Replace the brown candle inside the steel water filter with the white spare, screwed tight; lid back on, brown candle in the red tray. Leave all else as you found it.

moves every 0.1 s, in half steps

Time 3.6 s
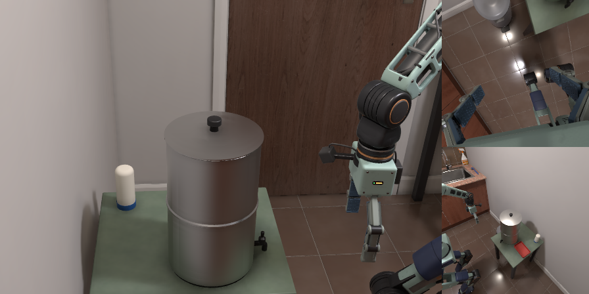C530 R565676471499600500500500600138e626555510

R500500500500500500493
R496490504
R489474507500500502479
R477452512500498506500
R467430518499498508473
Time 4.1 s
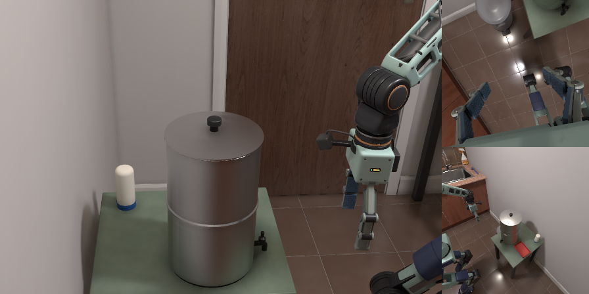C530 R562669473497600499499501600114e628554512

R458414523499498508500
R456406525501496508471
R456404525501496510500
R456406525499498510479
R454406525499498510500
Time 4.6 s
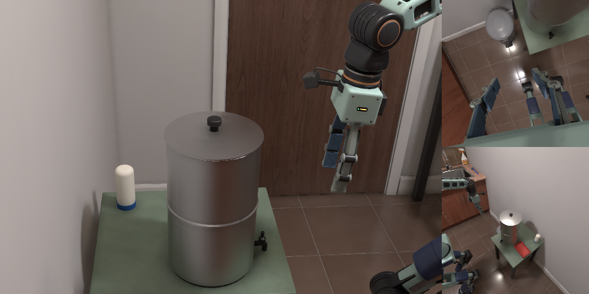C530 R550642480488599499497501600070e636552516

R456412523501498508484
R465428517502498506500
R475450514502498506500
R485472509
hold
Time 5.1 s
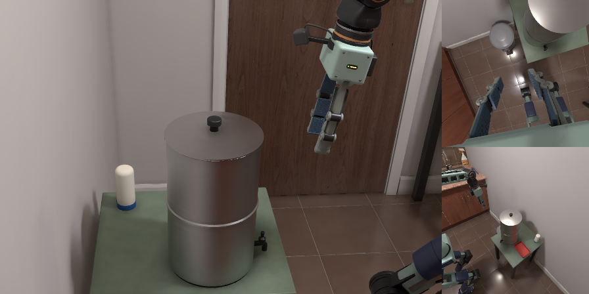C530 R543627484483598499495500600060e637552517

hold
hold
R500500500
B501498500
B504494500
B507489500
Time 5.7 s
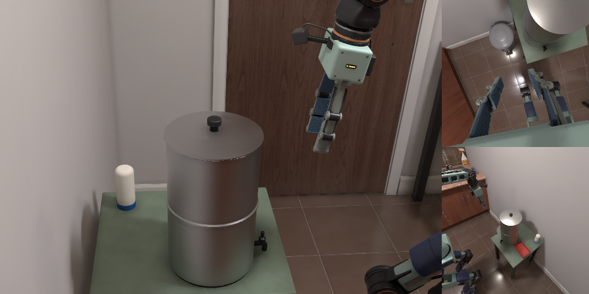C530 R543627485483598500495500600060e636552518

B511483500
B514478500
B516474500
B518471500
B521467500
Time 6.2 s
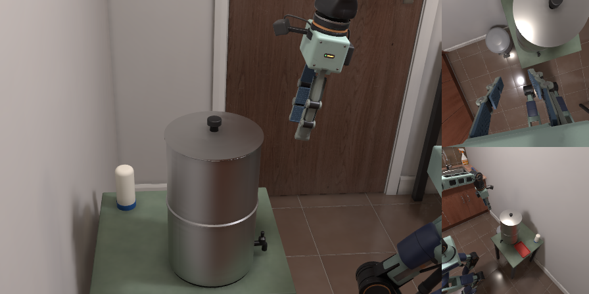C530 R535628498483598500495500600060e628552530

B522465500
B523464500
B522465500
B521466500
B520468500
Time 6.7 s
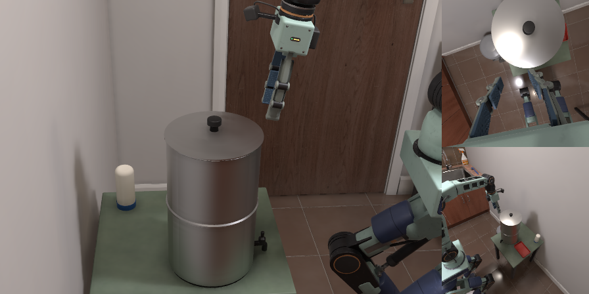C530 R524628515483598499495500600060e616552549

B519470500
B517474500
B514478500
B511483500
B507488500
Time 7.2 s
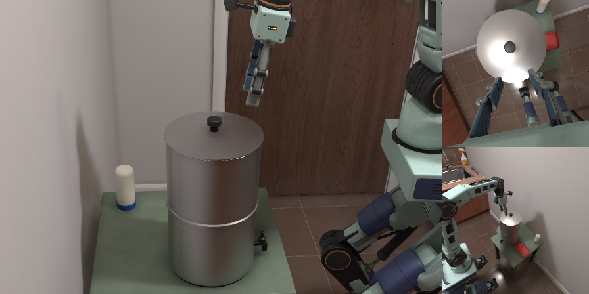C530 R514628530483598499495500600060e608552563

B504494500
hold
hold
hold
hold
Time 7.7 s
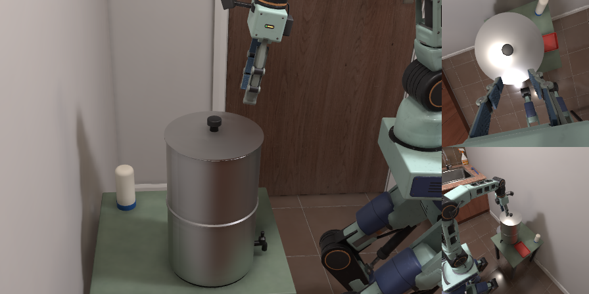C530 R513628532483598499495500600060e607552564

hold
R482506497
R462512495
R440522494
R428526491
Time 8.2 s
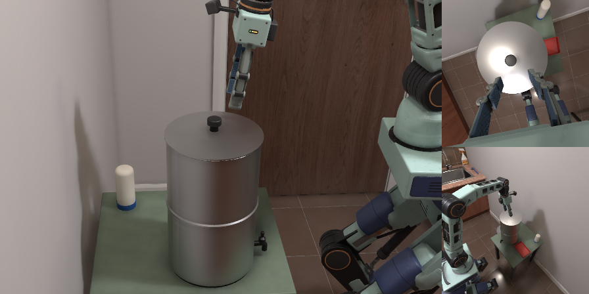C530 R504631531483599500495500600060e599554563

R434524491
R454518493
R478506496
hold
hold
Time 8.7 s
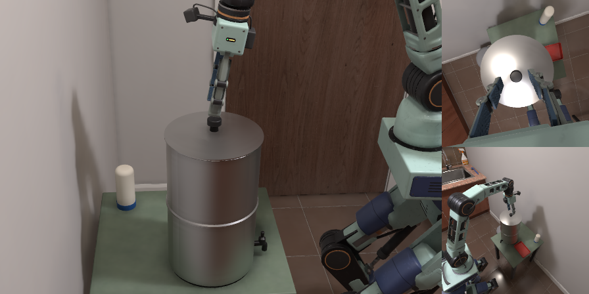C530 R495634530483599499495500600060e589558561

hold
R500512500500500500497
R502524500
R502538500500500500492
R500542500500502502489
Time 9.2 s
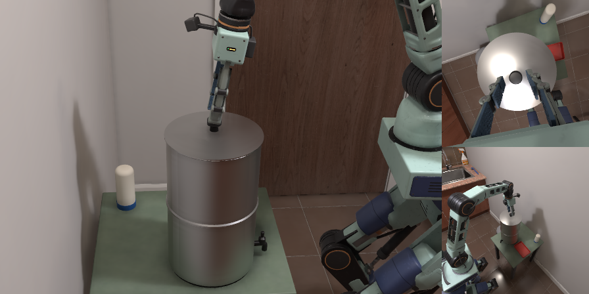C530 R495640530483598500495500600046e589558561

R500540500
R500528500500500500500
R500514500
hold
hold
R500500500500500500460
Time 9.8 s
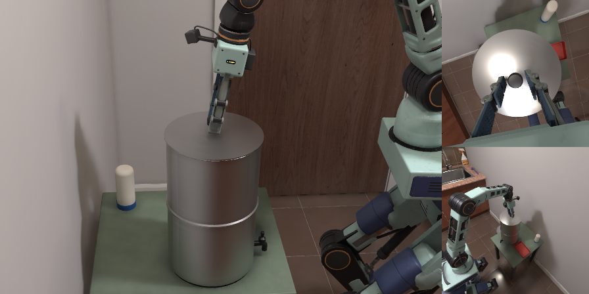C530 R495645530482598500496500600046e588558560

R500500500500500500460
R500500500500500500460
hold
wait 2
R500500500500500500462
hold
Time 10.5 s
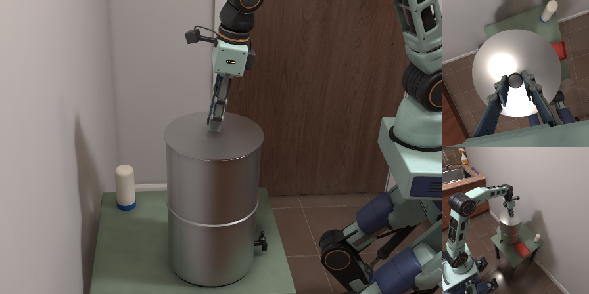C530 R495645530482598500496500600031e588558560

hold
hold
hold
hold
R498482502
R495466510
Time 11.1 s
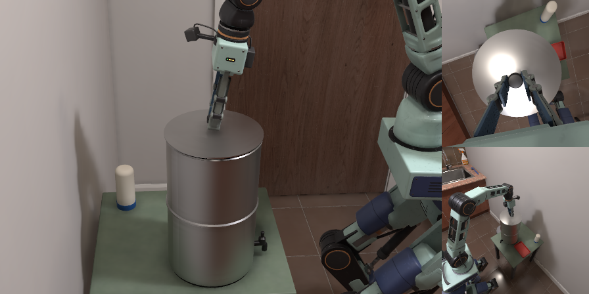C530 R495643530482598500496500600030e588558560

R484452533500500502500
R472446556500500504500
R465444574498500504500
R462448579500500506500
R460450583502500506500
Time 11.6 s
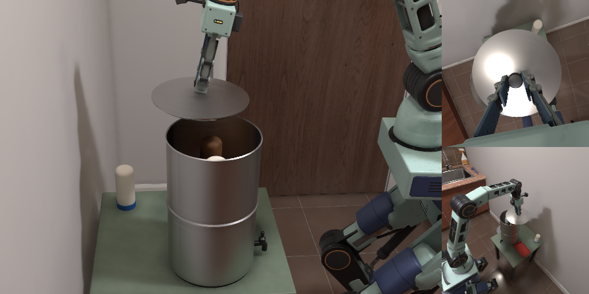C530 R487629548479598499496500600030e588558565

R464450588500500506500
R475456590500500506500
R491462596501502508500
R513472599501502510500
R531486597499500510500
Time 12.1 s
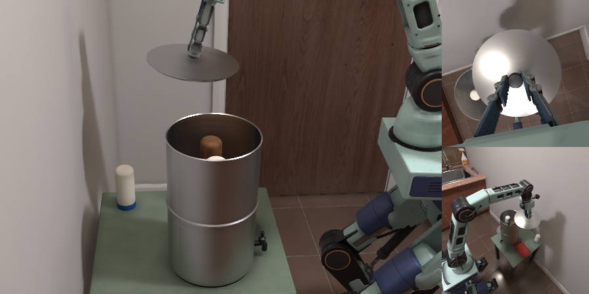C530 R484619574472596499496500600030e590557571

R545502592499500510500
R552520584501500508500
R554548562502500506500
R549572538500500504500
R543590517
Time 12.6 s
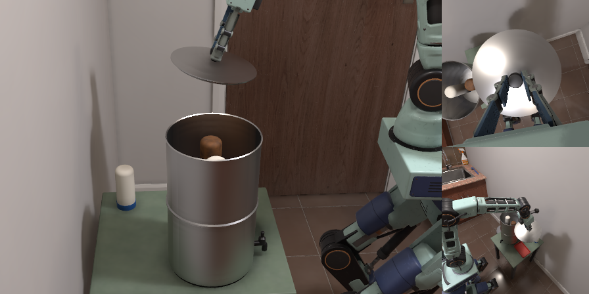C530 R498632591465594498496500600030e606552574

R536596503502502500500
R533598492502502500500
R533596490500500500500
R535598493
R532598494500500500500
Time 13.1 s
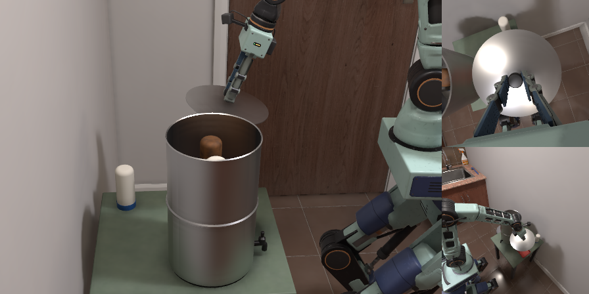C530 R506659590464593499496500600030e607552574

R535600493
R535598493500500500500
R533594492
R535600493500500500500
R532598494
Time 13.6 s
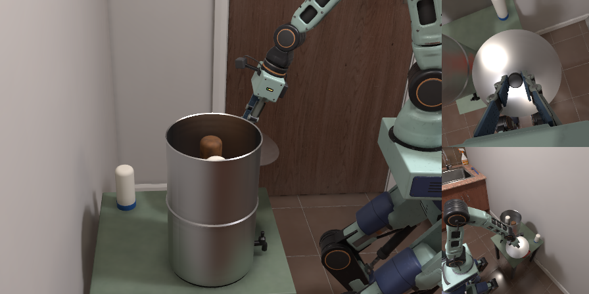C530 R515687588464593499496499600030e598554577

R534598495
R533596492498500502500
R533598492
R531596492
R529592492
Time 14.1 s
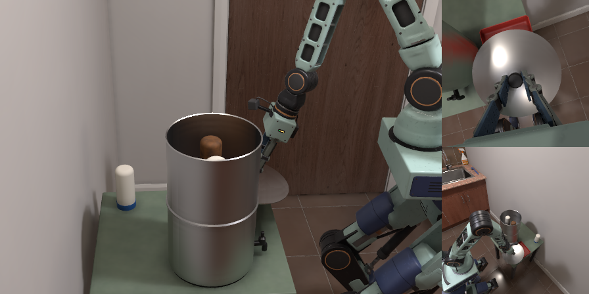C530 R523715586463593499496500600030e580565593

R521580493
R510566497
R504548500
R502530500e478532524
R500512500e493516516
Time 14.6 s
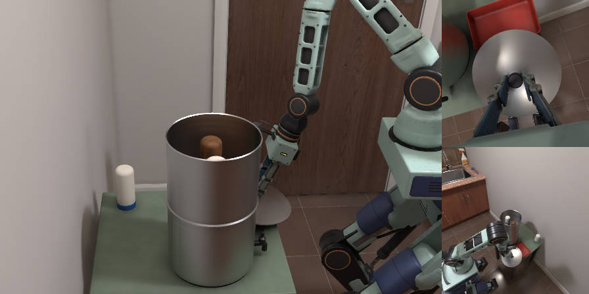C530 R526729585463593499497500600030e567579603

Re498506504
hold
hold
R500500500500498500520
hold
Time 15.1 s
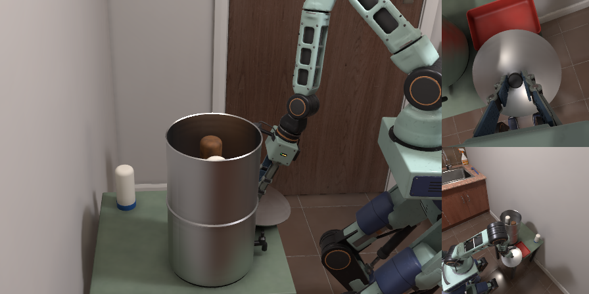C530 R525729585463593499496500600031e566580604

hold
hold
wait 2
R500498500
R500484500500502500500
R500466498498504500500
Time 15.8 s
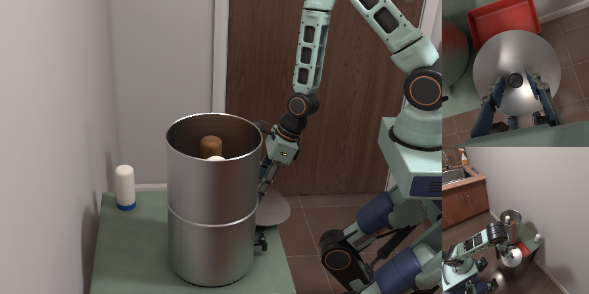C530 R525728585463593499496500600051e567579603

R496442496496512500500
R492422493492524497500
R491418485486538495500
R487424483482552493503
R483432481480554493500
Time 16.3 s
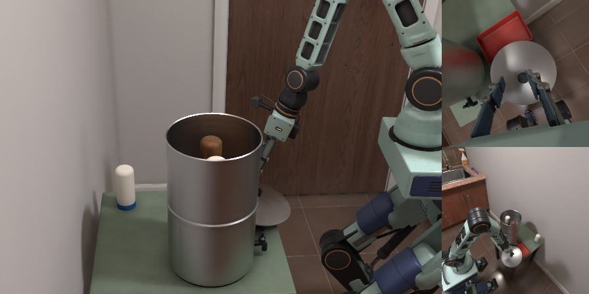C530 R524709583466594499525510596053e582562586

R482438479482550495500e541470403
R483444481484546497500
R483440481484550495500e541482439
R484432479482558493500e544482451
R482424477482564493500
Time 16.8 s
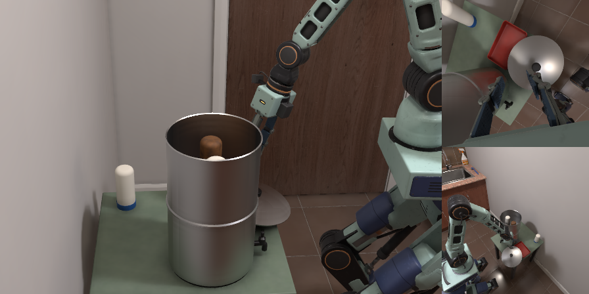C530 R519693577469595498563522574054e594555566

R480422476480568493500
R478420474480572493500
R478420474482572493500
R478418472482570493503
R478418472482572495500
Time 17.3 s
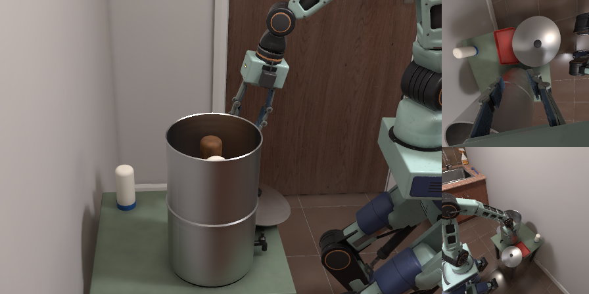C530 R514668569476597499597524509054e604553562

R478420472484572493500
R478420472484570493500
R478420472486572493500
R480420472486572493500
R476428468486572493500
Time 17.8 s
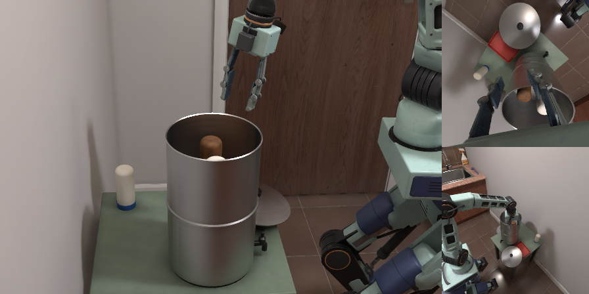C530 R509645562482598500581515443056e606552561

R471442462489572491503
R463476453491572487500
R458518445493572485500
R454544442493570485500
R456546445495566488500
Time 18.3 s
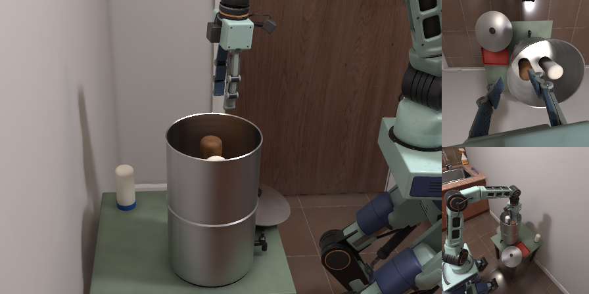C530 R499642549494600500527502404059e590560547

R465538457497554490500e441554428
R476530468499540492500e458560411
R486516477500522498500e477548428
R493504491500508500500e492524467
R498500500
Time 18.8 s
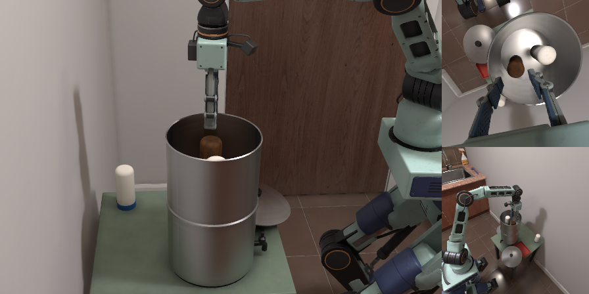C530 R493648541500600500496500400060e580572530

hold
hold
R500514500
R500532500
R500550498
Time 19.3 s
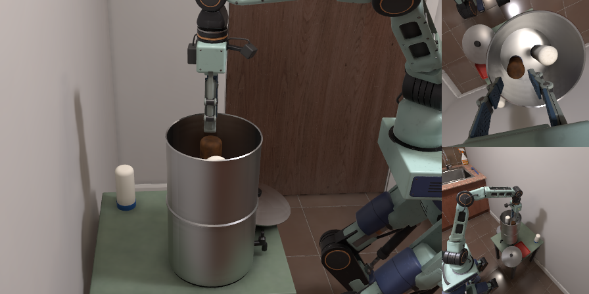C530 R493651541500600500496500400059e580573530

R498564498
R498568500
R500566502500500502497
R500552502
R500536500
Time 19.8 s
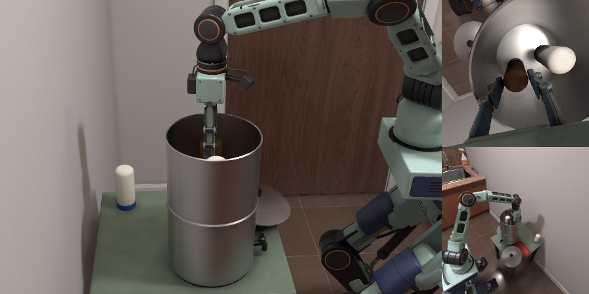C530 R493668541500600500496500400057e577577527

R500518500
hold
hold
R500500500500500500460
R500500500500500500460
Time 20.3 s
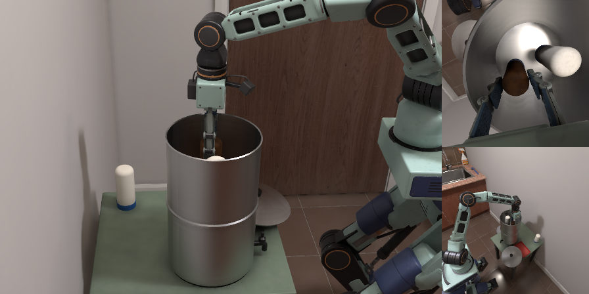C530 R493671541500600500496500400054e576577527

R500500500500500500460
R500500502502500500460
R500500502502500500490
R500500502500500500490
R500500502502494500490
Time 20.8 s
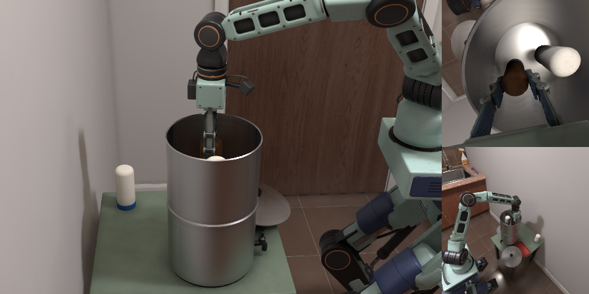C530 R493671541499600500496500400049e576577527

R500500502502456500500
R500500502502412500500
R500500502500394500500
R500500502502392500500
R500500504502392500500
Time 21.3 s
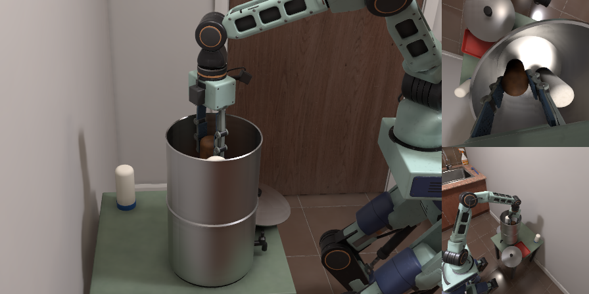C530 R493671541500600499572500430049e576573533

R500500504500392500500
R500500504500394500500e496490522
R498500504500392500500
R498500504500392500500
R498500506500392500500
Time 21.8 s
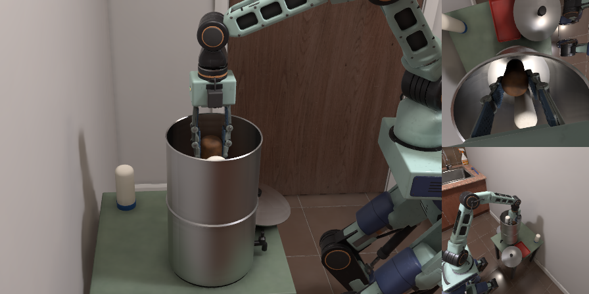C530 R493670541500600500597500524049e576570540

R496500506500392500500
R496500504500392500500
R496500504500394500500
R494500504500394500500
R494500504500392500500
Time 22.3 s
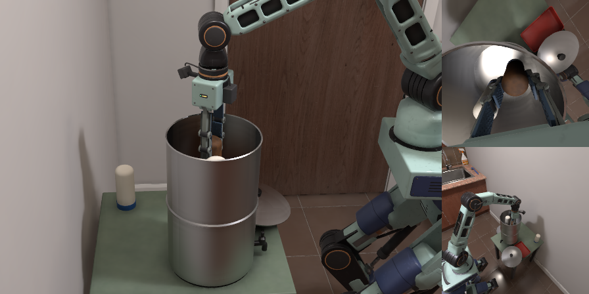C530 R494670541500600500530500595049e575568548

R494500502500392500500
R494500502500392500500
R494500500500392500500
R494500500500392502500e495500516
R494500498498392502500
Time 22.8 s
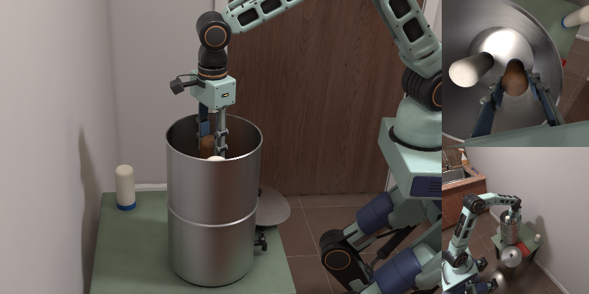C530 R494670542500600500442500582049e573567554

R494500498498392500500
R494500498498390500500
R494500496498392500500
R496500496498392500500
R496500496498392500500
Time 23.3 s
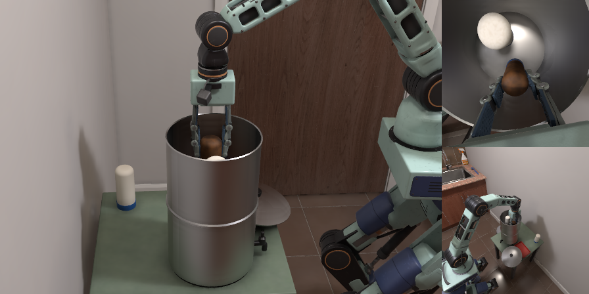C530 R493670542499600501401500485049e572567560

R498500496498392498500
R498500496498390498500
R498500496498392498500
R500500496498392498500
R500500496498394498500e493506516
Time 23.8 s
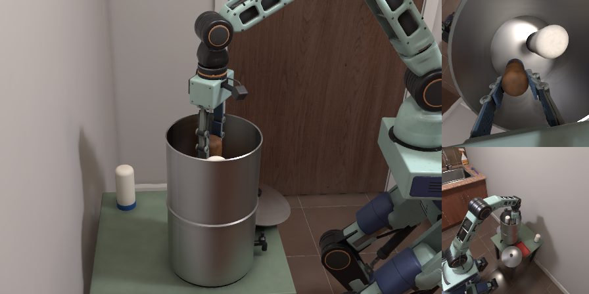C530 R493670542499600500462500408049e571568567

R500500496500392498500
R500500496500400498500
R500500498500436498500
hold
hold
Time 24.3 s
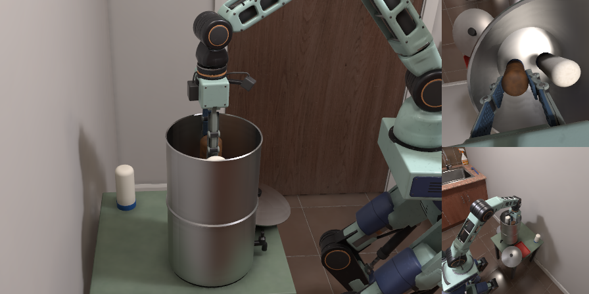C530 R493670541499600500519500402049e570569570

R502500498500500500500
hold
hold
R502500498500500500510
R502500498500500500508
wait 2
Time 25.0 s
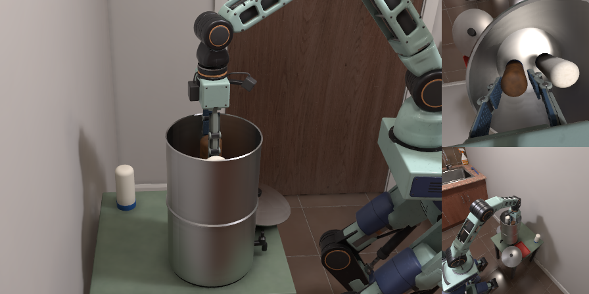C530 R493670541499600500520500402057e570569570

R498500502500508500500
R498500504500550500500
R500500504500594500500
R500500502500614500500
R500500500500618500500
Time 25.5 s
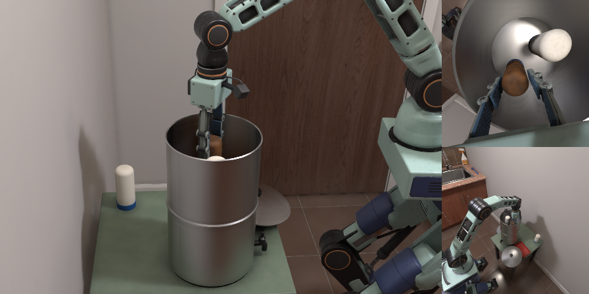C530 R493670542500600500450500413057e571568567

R500500500500616500500
R500500500500616500500
R500500500502616500500
R500500500502618500500
R500500500500618500500
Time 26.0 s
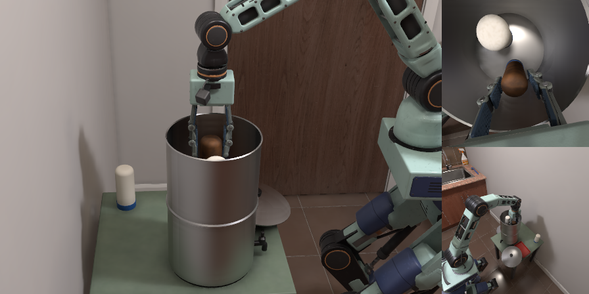C530 R493670542499600500400499506057e572567560

R500500500500618500500
R500500500500616500500
R500500500500616500500
R500500500500618500500e504502468
R500500500500618500500
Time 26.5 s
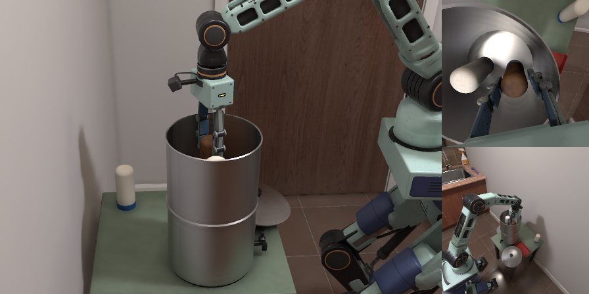C530 R493670541500600500462500592057e574568553

R500500500500618500500
R500500502500620500500
R500500500500618500500
R500502498502618500500
R500502500502616500500
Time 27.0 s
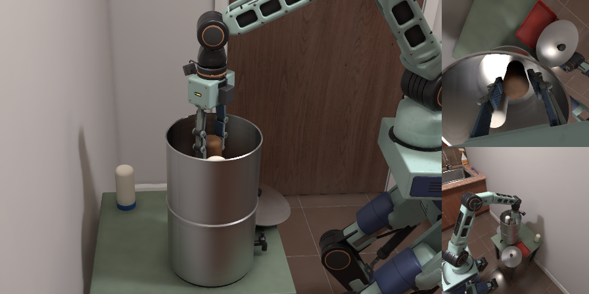C530 R493670541500600500568500574057e575569546

R500500500500616500500
R500498500500616500500
R500500500500618500500
R500500500500616500500e505512464
R500500500500616500500
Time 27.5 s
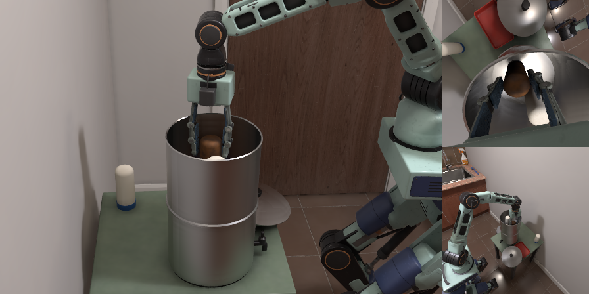C530 R493670541500600499596500471057e576571538

R500500498502616500500
R500500500502618500500
R500500500502618502500
R500500500500610502460
R500500500500566500460
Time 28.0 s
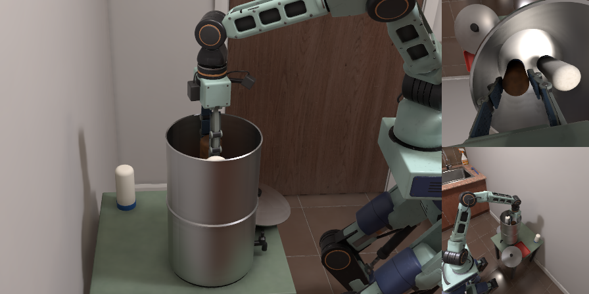C530 R493670541499600500523500403053e577575529

R500500500500522500460
R498502502500504500460
R498502502502500500490
R498502502502498500490
R498502502500490500490
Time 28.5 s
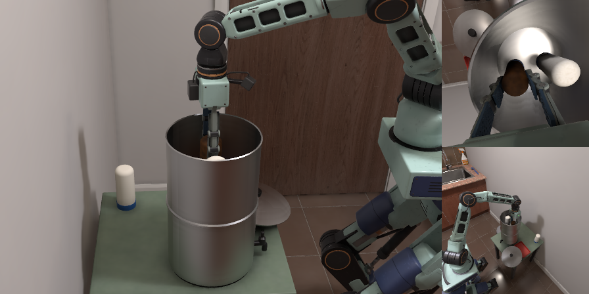C530 R493670541500600500520500402049e576576529

R498502502500450500500
R500502502500404500500
R500502502500386500500
R498502504500380500500
R498502504500378500500
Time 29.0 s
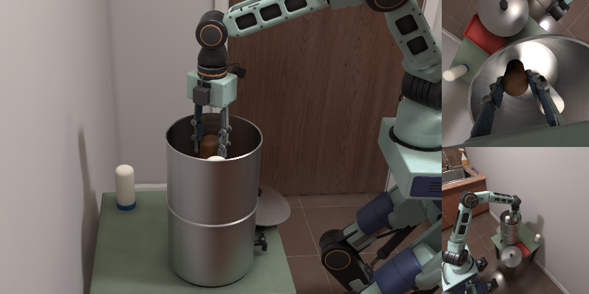C530 R493670541500600500589500455049e576572535

R498502504500380500500
R498502504500378500500e496492526
R498502504500378500500
R496502504500382500500
R496502504500380500500
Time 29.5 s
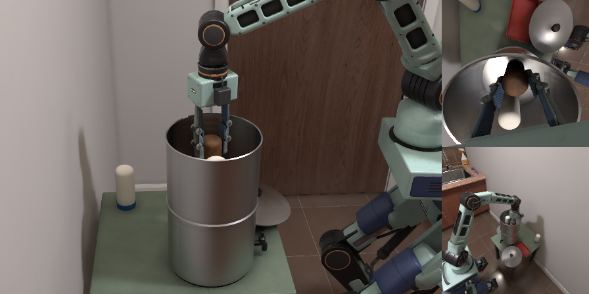C530 R493670541499600500579501561049e576569543

R496502504500380500500
R496502504500378498500
R496502504500378498500
R496502502500378500500
R494502502500380500500
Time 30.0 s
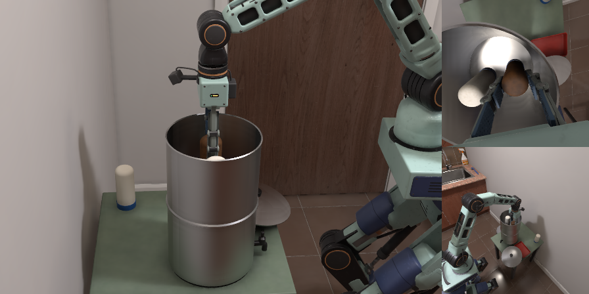C530 R493669541500600500478500598049e574568551

R494502502500378500500
R496502502500380500500
R496502502498380500500e495500520
R496502500498380500500
R496502500498380500500
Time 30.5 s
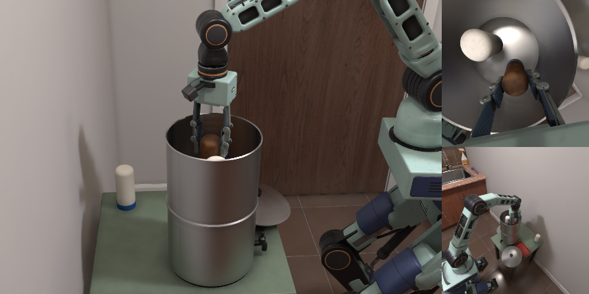C530 R493669542500600501403500523049e573567557

R496502500498380500500
R496502500498380500500
R498502500498380498500
R498502500498380498500
R498502500500378498500
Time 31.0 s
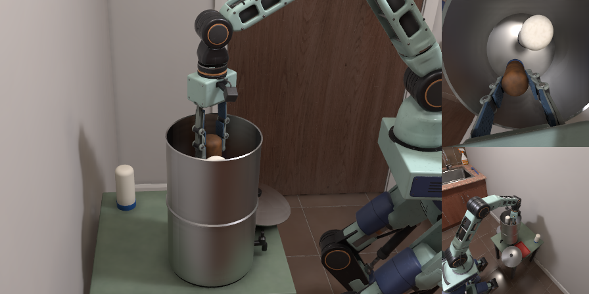C530 R493669542499600500437500423049e571567565

R498502500500380500500
R498502500500378500500
R498502500500388500500e493504520
R498502502500428500500
hold
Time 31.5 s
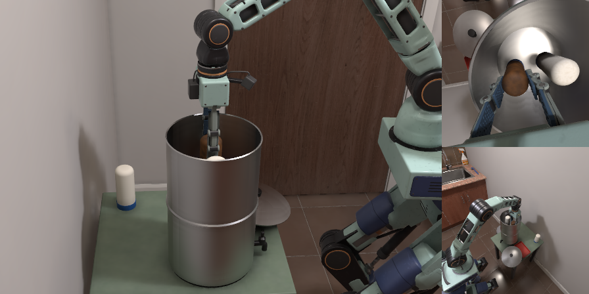C530 R493669541499600500519500402049e570568570

hold
hold
R500502502500498500510
R500502502500498500508
hold
hold
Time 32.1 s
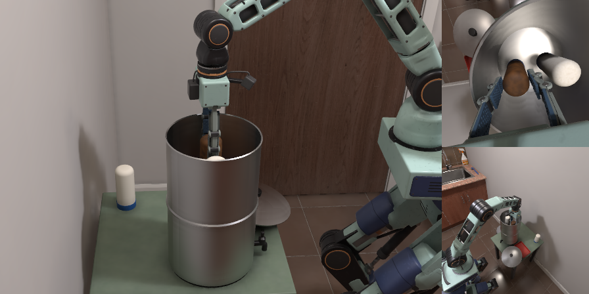C530 R493670542499600500519500402057e570568570

R500500498500526500500
R500500500500574500500
R500500500500608500500
R500500500500616500500
R500500498500618500500
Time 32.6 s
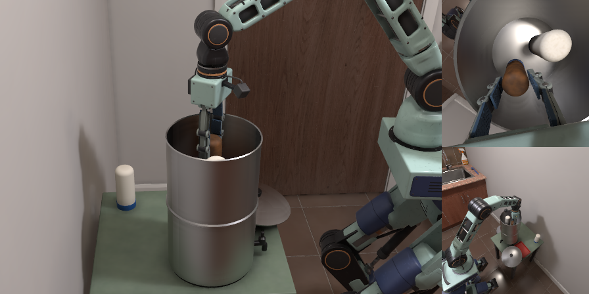C530 R493670542499600500451500413057e571567566

R500500500500618500500
R500500500500620500500
R500500500500618500500
R500500500502616500500
R500500500502616498500
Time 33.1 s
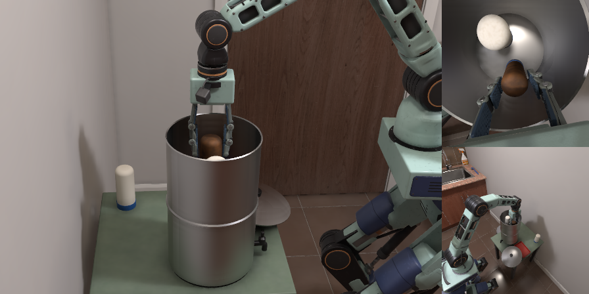C530 R493670542499600500400499507057e573567560

R498500500500618500500
R498500500500618500500e506502470
R500500500500618500500
R500500498500616500500
R500500500500620500500
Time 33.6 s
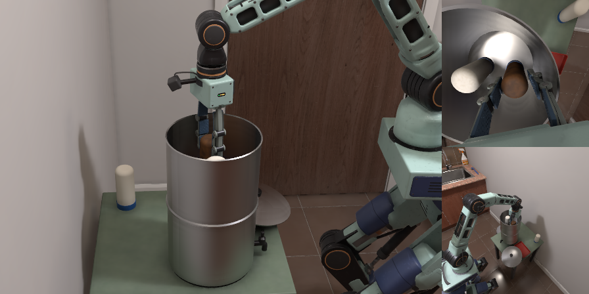C530 R493670541500600500463500593057e574568552

R502500500502616500500
R500500500502616500500
R500500500500618500500
R500500502500618500500
R500500502500618500500
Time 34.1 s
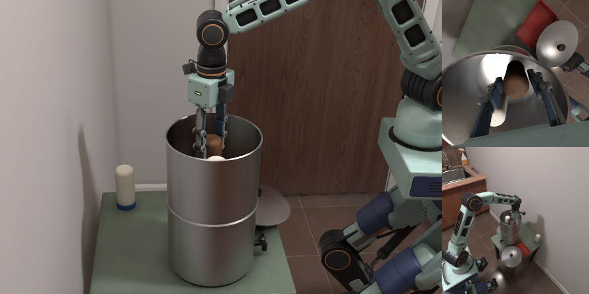C530 R493670541500600500567500574057e575569546

R500500500500618502500
R500500500502616500500e505510464
R500500500502620500500
R500502498500620500500
R500500500500618500500
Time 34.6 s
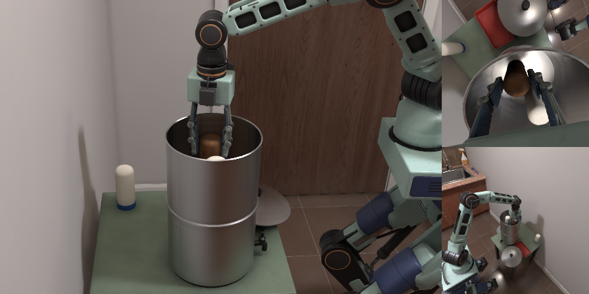C530 R493670541500600500596500471057e576571537

R500500500500616500500
R500500500502618502500
R500500500502616500500
R500500500500590500460
R500500500500544500460
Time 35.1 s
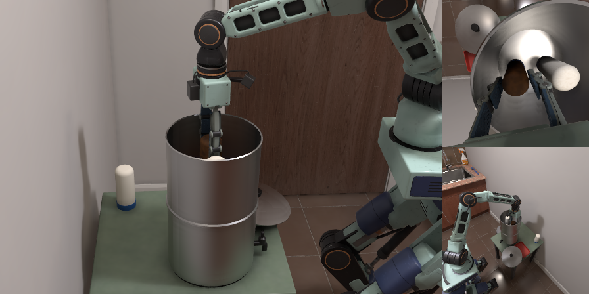C530 R493670541500600500524500403056e576575530

R500500500500510500460
R498500502500500500460
R498500502500500500490
R500500502500500500490
R500500502500472500490
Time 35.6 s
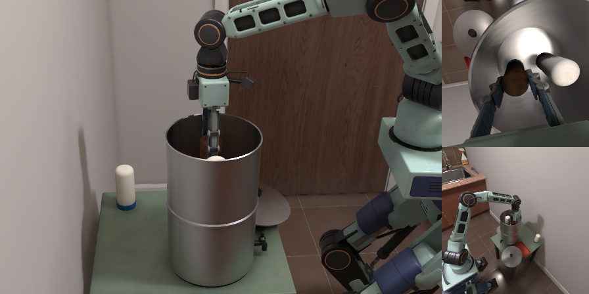C530 R493670541500600500519500402049e576575529

R500500502500424500500e499492516
R500500502500392500500
R500500504500384500500
R498500504500382500500
R498500504500380500500
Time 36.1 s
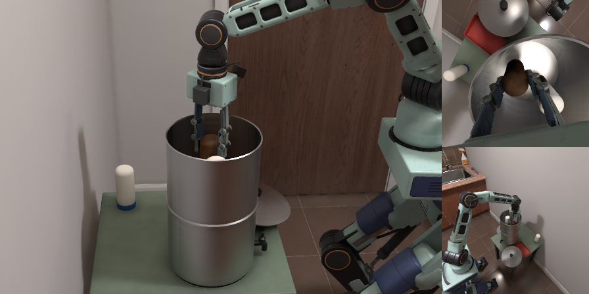C530 R493669541500600500590500456049e576572536

R498500504500378500500
R498500504500380500500
R498500504500380500500
R496500504500382498500
R496500504500380498500
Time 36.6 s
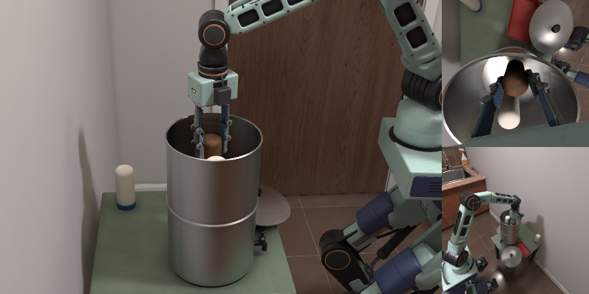C530 R493669541499600500578500562049e576569545

R496502504500382498500e492498522
R496502504500380500500
R496502504500382500500
R494502502500380500500
R494502502500382500500
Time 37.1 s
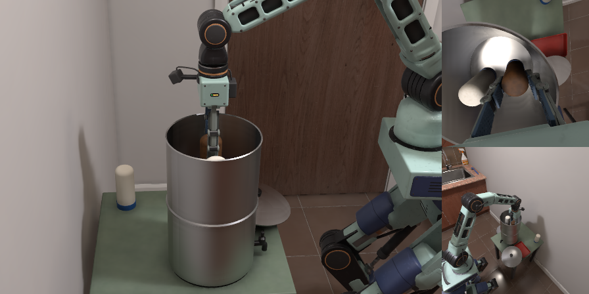C530 R493669541500600500479500598049e574567552

R494502502500380500500
R496502502500380500500
R496502500500382500500
R496502500500380500500
R496502500500380500500e495502520
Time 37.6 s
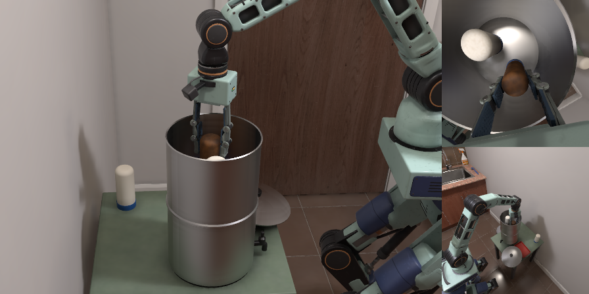C530 R493669542500600500403500522049e573567559

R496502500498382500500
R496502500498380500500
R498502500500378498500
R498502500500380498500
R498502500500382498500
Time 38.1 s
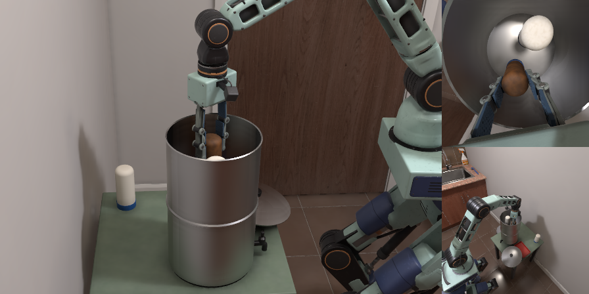C530 R493669542499600500437500422049e571567565

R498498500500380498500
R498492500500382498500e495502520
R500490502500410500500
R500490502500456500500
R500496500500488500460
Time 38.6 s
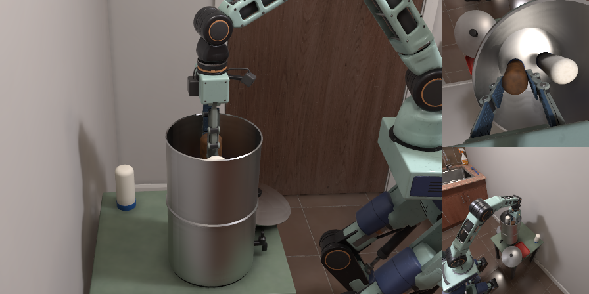C530 R493667542500600500519500402050e570568570

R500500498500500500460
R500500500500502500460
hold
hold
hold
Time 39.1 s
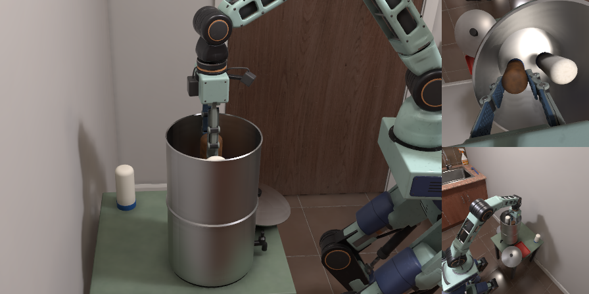C530 R493667542500600500519500402049e570568570

R500484500
R500464500
R500434500
R500412498500502500500
R500398498500504500500
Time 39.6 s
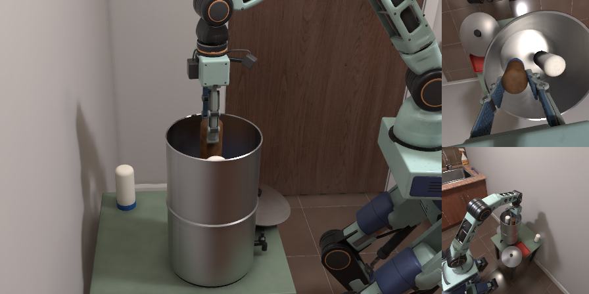C530 R493655542500600500519500402049e574565570

R500396500500504500500
R500396500500506500500
R498394502500510500500
R497400518500514500500
R493410538500516500500
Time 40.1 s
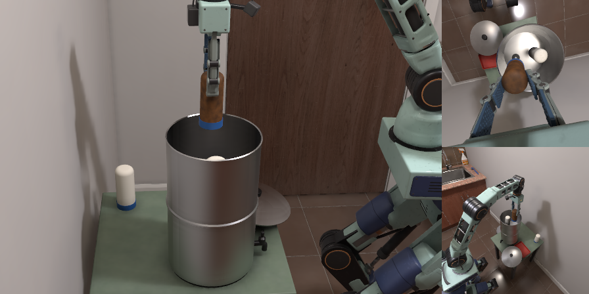C530 R493626543499600500511500401049e577564569

R489438567500518500500
R487470589500516498500
R486498603500516498500
R485516601500516500500
R487542589502516500500
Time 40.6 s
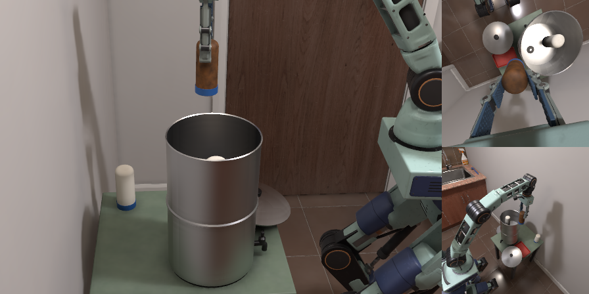C530 R489619567500600499495499400049e575565576

R491566572502516500500
R494584554502516500500
R495594536500516500500
R496598524500514500500
R498602522500514500500
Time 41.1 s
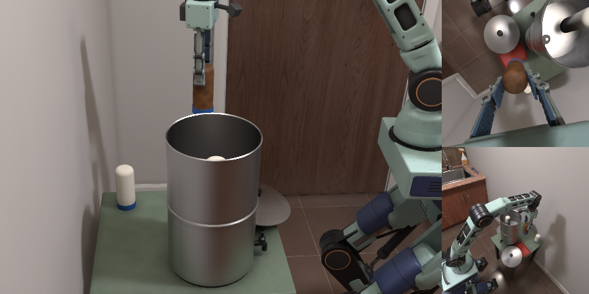C530 R487642580500600500480500402049e574566581

R498602522500514502500
R499602520500514502500
R499600520500514500500
R498600522500514500500
R498598522500514500500e470526504
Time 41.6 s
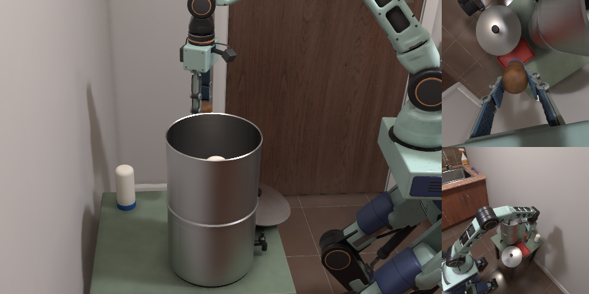C530 R486671586500600500467500406049e569571585

R500602522500514500500
R497600520502514500500
R499598520502514500500
R499600518500512502500
R499600514500508502500
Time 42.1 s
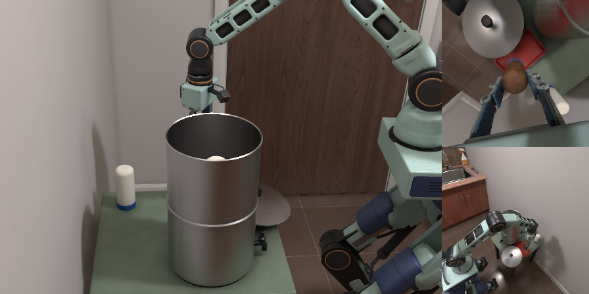C530 R486699592500600500455500411049e559581588

R499584508500504500500
R500566502
R500546500
R500530500
R502514500
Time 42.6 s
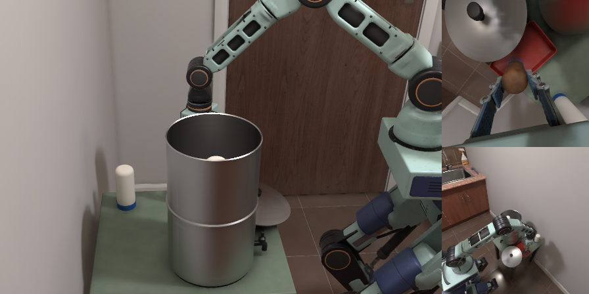C530 R485716593500600500453500411049e552590589

hold
hold
R502506500500500500517
hold
hold
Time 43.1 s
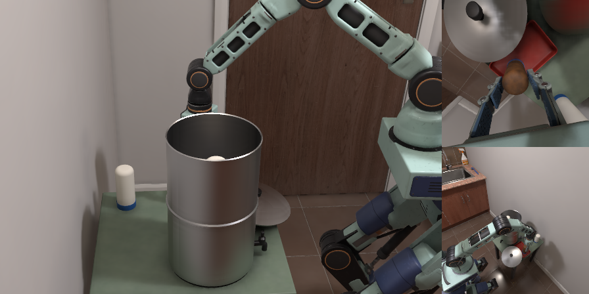C530 R485717593500600500453500411055e552590589

hold
R500498500
hold
R500490500
R500472500
R498446500
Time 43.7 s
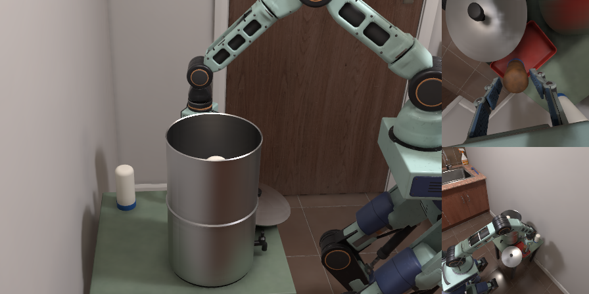C530 R486714593500600500453500411066e553588589

R496422500500502500500
R470426494504502506500
R429456485507502513500
R399488479511502517500
R391502480513502519500e461540457
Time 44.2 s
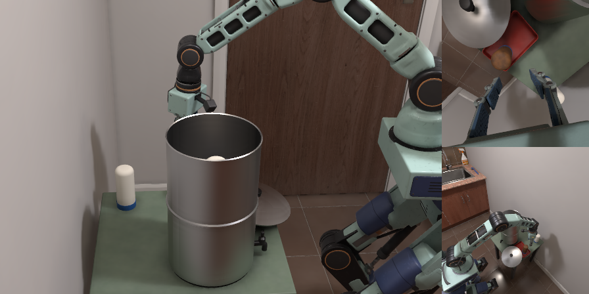C530 R472700590492600505452500412066e553586584

R389500478513502521500e461546455
R387500478512502523500e463550459
R391502480512502523500e465554461
R395502478510502523500e465560461
R413506482509502519500
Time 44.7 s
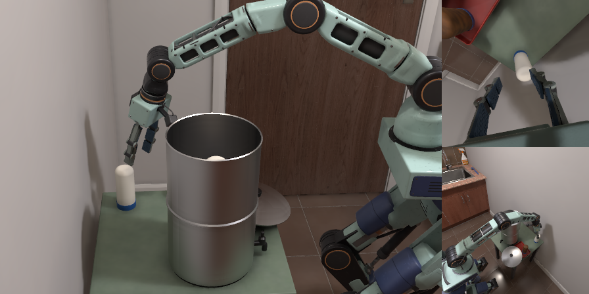C530 R443700585474595516450500414066e543601573

R443514488507500513500
R468514496503500508500
R488508499502500506500
hold
hold
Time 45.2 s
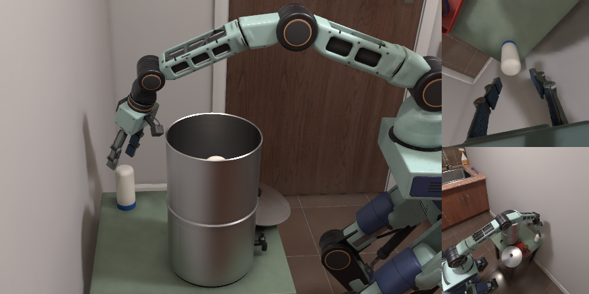C530 R434702583467593519449500414066e540608571

hold
R500512504
R497524510500500500497
R497540512
R497550508500500500495
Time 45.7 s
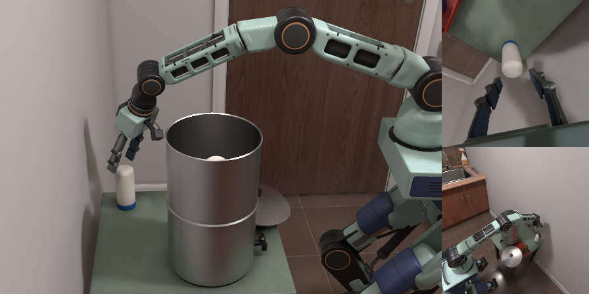C530 R434707584468593519449500414063e539611571

R498556504
R500554502
R502546500
R500528500
R500514500
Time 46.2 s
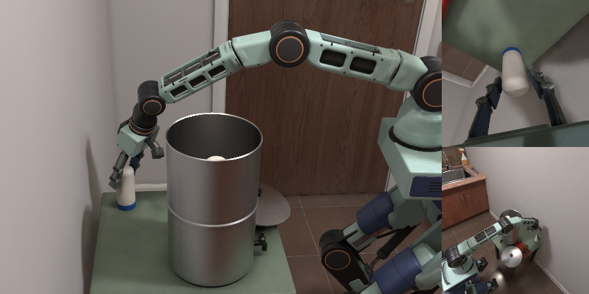C530 R434720585468593519449500414061e537619571

R500504500
hold
R500500500500500500460
R500500500500500500460
R500500500500500500460
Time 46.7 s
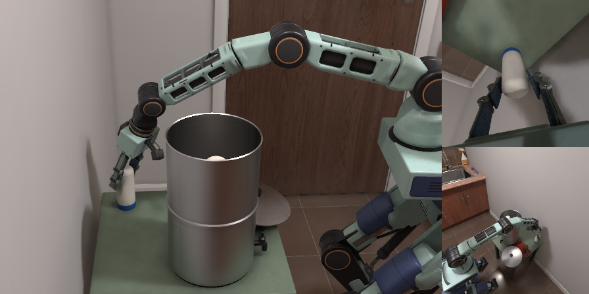C530 R434720585467593519449500414051e537619571

R500500500500500500460
R500500500500500500490
R500500500500500500490
R500500500500500500490
hold
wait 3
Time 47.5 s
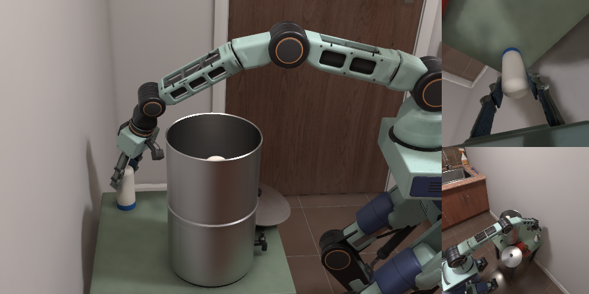C530 R434720585467593519449500414049e537619571

R500482500
R502460498
R508428495500504500500
R517408489498508498500
R526396480498514498500
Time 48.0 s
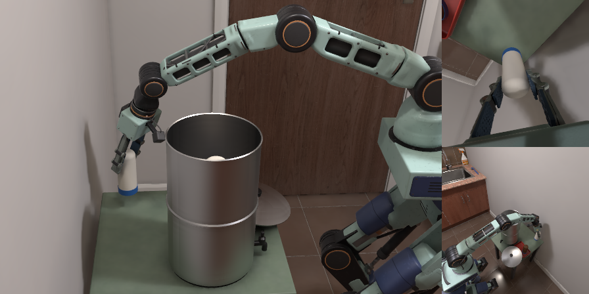C530 R437704583468593520446499416049e540609571

R534398474498518498500
R536398471498520500500
R538396473498520500500
R538398471498520498500
R538398473498520498500
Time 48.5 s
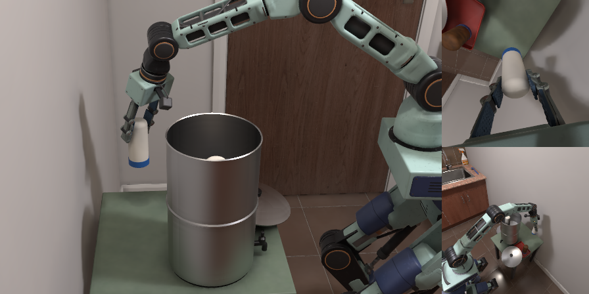C530 R447676575473593523432498427049e550590565

R538398473498520498500
R538398473498520500500
R538396471498520500500
R538400471498520500500e532468476
R536398471500520500500
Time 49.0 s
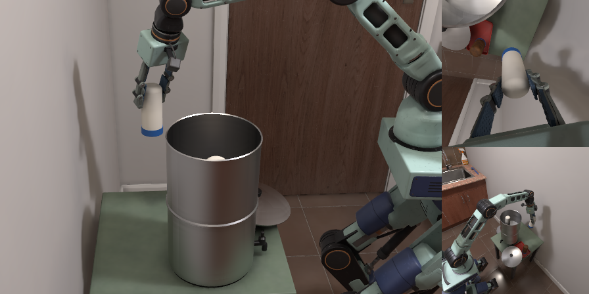C530 R458649568477594526419496441049e560578560

R536398471500520500500
R536398473500520500500
R538400471500520500500
R547408465500522500500
R557420458500522498500
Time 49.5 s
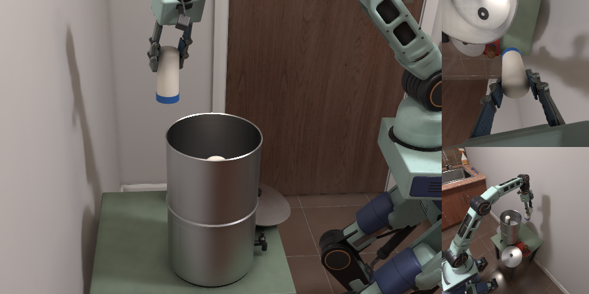C530 R470623559482594529409496458049e567572555

R570452447504522496500
R581486438506522496500
R581518440504522496500
R574536449504520496500
R553538464502514496500
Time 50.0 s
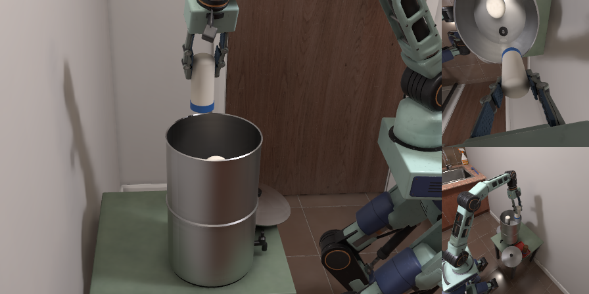C530 R490624545490593536403499476049e578566549

R534530474500510498500
R517514489
hold
hold
hold
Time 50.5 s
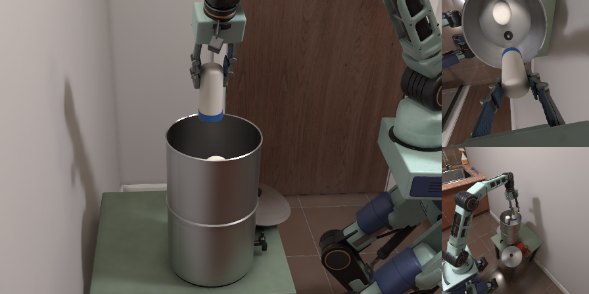C530 R493627542492593536402500479049e581564548

R500518500
R502540500502500500500
R502566500
R502586500
R502598502
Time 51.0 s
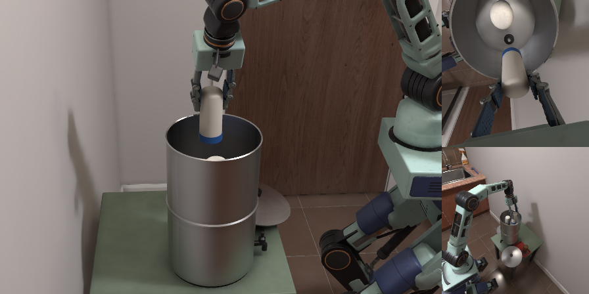C530 R493644543492592537402500479049e580565547

R502604500
R500600500
R500590500
R502568500498500500500
R502544500e491510487
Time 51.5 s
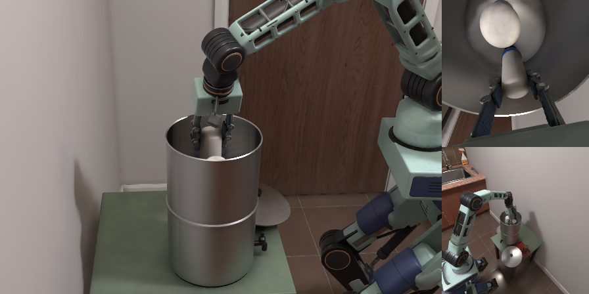C530 R493667543492593537402500479049e575569545

R502528500
R502520498
R500510500
hold
hold
R500504504500500498510
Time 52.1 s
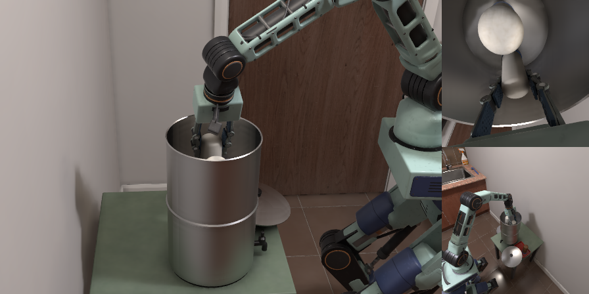C530 R493671542492593536402500479049e574570543

R500504504500500498508
R500502502
hold
R500498498498500500500
R500498498494500500500
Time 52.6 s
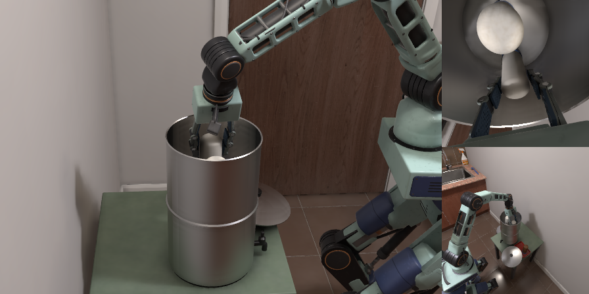C530 R493671543493593536402500479057e574570544

R500498500488500499500
R500498498480500497500
R500498498476500494500
R498496498472500494500
R498496496470500494500
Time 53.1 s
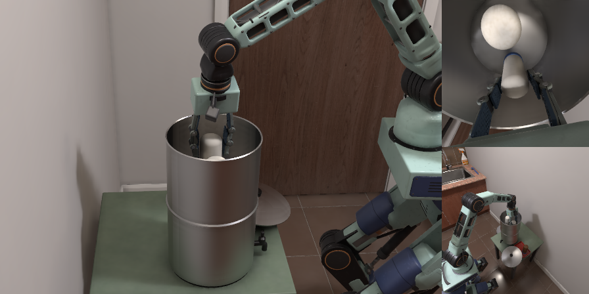C530 R493670542496598519402500479057e574568551

R500496498472500494500
R500496498478500494500
R500496498484500497500
R500498498490478497500
R500500500496438498500
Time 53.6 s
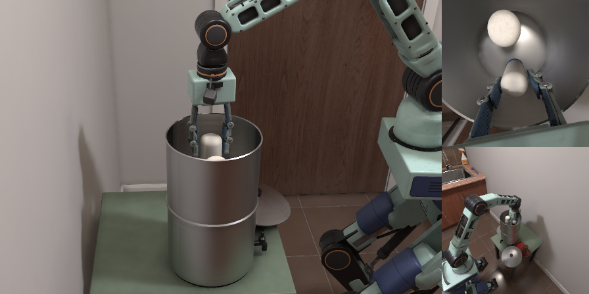C530 R493669542500600500404500472057e573567558

R500502502498412500500
R500500500500404500500
R500498500500402500500
R500500498500402500500
R500502500498400500500
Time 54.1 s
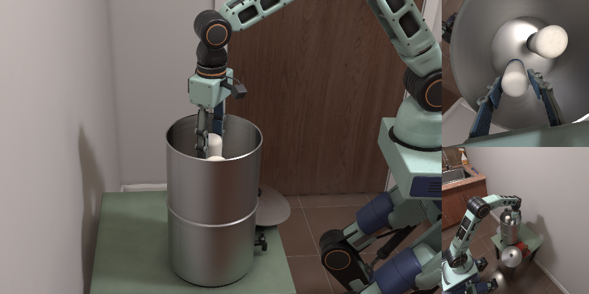C530 R493669542500600500462500408057e571567564

R500500500498402500500
R500500500500424500460e497502510
R500500500500464500460
R500500500500492500460
R500500502500500500490
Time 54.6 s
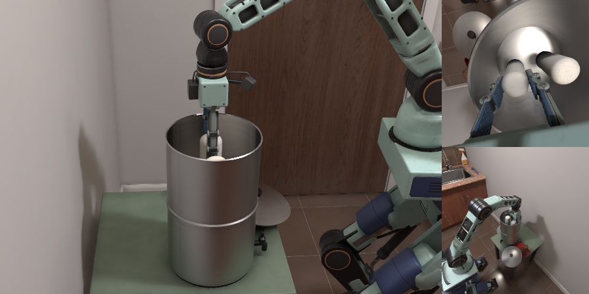C530 R493670541500600500514500401050e571568567

R500500502500502500490
R500500502500502500490
R500502502500526500500
R500504502500572500500
R500504502500604500500
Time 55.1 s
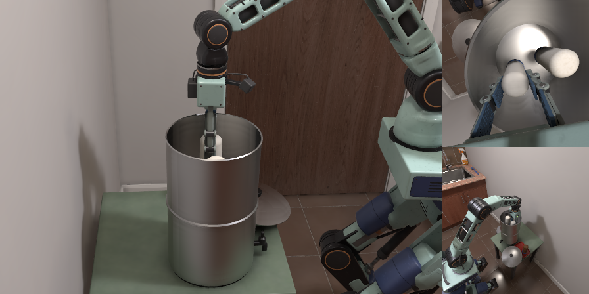C530 R493670541500600500489500401049e571568566

R500504502502614500500
R500504500502616500500
R500504500502618500500
R500504500502616500500
R500504500502614500500
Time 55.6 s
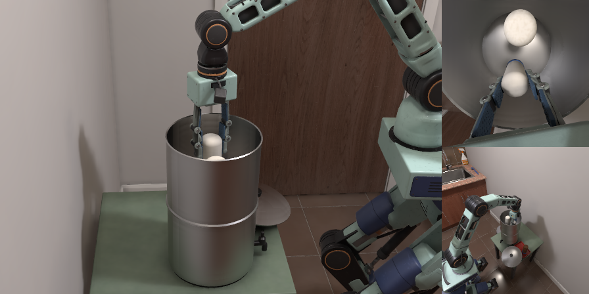C530 R493670542500600500407499463049e572567560

R498504500502614500500e502504468
R498504500502616500500
R498504500502616500500
R496504500500616500500
R496504500500616500500
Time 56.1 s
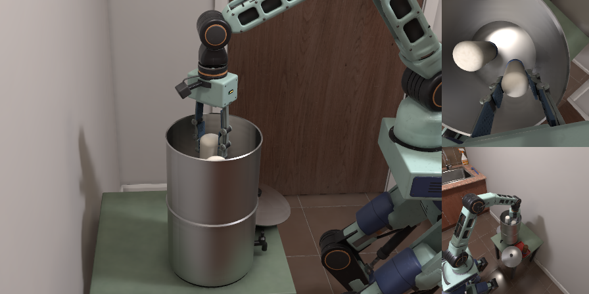C530 R493670542500600500424500565049e574567553

R496504500502616500500
R496504500502616500500
R494504502502618500500e502508466
R494504502502616502500
R494504502502616502500
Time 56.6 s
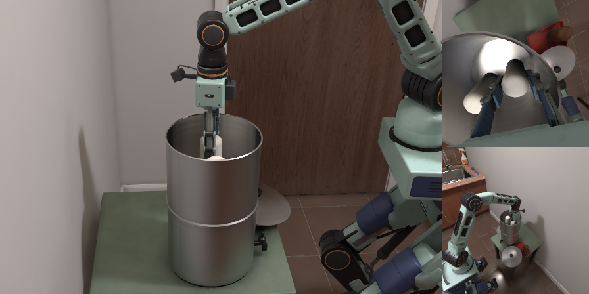C530 R494670541501600499521501598049e575569546

R494504504502618502500
R494504504504616502500
R496504504504614500500
R496504504504616500500
R496504506504616500500e501518460
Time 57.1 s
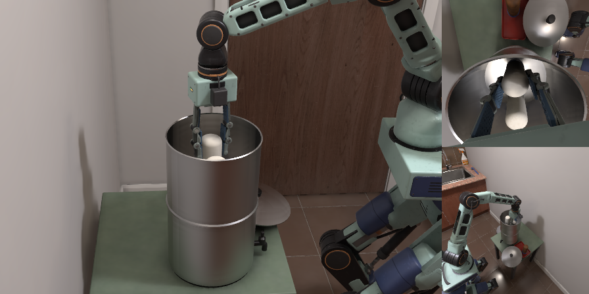C530 R493670541500600499597501526049e576571539

R496504506504616500500
R498504506504616498500
R498504506502618498500
R498504506502616500500
R498504506502618500500
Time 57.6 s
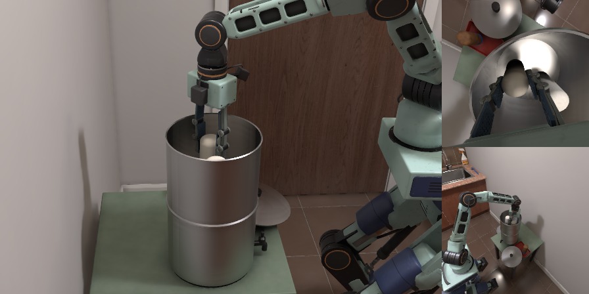C530 R493670541500600499568500426049e577575530

R500504504502614500500
R500504504502616500500e497530460
R500504504502592500500
R500502504502544498500
hold
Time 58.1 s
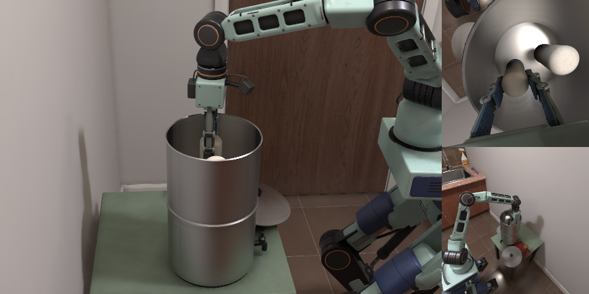C530 R493670541500600499491499400049e576580522

hold
R500502502502502500510
R500502502502502500508
hold
hold
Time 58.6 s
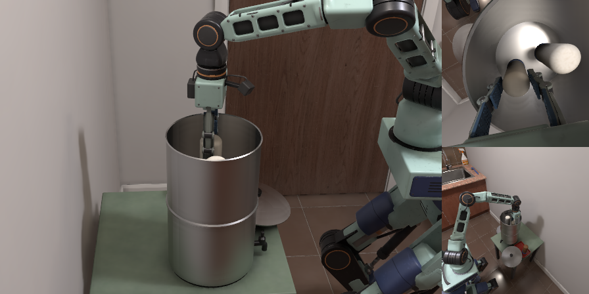C530 R493670541500600500490500400057e576581522

R500500498500492500500
R500502500500450500500
R500502500500406500500
R500500500500384500500
R500498500500380498500
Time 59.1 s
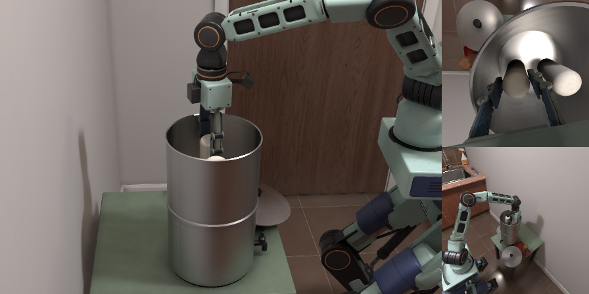C530 R493671541500600500537500407057e576577527

R500498500500382498500
R500500500498382500500
R500500500498384500500e498486528
R500500500498384500500
R500500498500382498500
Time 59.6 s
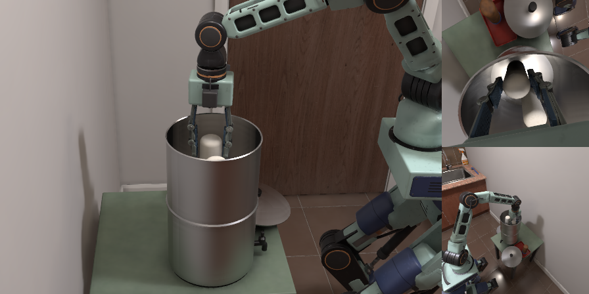C530 R493671541500600500600500506057e576572536

R500500502500384500500
R500500500498384500500
R502500500498382498500
R500500500500382498500
R498500500500384500500
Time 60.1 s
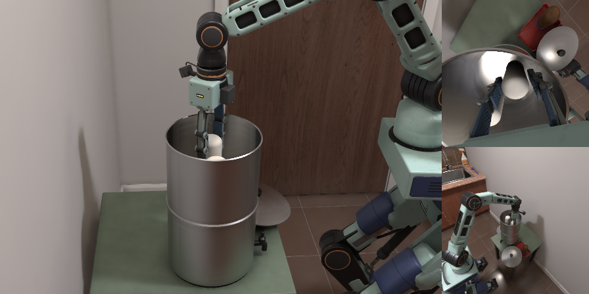C530 R493671541500600500538500592057e575569545

R500500500498384500500e496494522
R500500500498382500500
R500500500500382500500
R500500500500382500500
R500500500500382498500
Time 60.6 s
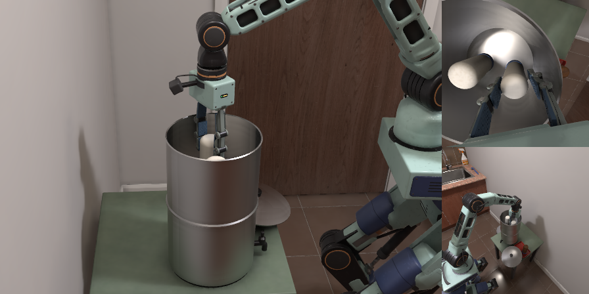C530 R493671541500600500434500575057e574568552

R500500500500382498500
R500500500498382500500
R500500500498384500500
R500500500500382500500e497500518
R500500500500380500500
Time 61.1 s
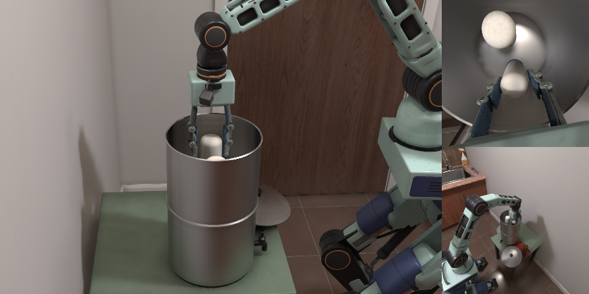C530 R493671542500600500404500474057e572568559

R500500500498380500500
R500500502498384500500
R500500500500382500500
R500500498500390500460
R500500500500434500460
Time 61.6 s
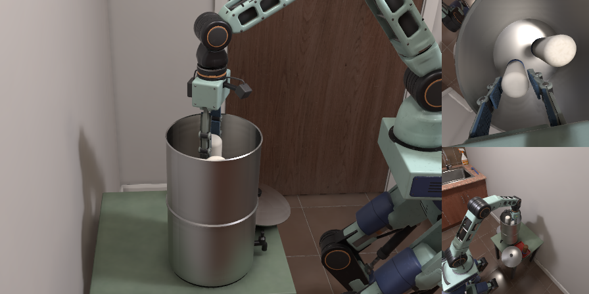C530 R493670542500600500480500402057e571568566

R500500500500476500460
R502500502500496500460
R502500502500502498490
R502500502500502498490
R502500502500510500490
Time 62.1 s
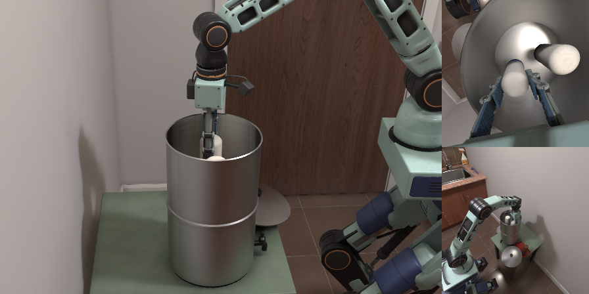C530 R493670541500600500491500400049e570568566

R502502502500550500500
R502502502500594500500
R502502500500616500500e508496469
R502502500502620500500
R500502500502618500500
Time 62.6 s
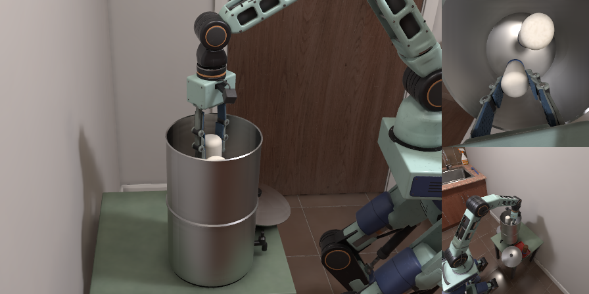C530 R493670542500600500421500439049e572567561

R500502500502618500500
R500502498502618500500
R498502498502618500500
R498502498502620500500
R496502498502616500500
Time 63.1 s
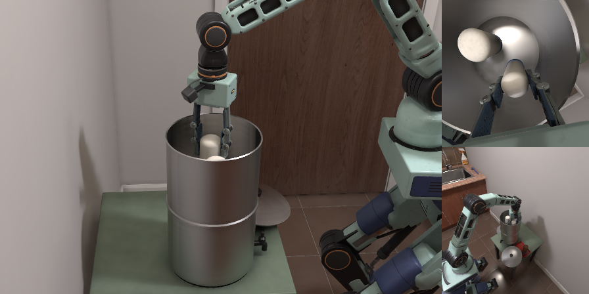C530 R493671542500600500411500545049e573567554

R496502498502618500500
R494502500502616502500
R494502500502618502500e504506468
R494502500502618502500
R494502502502620502500
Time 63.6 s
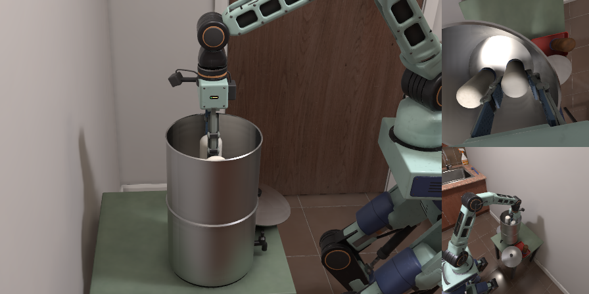C530 R494671541501600499501501600049e574569547

R494502502504620502500
R494502504504618502500
R494500504504618500500
R494500504504618500500e503516460
R496500506504618500500
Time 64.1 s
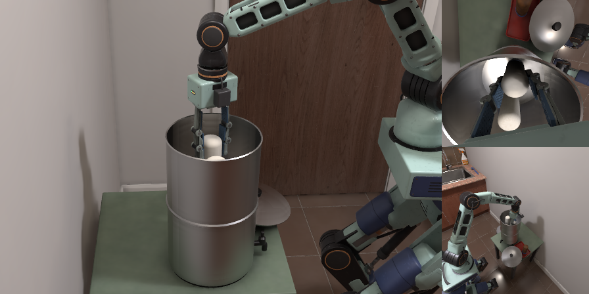C530 R493671541500600498590501543049e576571540

R496500506504620498500
R496500506504620498500
R498500506504620498500
R498500506502618498500
R498500506502618498500
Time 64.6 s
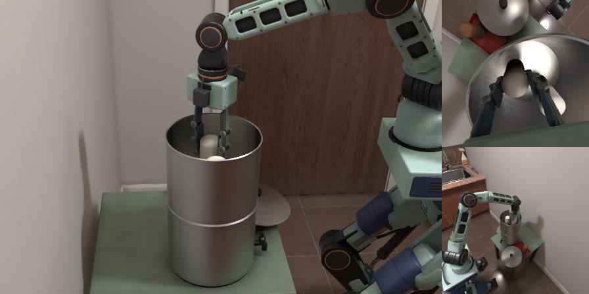C530 R493671541499600499577500437049e577575531

R500500506502618498500e497528460
R500500506502620498500
R500500504500610498500
R500500504500566500500
R500500502500524500500
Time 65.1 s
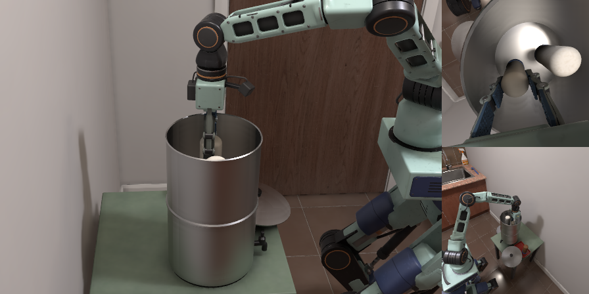C530 R493671541500600500492500400049e576580522

hold
hold
R500500502500500500510
R500500502500500500508
hold
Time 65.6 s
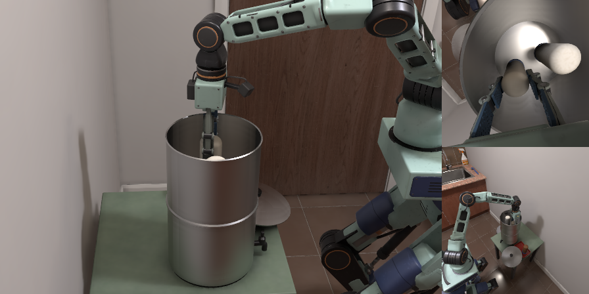C530 R493671541500600500490500401056e576581522

hold
R502500500500490500500
R502500500500450500500
R500500500500406500500
R498500500500386498500
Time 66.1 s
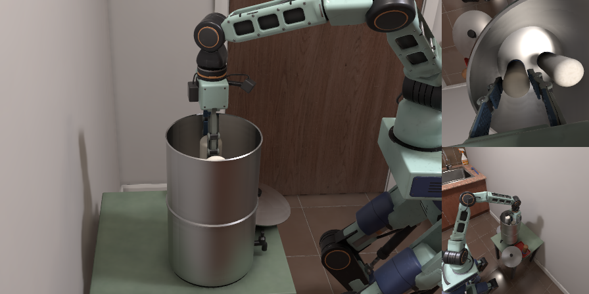C530 R493671541500600500527500404057e576578525

R500500498500382498500
R500500498500382500500e500482528
R500498500498382500500
R500500500498384500500
R500500502498382500500
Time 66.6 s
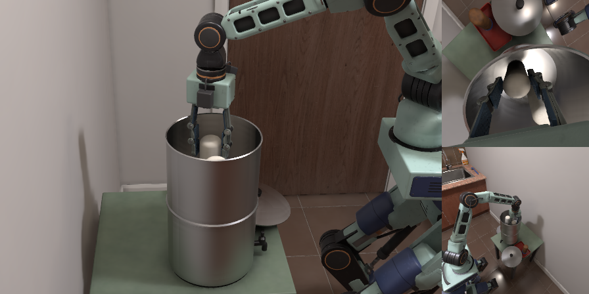C530 R493671541500600500598500482057e576573534

R502500500500382500500
R500500500500380500500
R500500498500382498500e496492524
R500500500500382498500
R500500500498382500500
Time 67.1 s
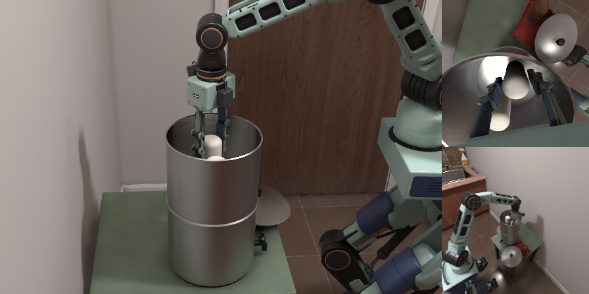C530 R493671541500600501559499581057e575570542

R500500500498382500500
R500500500500382498500
R500500500500382498500
R500500500498382500500
R500500500498384500500e497496520
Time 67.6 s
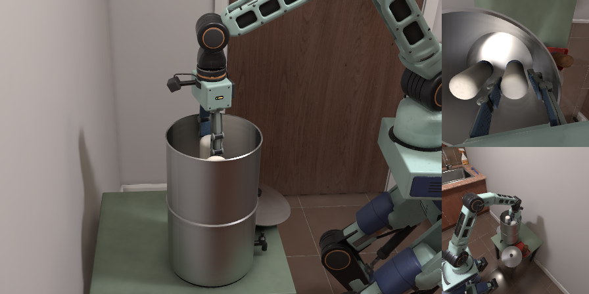C530 R493671542500600500452500588057e573568551

R500500500500382500500
R500500500500382500500
R500500500500384498500
R500500500500384498500
R500500500498382500500
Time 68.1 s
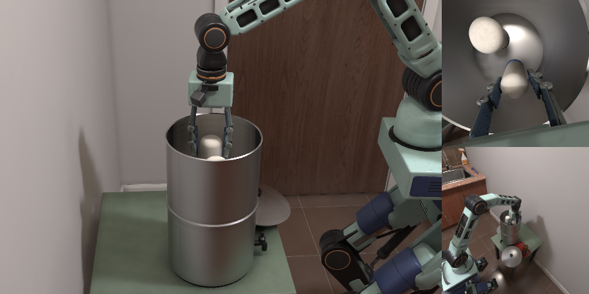C530 R493671541500600501400500495057e572568557

R500500500498382500500
R500500500500382500500
R500500500500382500500e497502520
R500500500498384500500
R500500498498390500460
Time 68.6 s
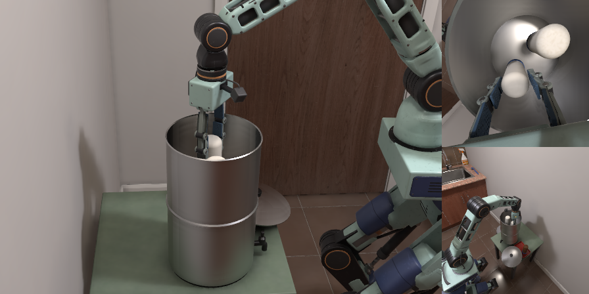C530 R493671542500600500462500408057e571568564

R500500500500434500460
R500500500500476500460
R500500502500496498460
R500500502500502500490
R502500502500502500490
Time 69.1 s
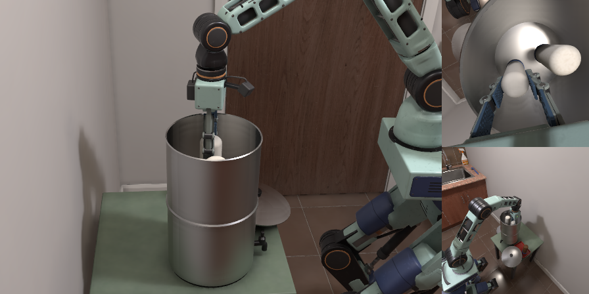C530 R493671541500600500491500400049e570568566

R500500502500508500490
R500500502500550500500
R500502502500596500500
R500502500500616500500
R500502500502616500500
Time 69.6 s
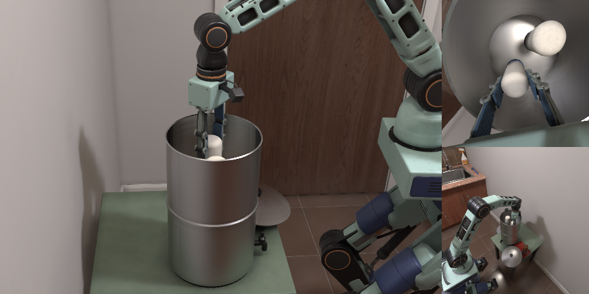C530 R493671542500600500436500423049e571568563

R500502500502618500500
R500502500502620500500e506500468
R500502500502616500500
R498502498502616500500
R498502498502616500500
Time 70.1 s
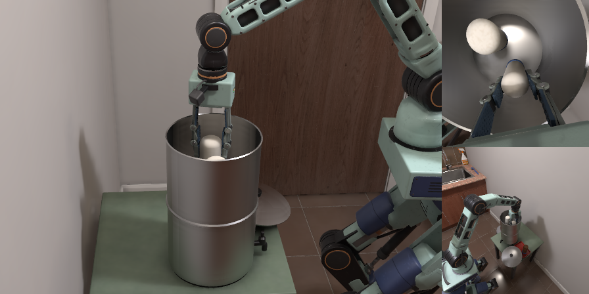C530 R493671542500600500403500524049e573568556

R496502500502618500500
R496502500502618500500
R496502500502616500500
R496502500502618502500e504506466
R494502502502616502500
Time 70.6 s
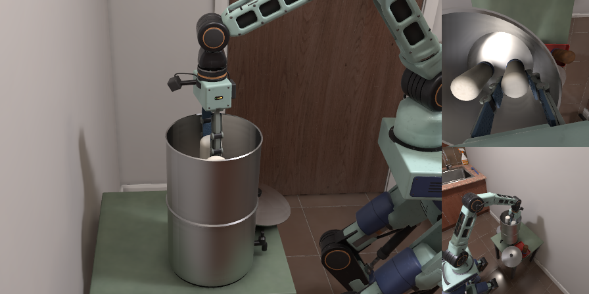C530 R494671541501600500479500598049e574569549

R494502502502620502500
R494500502504618502500
R494500504504616502500
R494500504504616500500
R496500504504618500500
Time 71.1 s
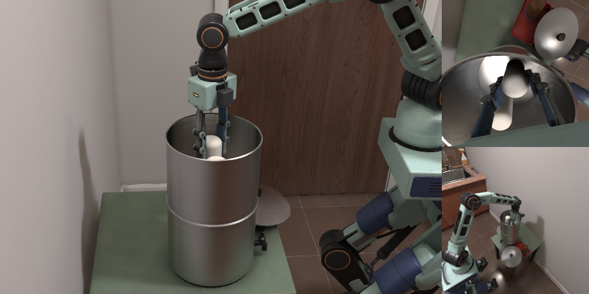C530 R493671541500600498579501561049e575570541

R496500504504618500500e503516460
R496500506504618498500
R496500506504618498500
R498500506504616498500
R498500506502618498500
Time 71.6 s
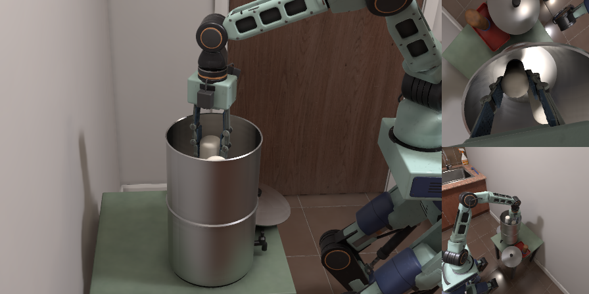C530 R493671541499600499590500456049e576574532

R498500506502620498500
R500500506502618498500
R500500504502618498500e497528460
R500500504502612500500
R500500504500570500500
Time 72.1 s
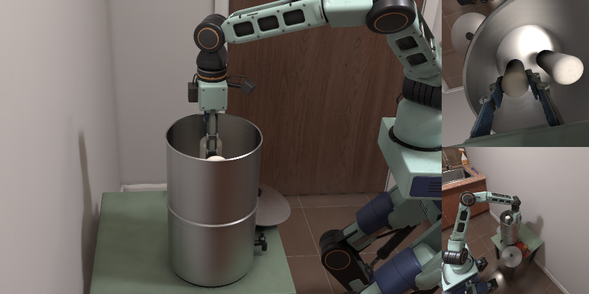C530 R493672541500600500502500400049e576580523

R500500502500526500500
hold
hold
R500500502502508500510
R500500502502508500508
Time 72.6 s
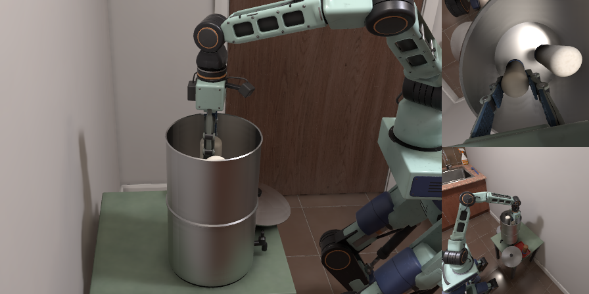C530 R493672541500600500493499400052e576580522

hold
hold
R500498500
R500482500
R500464500
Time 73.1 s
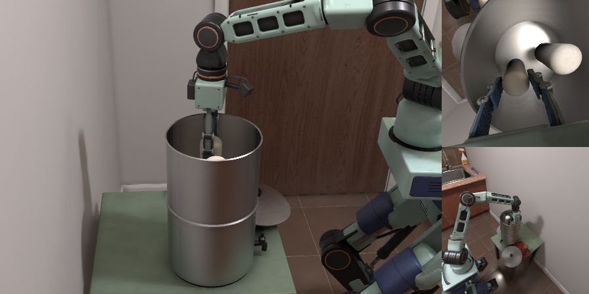C530 R493671541500600500490500400057e577580522

R500436498500496500500
R500416498500490498500
R500406500500476498500
R504408506500460500500
R518434525500444506500
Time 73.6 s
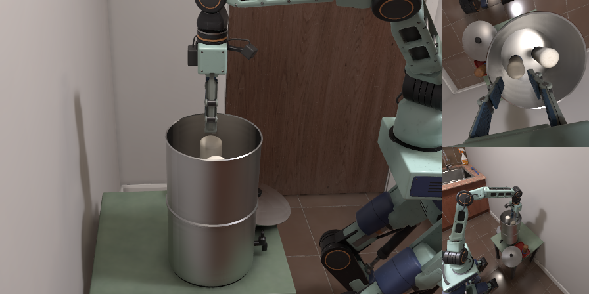C530 R493648542500600501508501400057e580573528

R535466547501432510500e557446538
R546488561503428514500
R551498568505426516500
R553502570507426517500
R549508564511430515500
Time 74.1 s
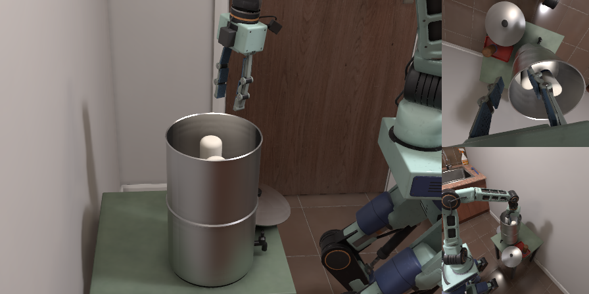C530 R505644558485599499568509427057e600557545

R544520557513428513500
R538532553515426511500
R533546545517428511500
R527556536517430509500
R524568530518430507500
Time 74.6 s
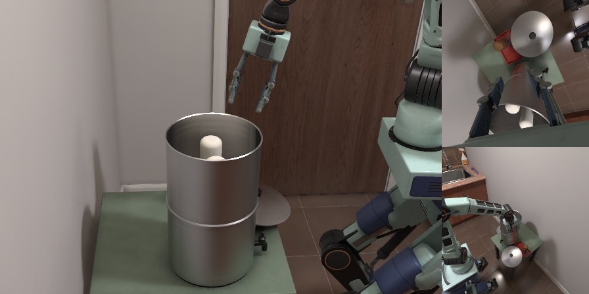C530 R515653571475597499595525482057e613551565

R518578523520430505500
R516584521522430506500
R514588521522428506503
R514584521522430506500
R514582521522432506500
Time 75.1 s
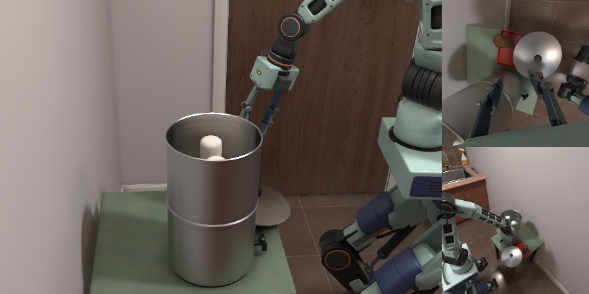C530 R519678578469595498579526556060e604553561

R515576519522436504500
R515572517520440503500
R513562513516448503500
R509544511512462503500
R507534509510472503500
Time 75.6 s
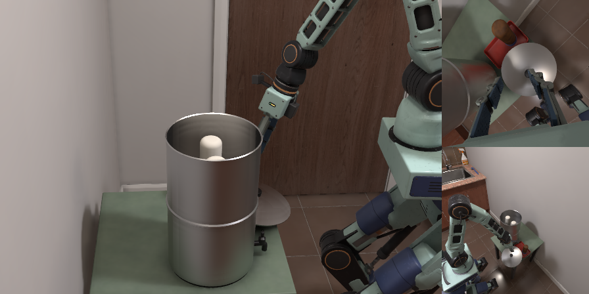C530 R523696582467594498540516590060e591556567

R506530506510474503500e480508533
R506530506510474503500e479510539
R506530504508476503500e482512553
R510532505506476498500e476514526
R508528505506478498500e468514478
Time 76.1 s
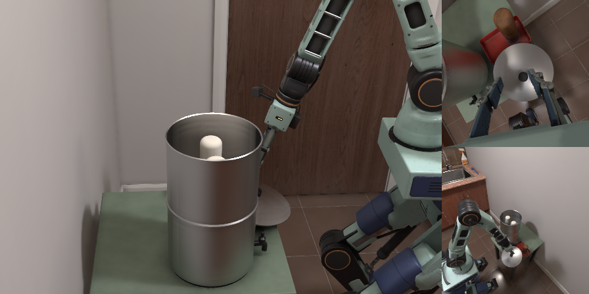C530 R524704584466594498519509598060e585559577

R502524502506482502500
R502524506508482505500
R503524508508482503500
R504524506508482501500
R504528506506484500500
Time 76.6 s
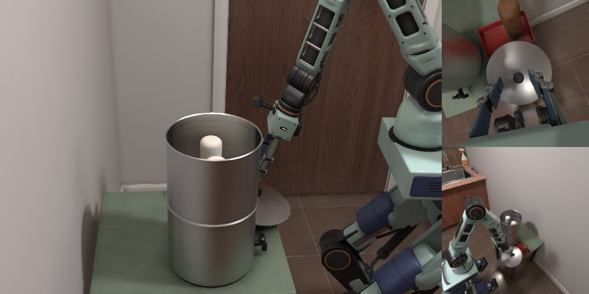C530 R525711585464593498501502600060e576564567

R502534504504490502500
R500530502502496502500
R500516500502498500500
hold
hold
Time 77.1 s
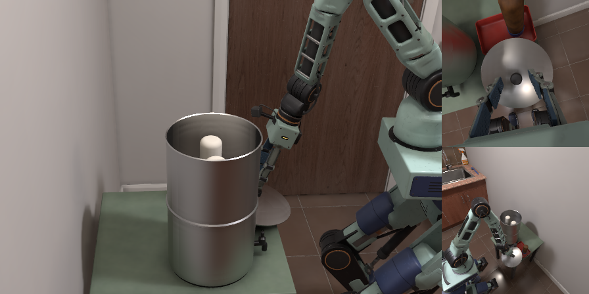C530 R525717585463593498496500600060e569570562

R500510498500500502500
R498524498498500504491
R498540498
R498550500500500502487e449552480
R500544500e457546485
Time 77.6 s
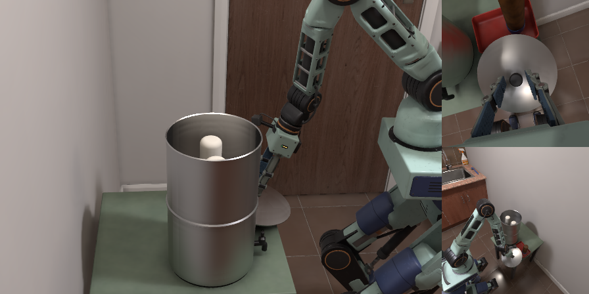C530 R525725585462592497496501600047e560578558

R500532500e471534488
R500514500e486518493
R500504500e496504498
hold
R500500500500500500460
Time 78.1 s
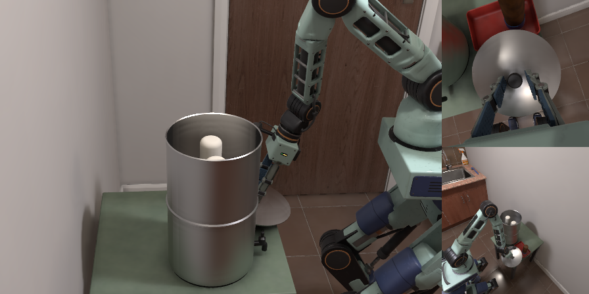C530 R525729585461592498496501600047e556583557

R500500500500500500460
R500500500500500500460
R500500500500500500461
hold
hold
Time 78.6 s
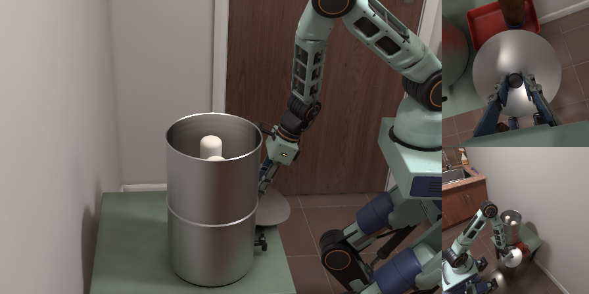C530 R525729585461592497496501600031e556583557

hold
hold
R500484498
R500462498
R500436500
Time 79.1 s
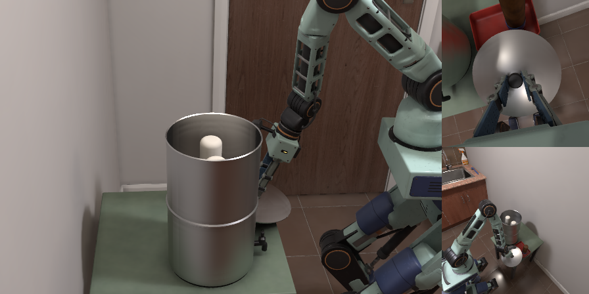C530 R525726585461592498496501600030e559579557

R498416500e587418540
R498414500e597420551
R496418500498500500500e596432555
R494426502e589448549
R492436505500500500500e572464529
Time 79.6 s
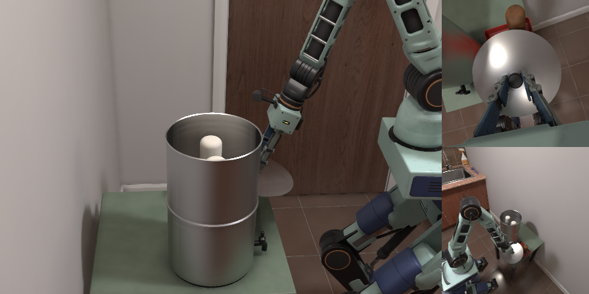C530 R525704585462592497496501600030e584559570

R492448505e552478506
R492452503500500498500e543484487
R494450502
R492438501500500498500
R488420505500500496500
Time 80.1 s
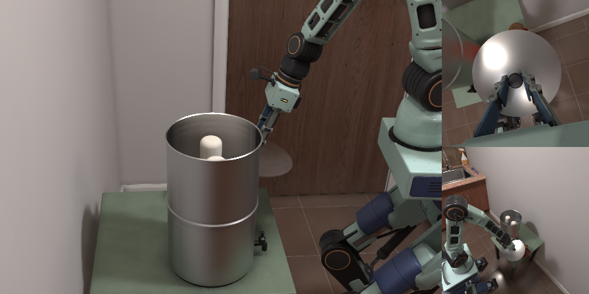C530 R523689586463593497495501600030e598554567

R485408507502500494500
R483402509502502494500
R483400509500502494500
R483394509501500492500
R483396509501500492500
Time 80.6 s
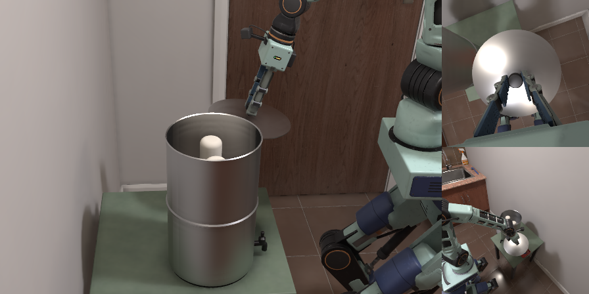C530 R519662588470595498496500600030e613551570

R481396507500500494500
R478400496500500494500
R474404478500500494500
R468422450500500494500
R466452423500500494500
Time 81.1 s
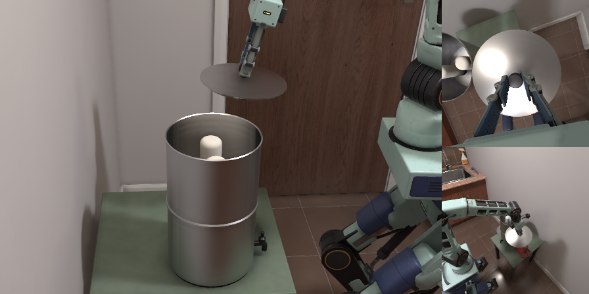C530 R513636584476597499497500600030e615551570

R465478405500498496500
R465494399500498496500
R467502397
R467506397498500498500
R469506399498500498500e463514451
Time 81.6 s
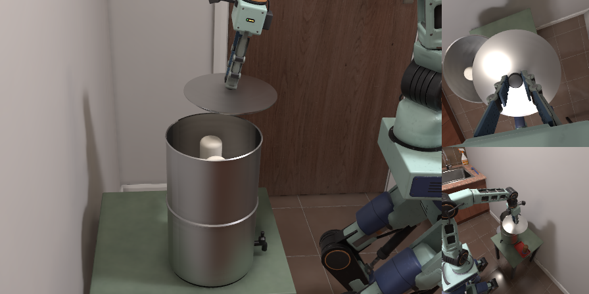C530 R504634557480598500496499600030e605553560

R469504399500500498500
R469504403500500498500
R471504408
R477512430
R487522457498498500500
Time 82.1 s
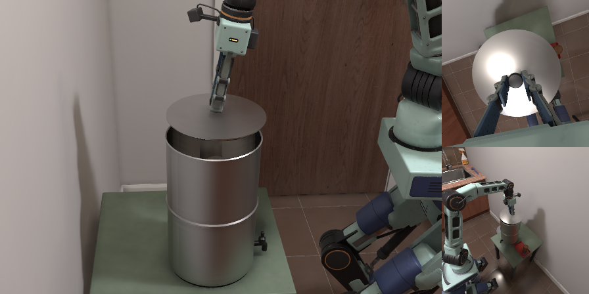C530 R496636532482598500497499600030e594558547

R495520484
hold
R500500500500500500500
R500498500
hold
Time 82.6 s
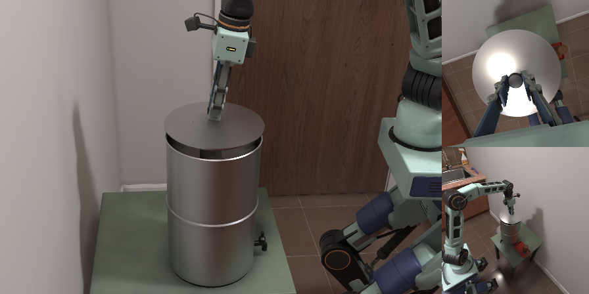C530 R495639530483598499496500600030e593559546

R500504500
R500516500502500500500
R500522500
R502520500
R502516502
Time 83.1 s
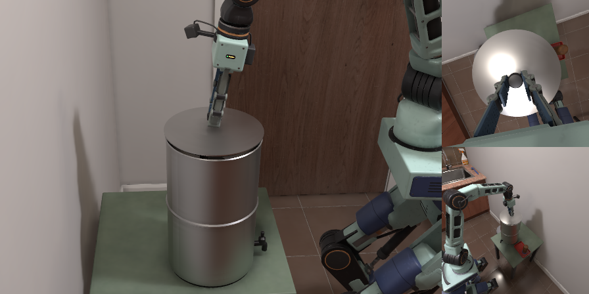C530 R495643530483598500496499600030e592560545

R500516500
R500512500
hold
hold
R500504500500502500522
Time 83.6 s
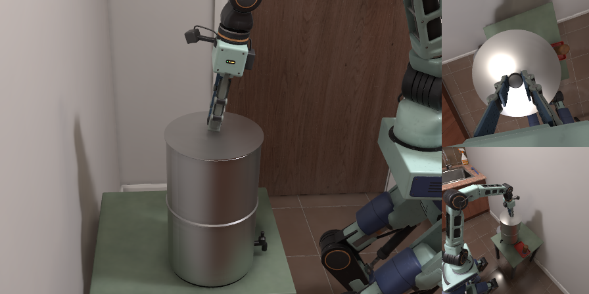C530 R495645530483598500496499600030e592560545

hold
hold
hold
hold
hold
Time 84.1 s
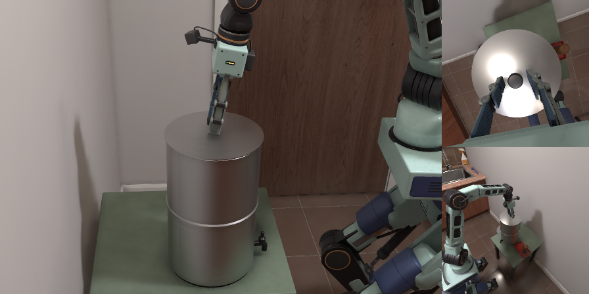C530 R495645530483598500497499600053e592560545

R502490500500500500506
R504476500
R512456501500500500519
R524434500
R538426501500498500521
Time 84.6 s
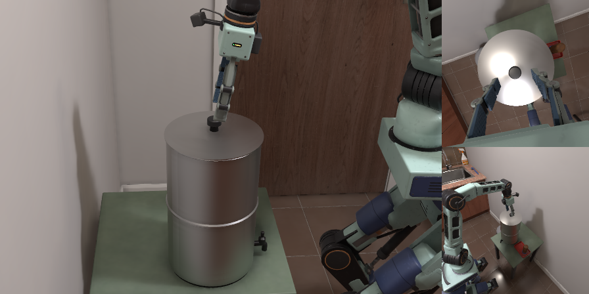C530 R499634530482598500497499600075e596558547

R552432502
R552446502500500498511
R540462501
R524480500
hold
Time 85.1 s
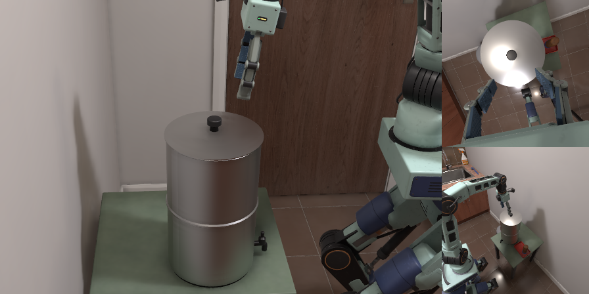C530 R510623530483598500496499600090e606553555

hold
hold
hold
hold
hold
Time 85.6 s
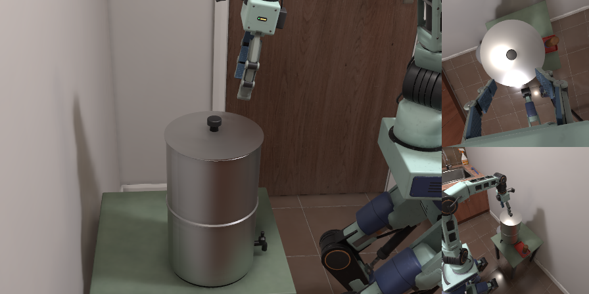C530 R510623530483599500496499600090e605553555

hold
hold
hold
hold
hold
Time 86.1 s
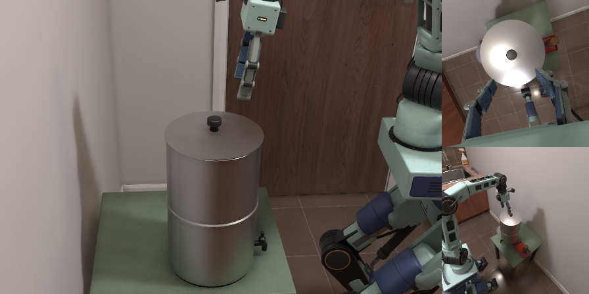C530 R510623530483599500496499600090e605553555

done
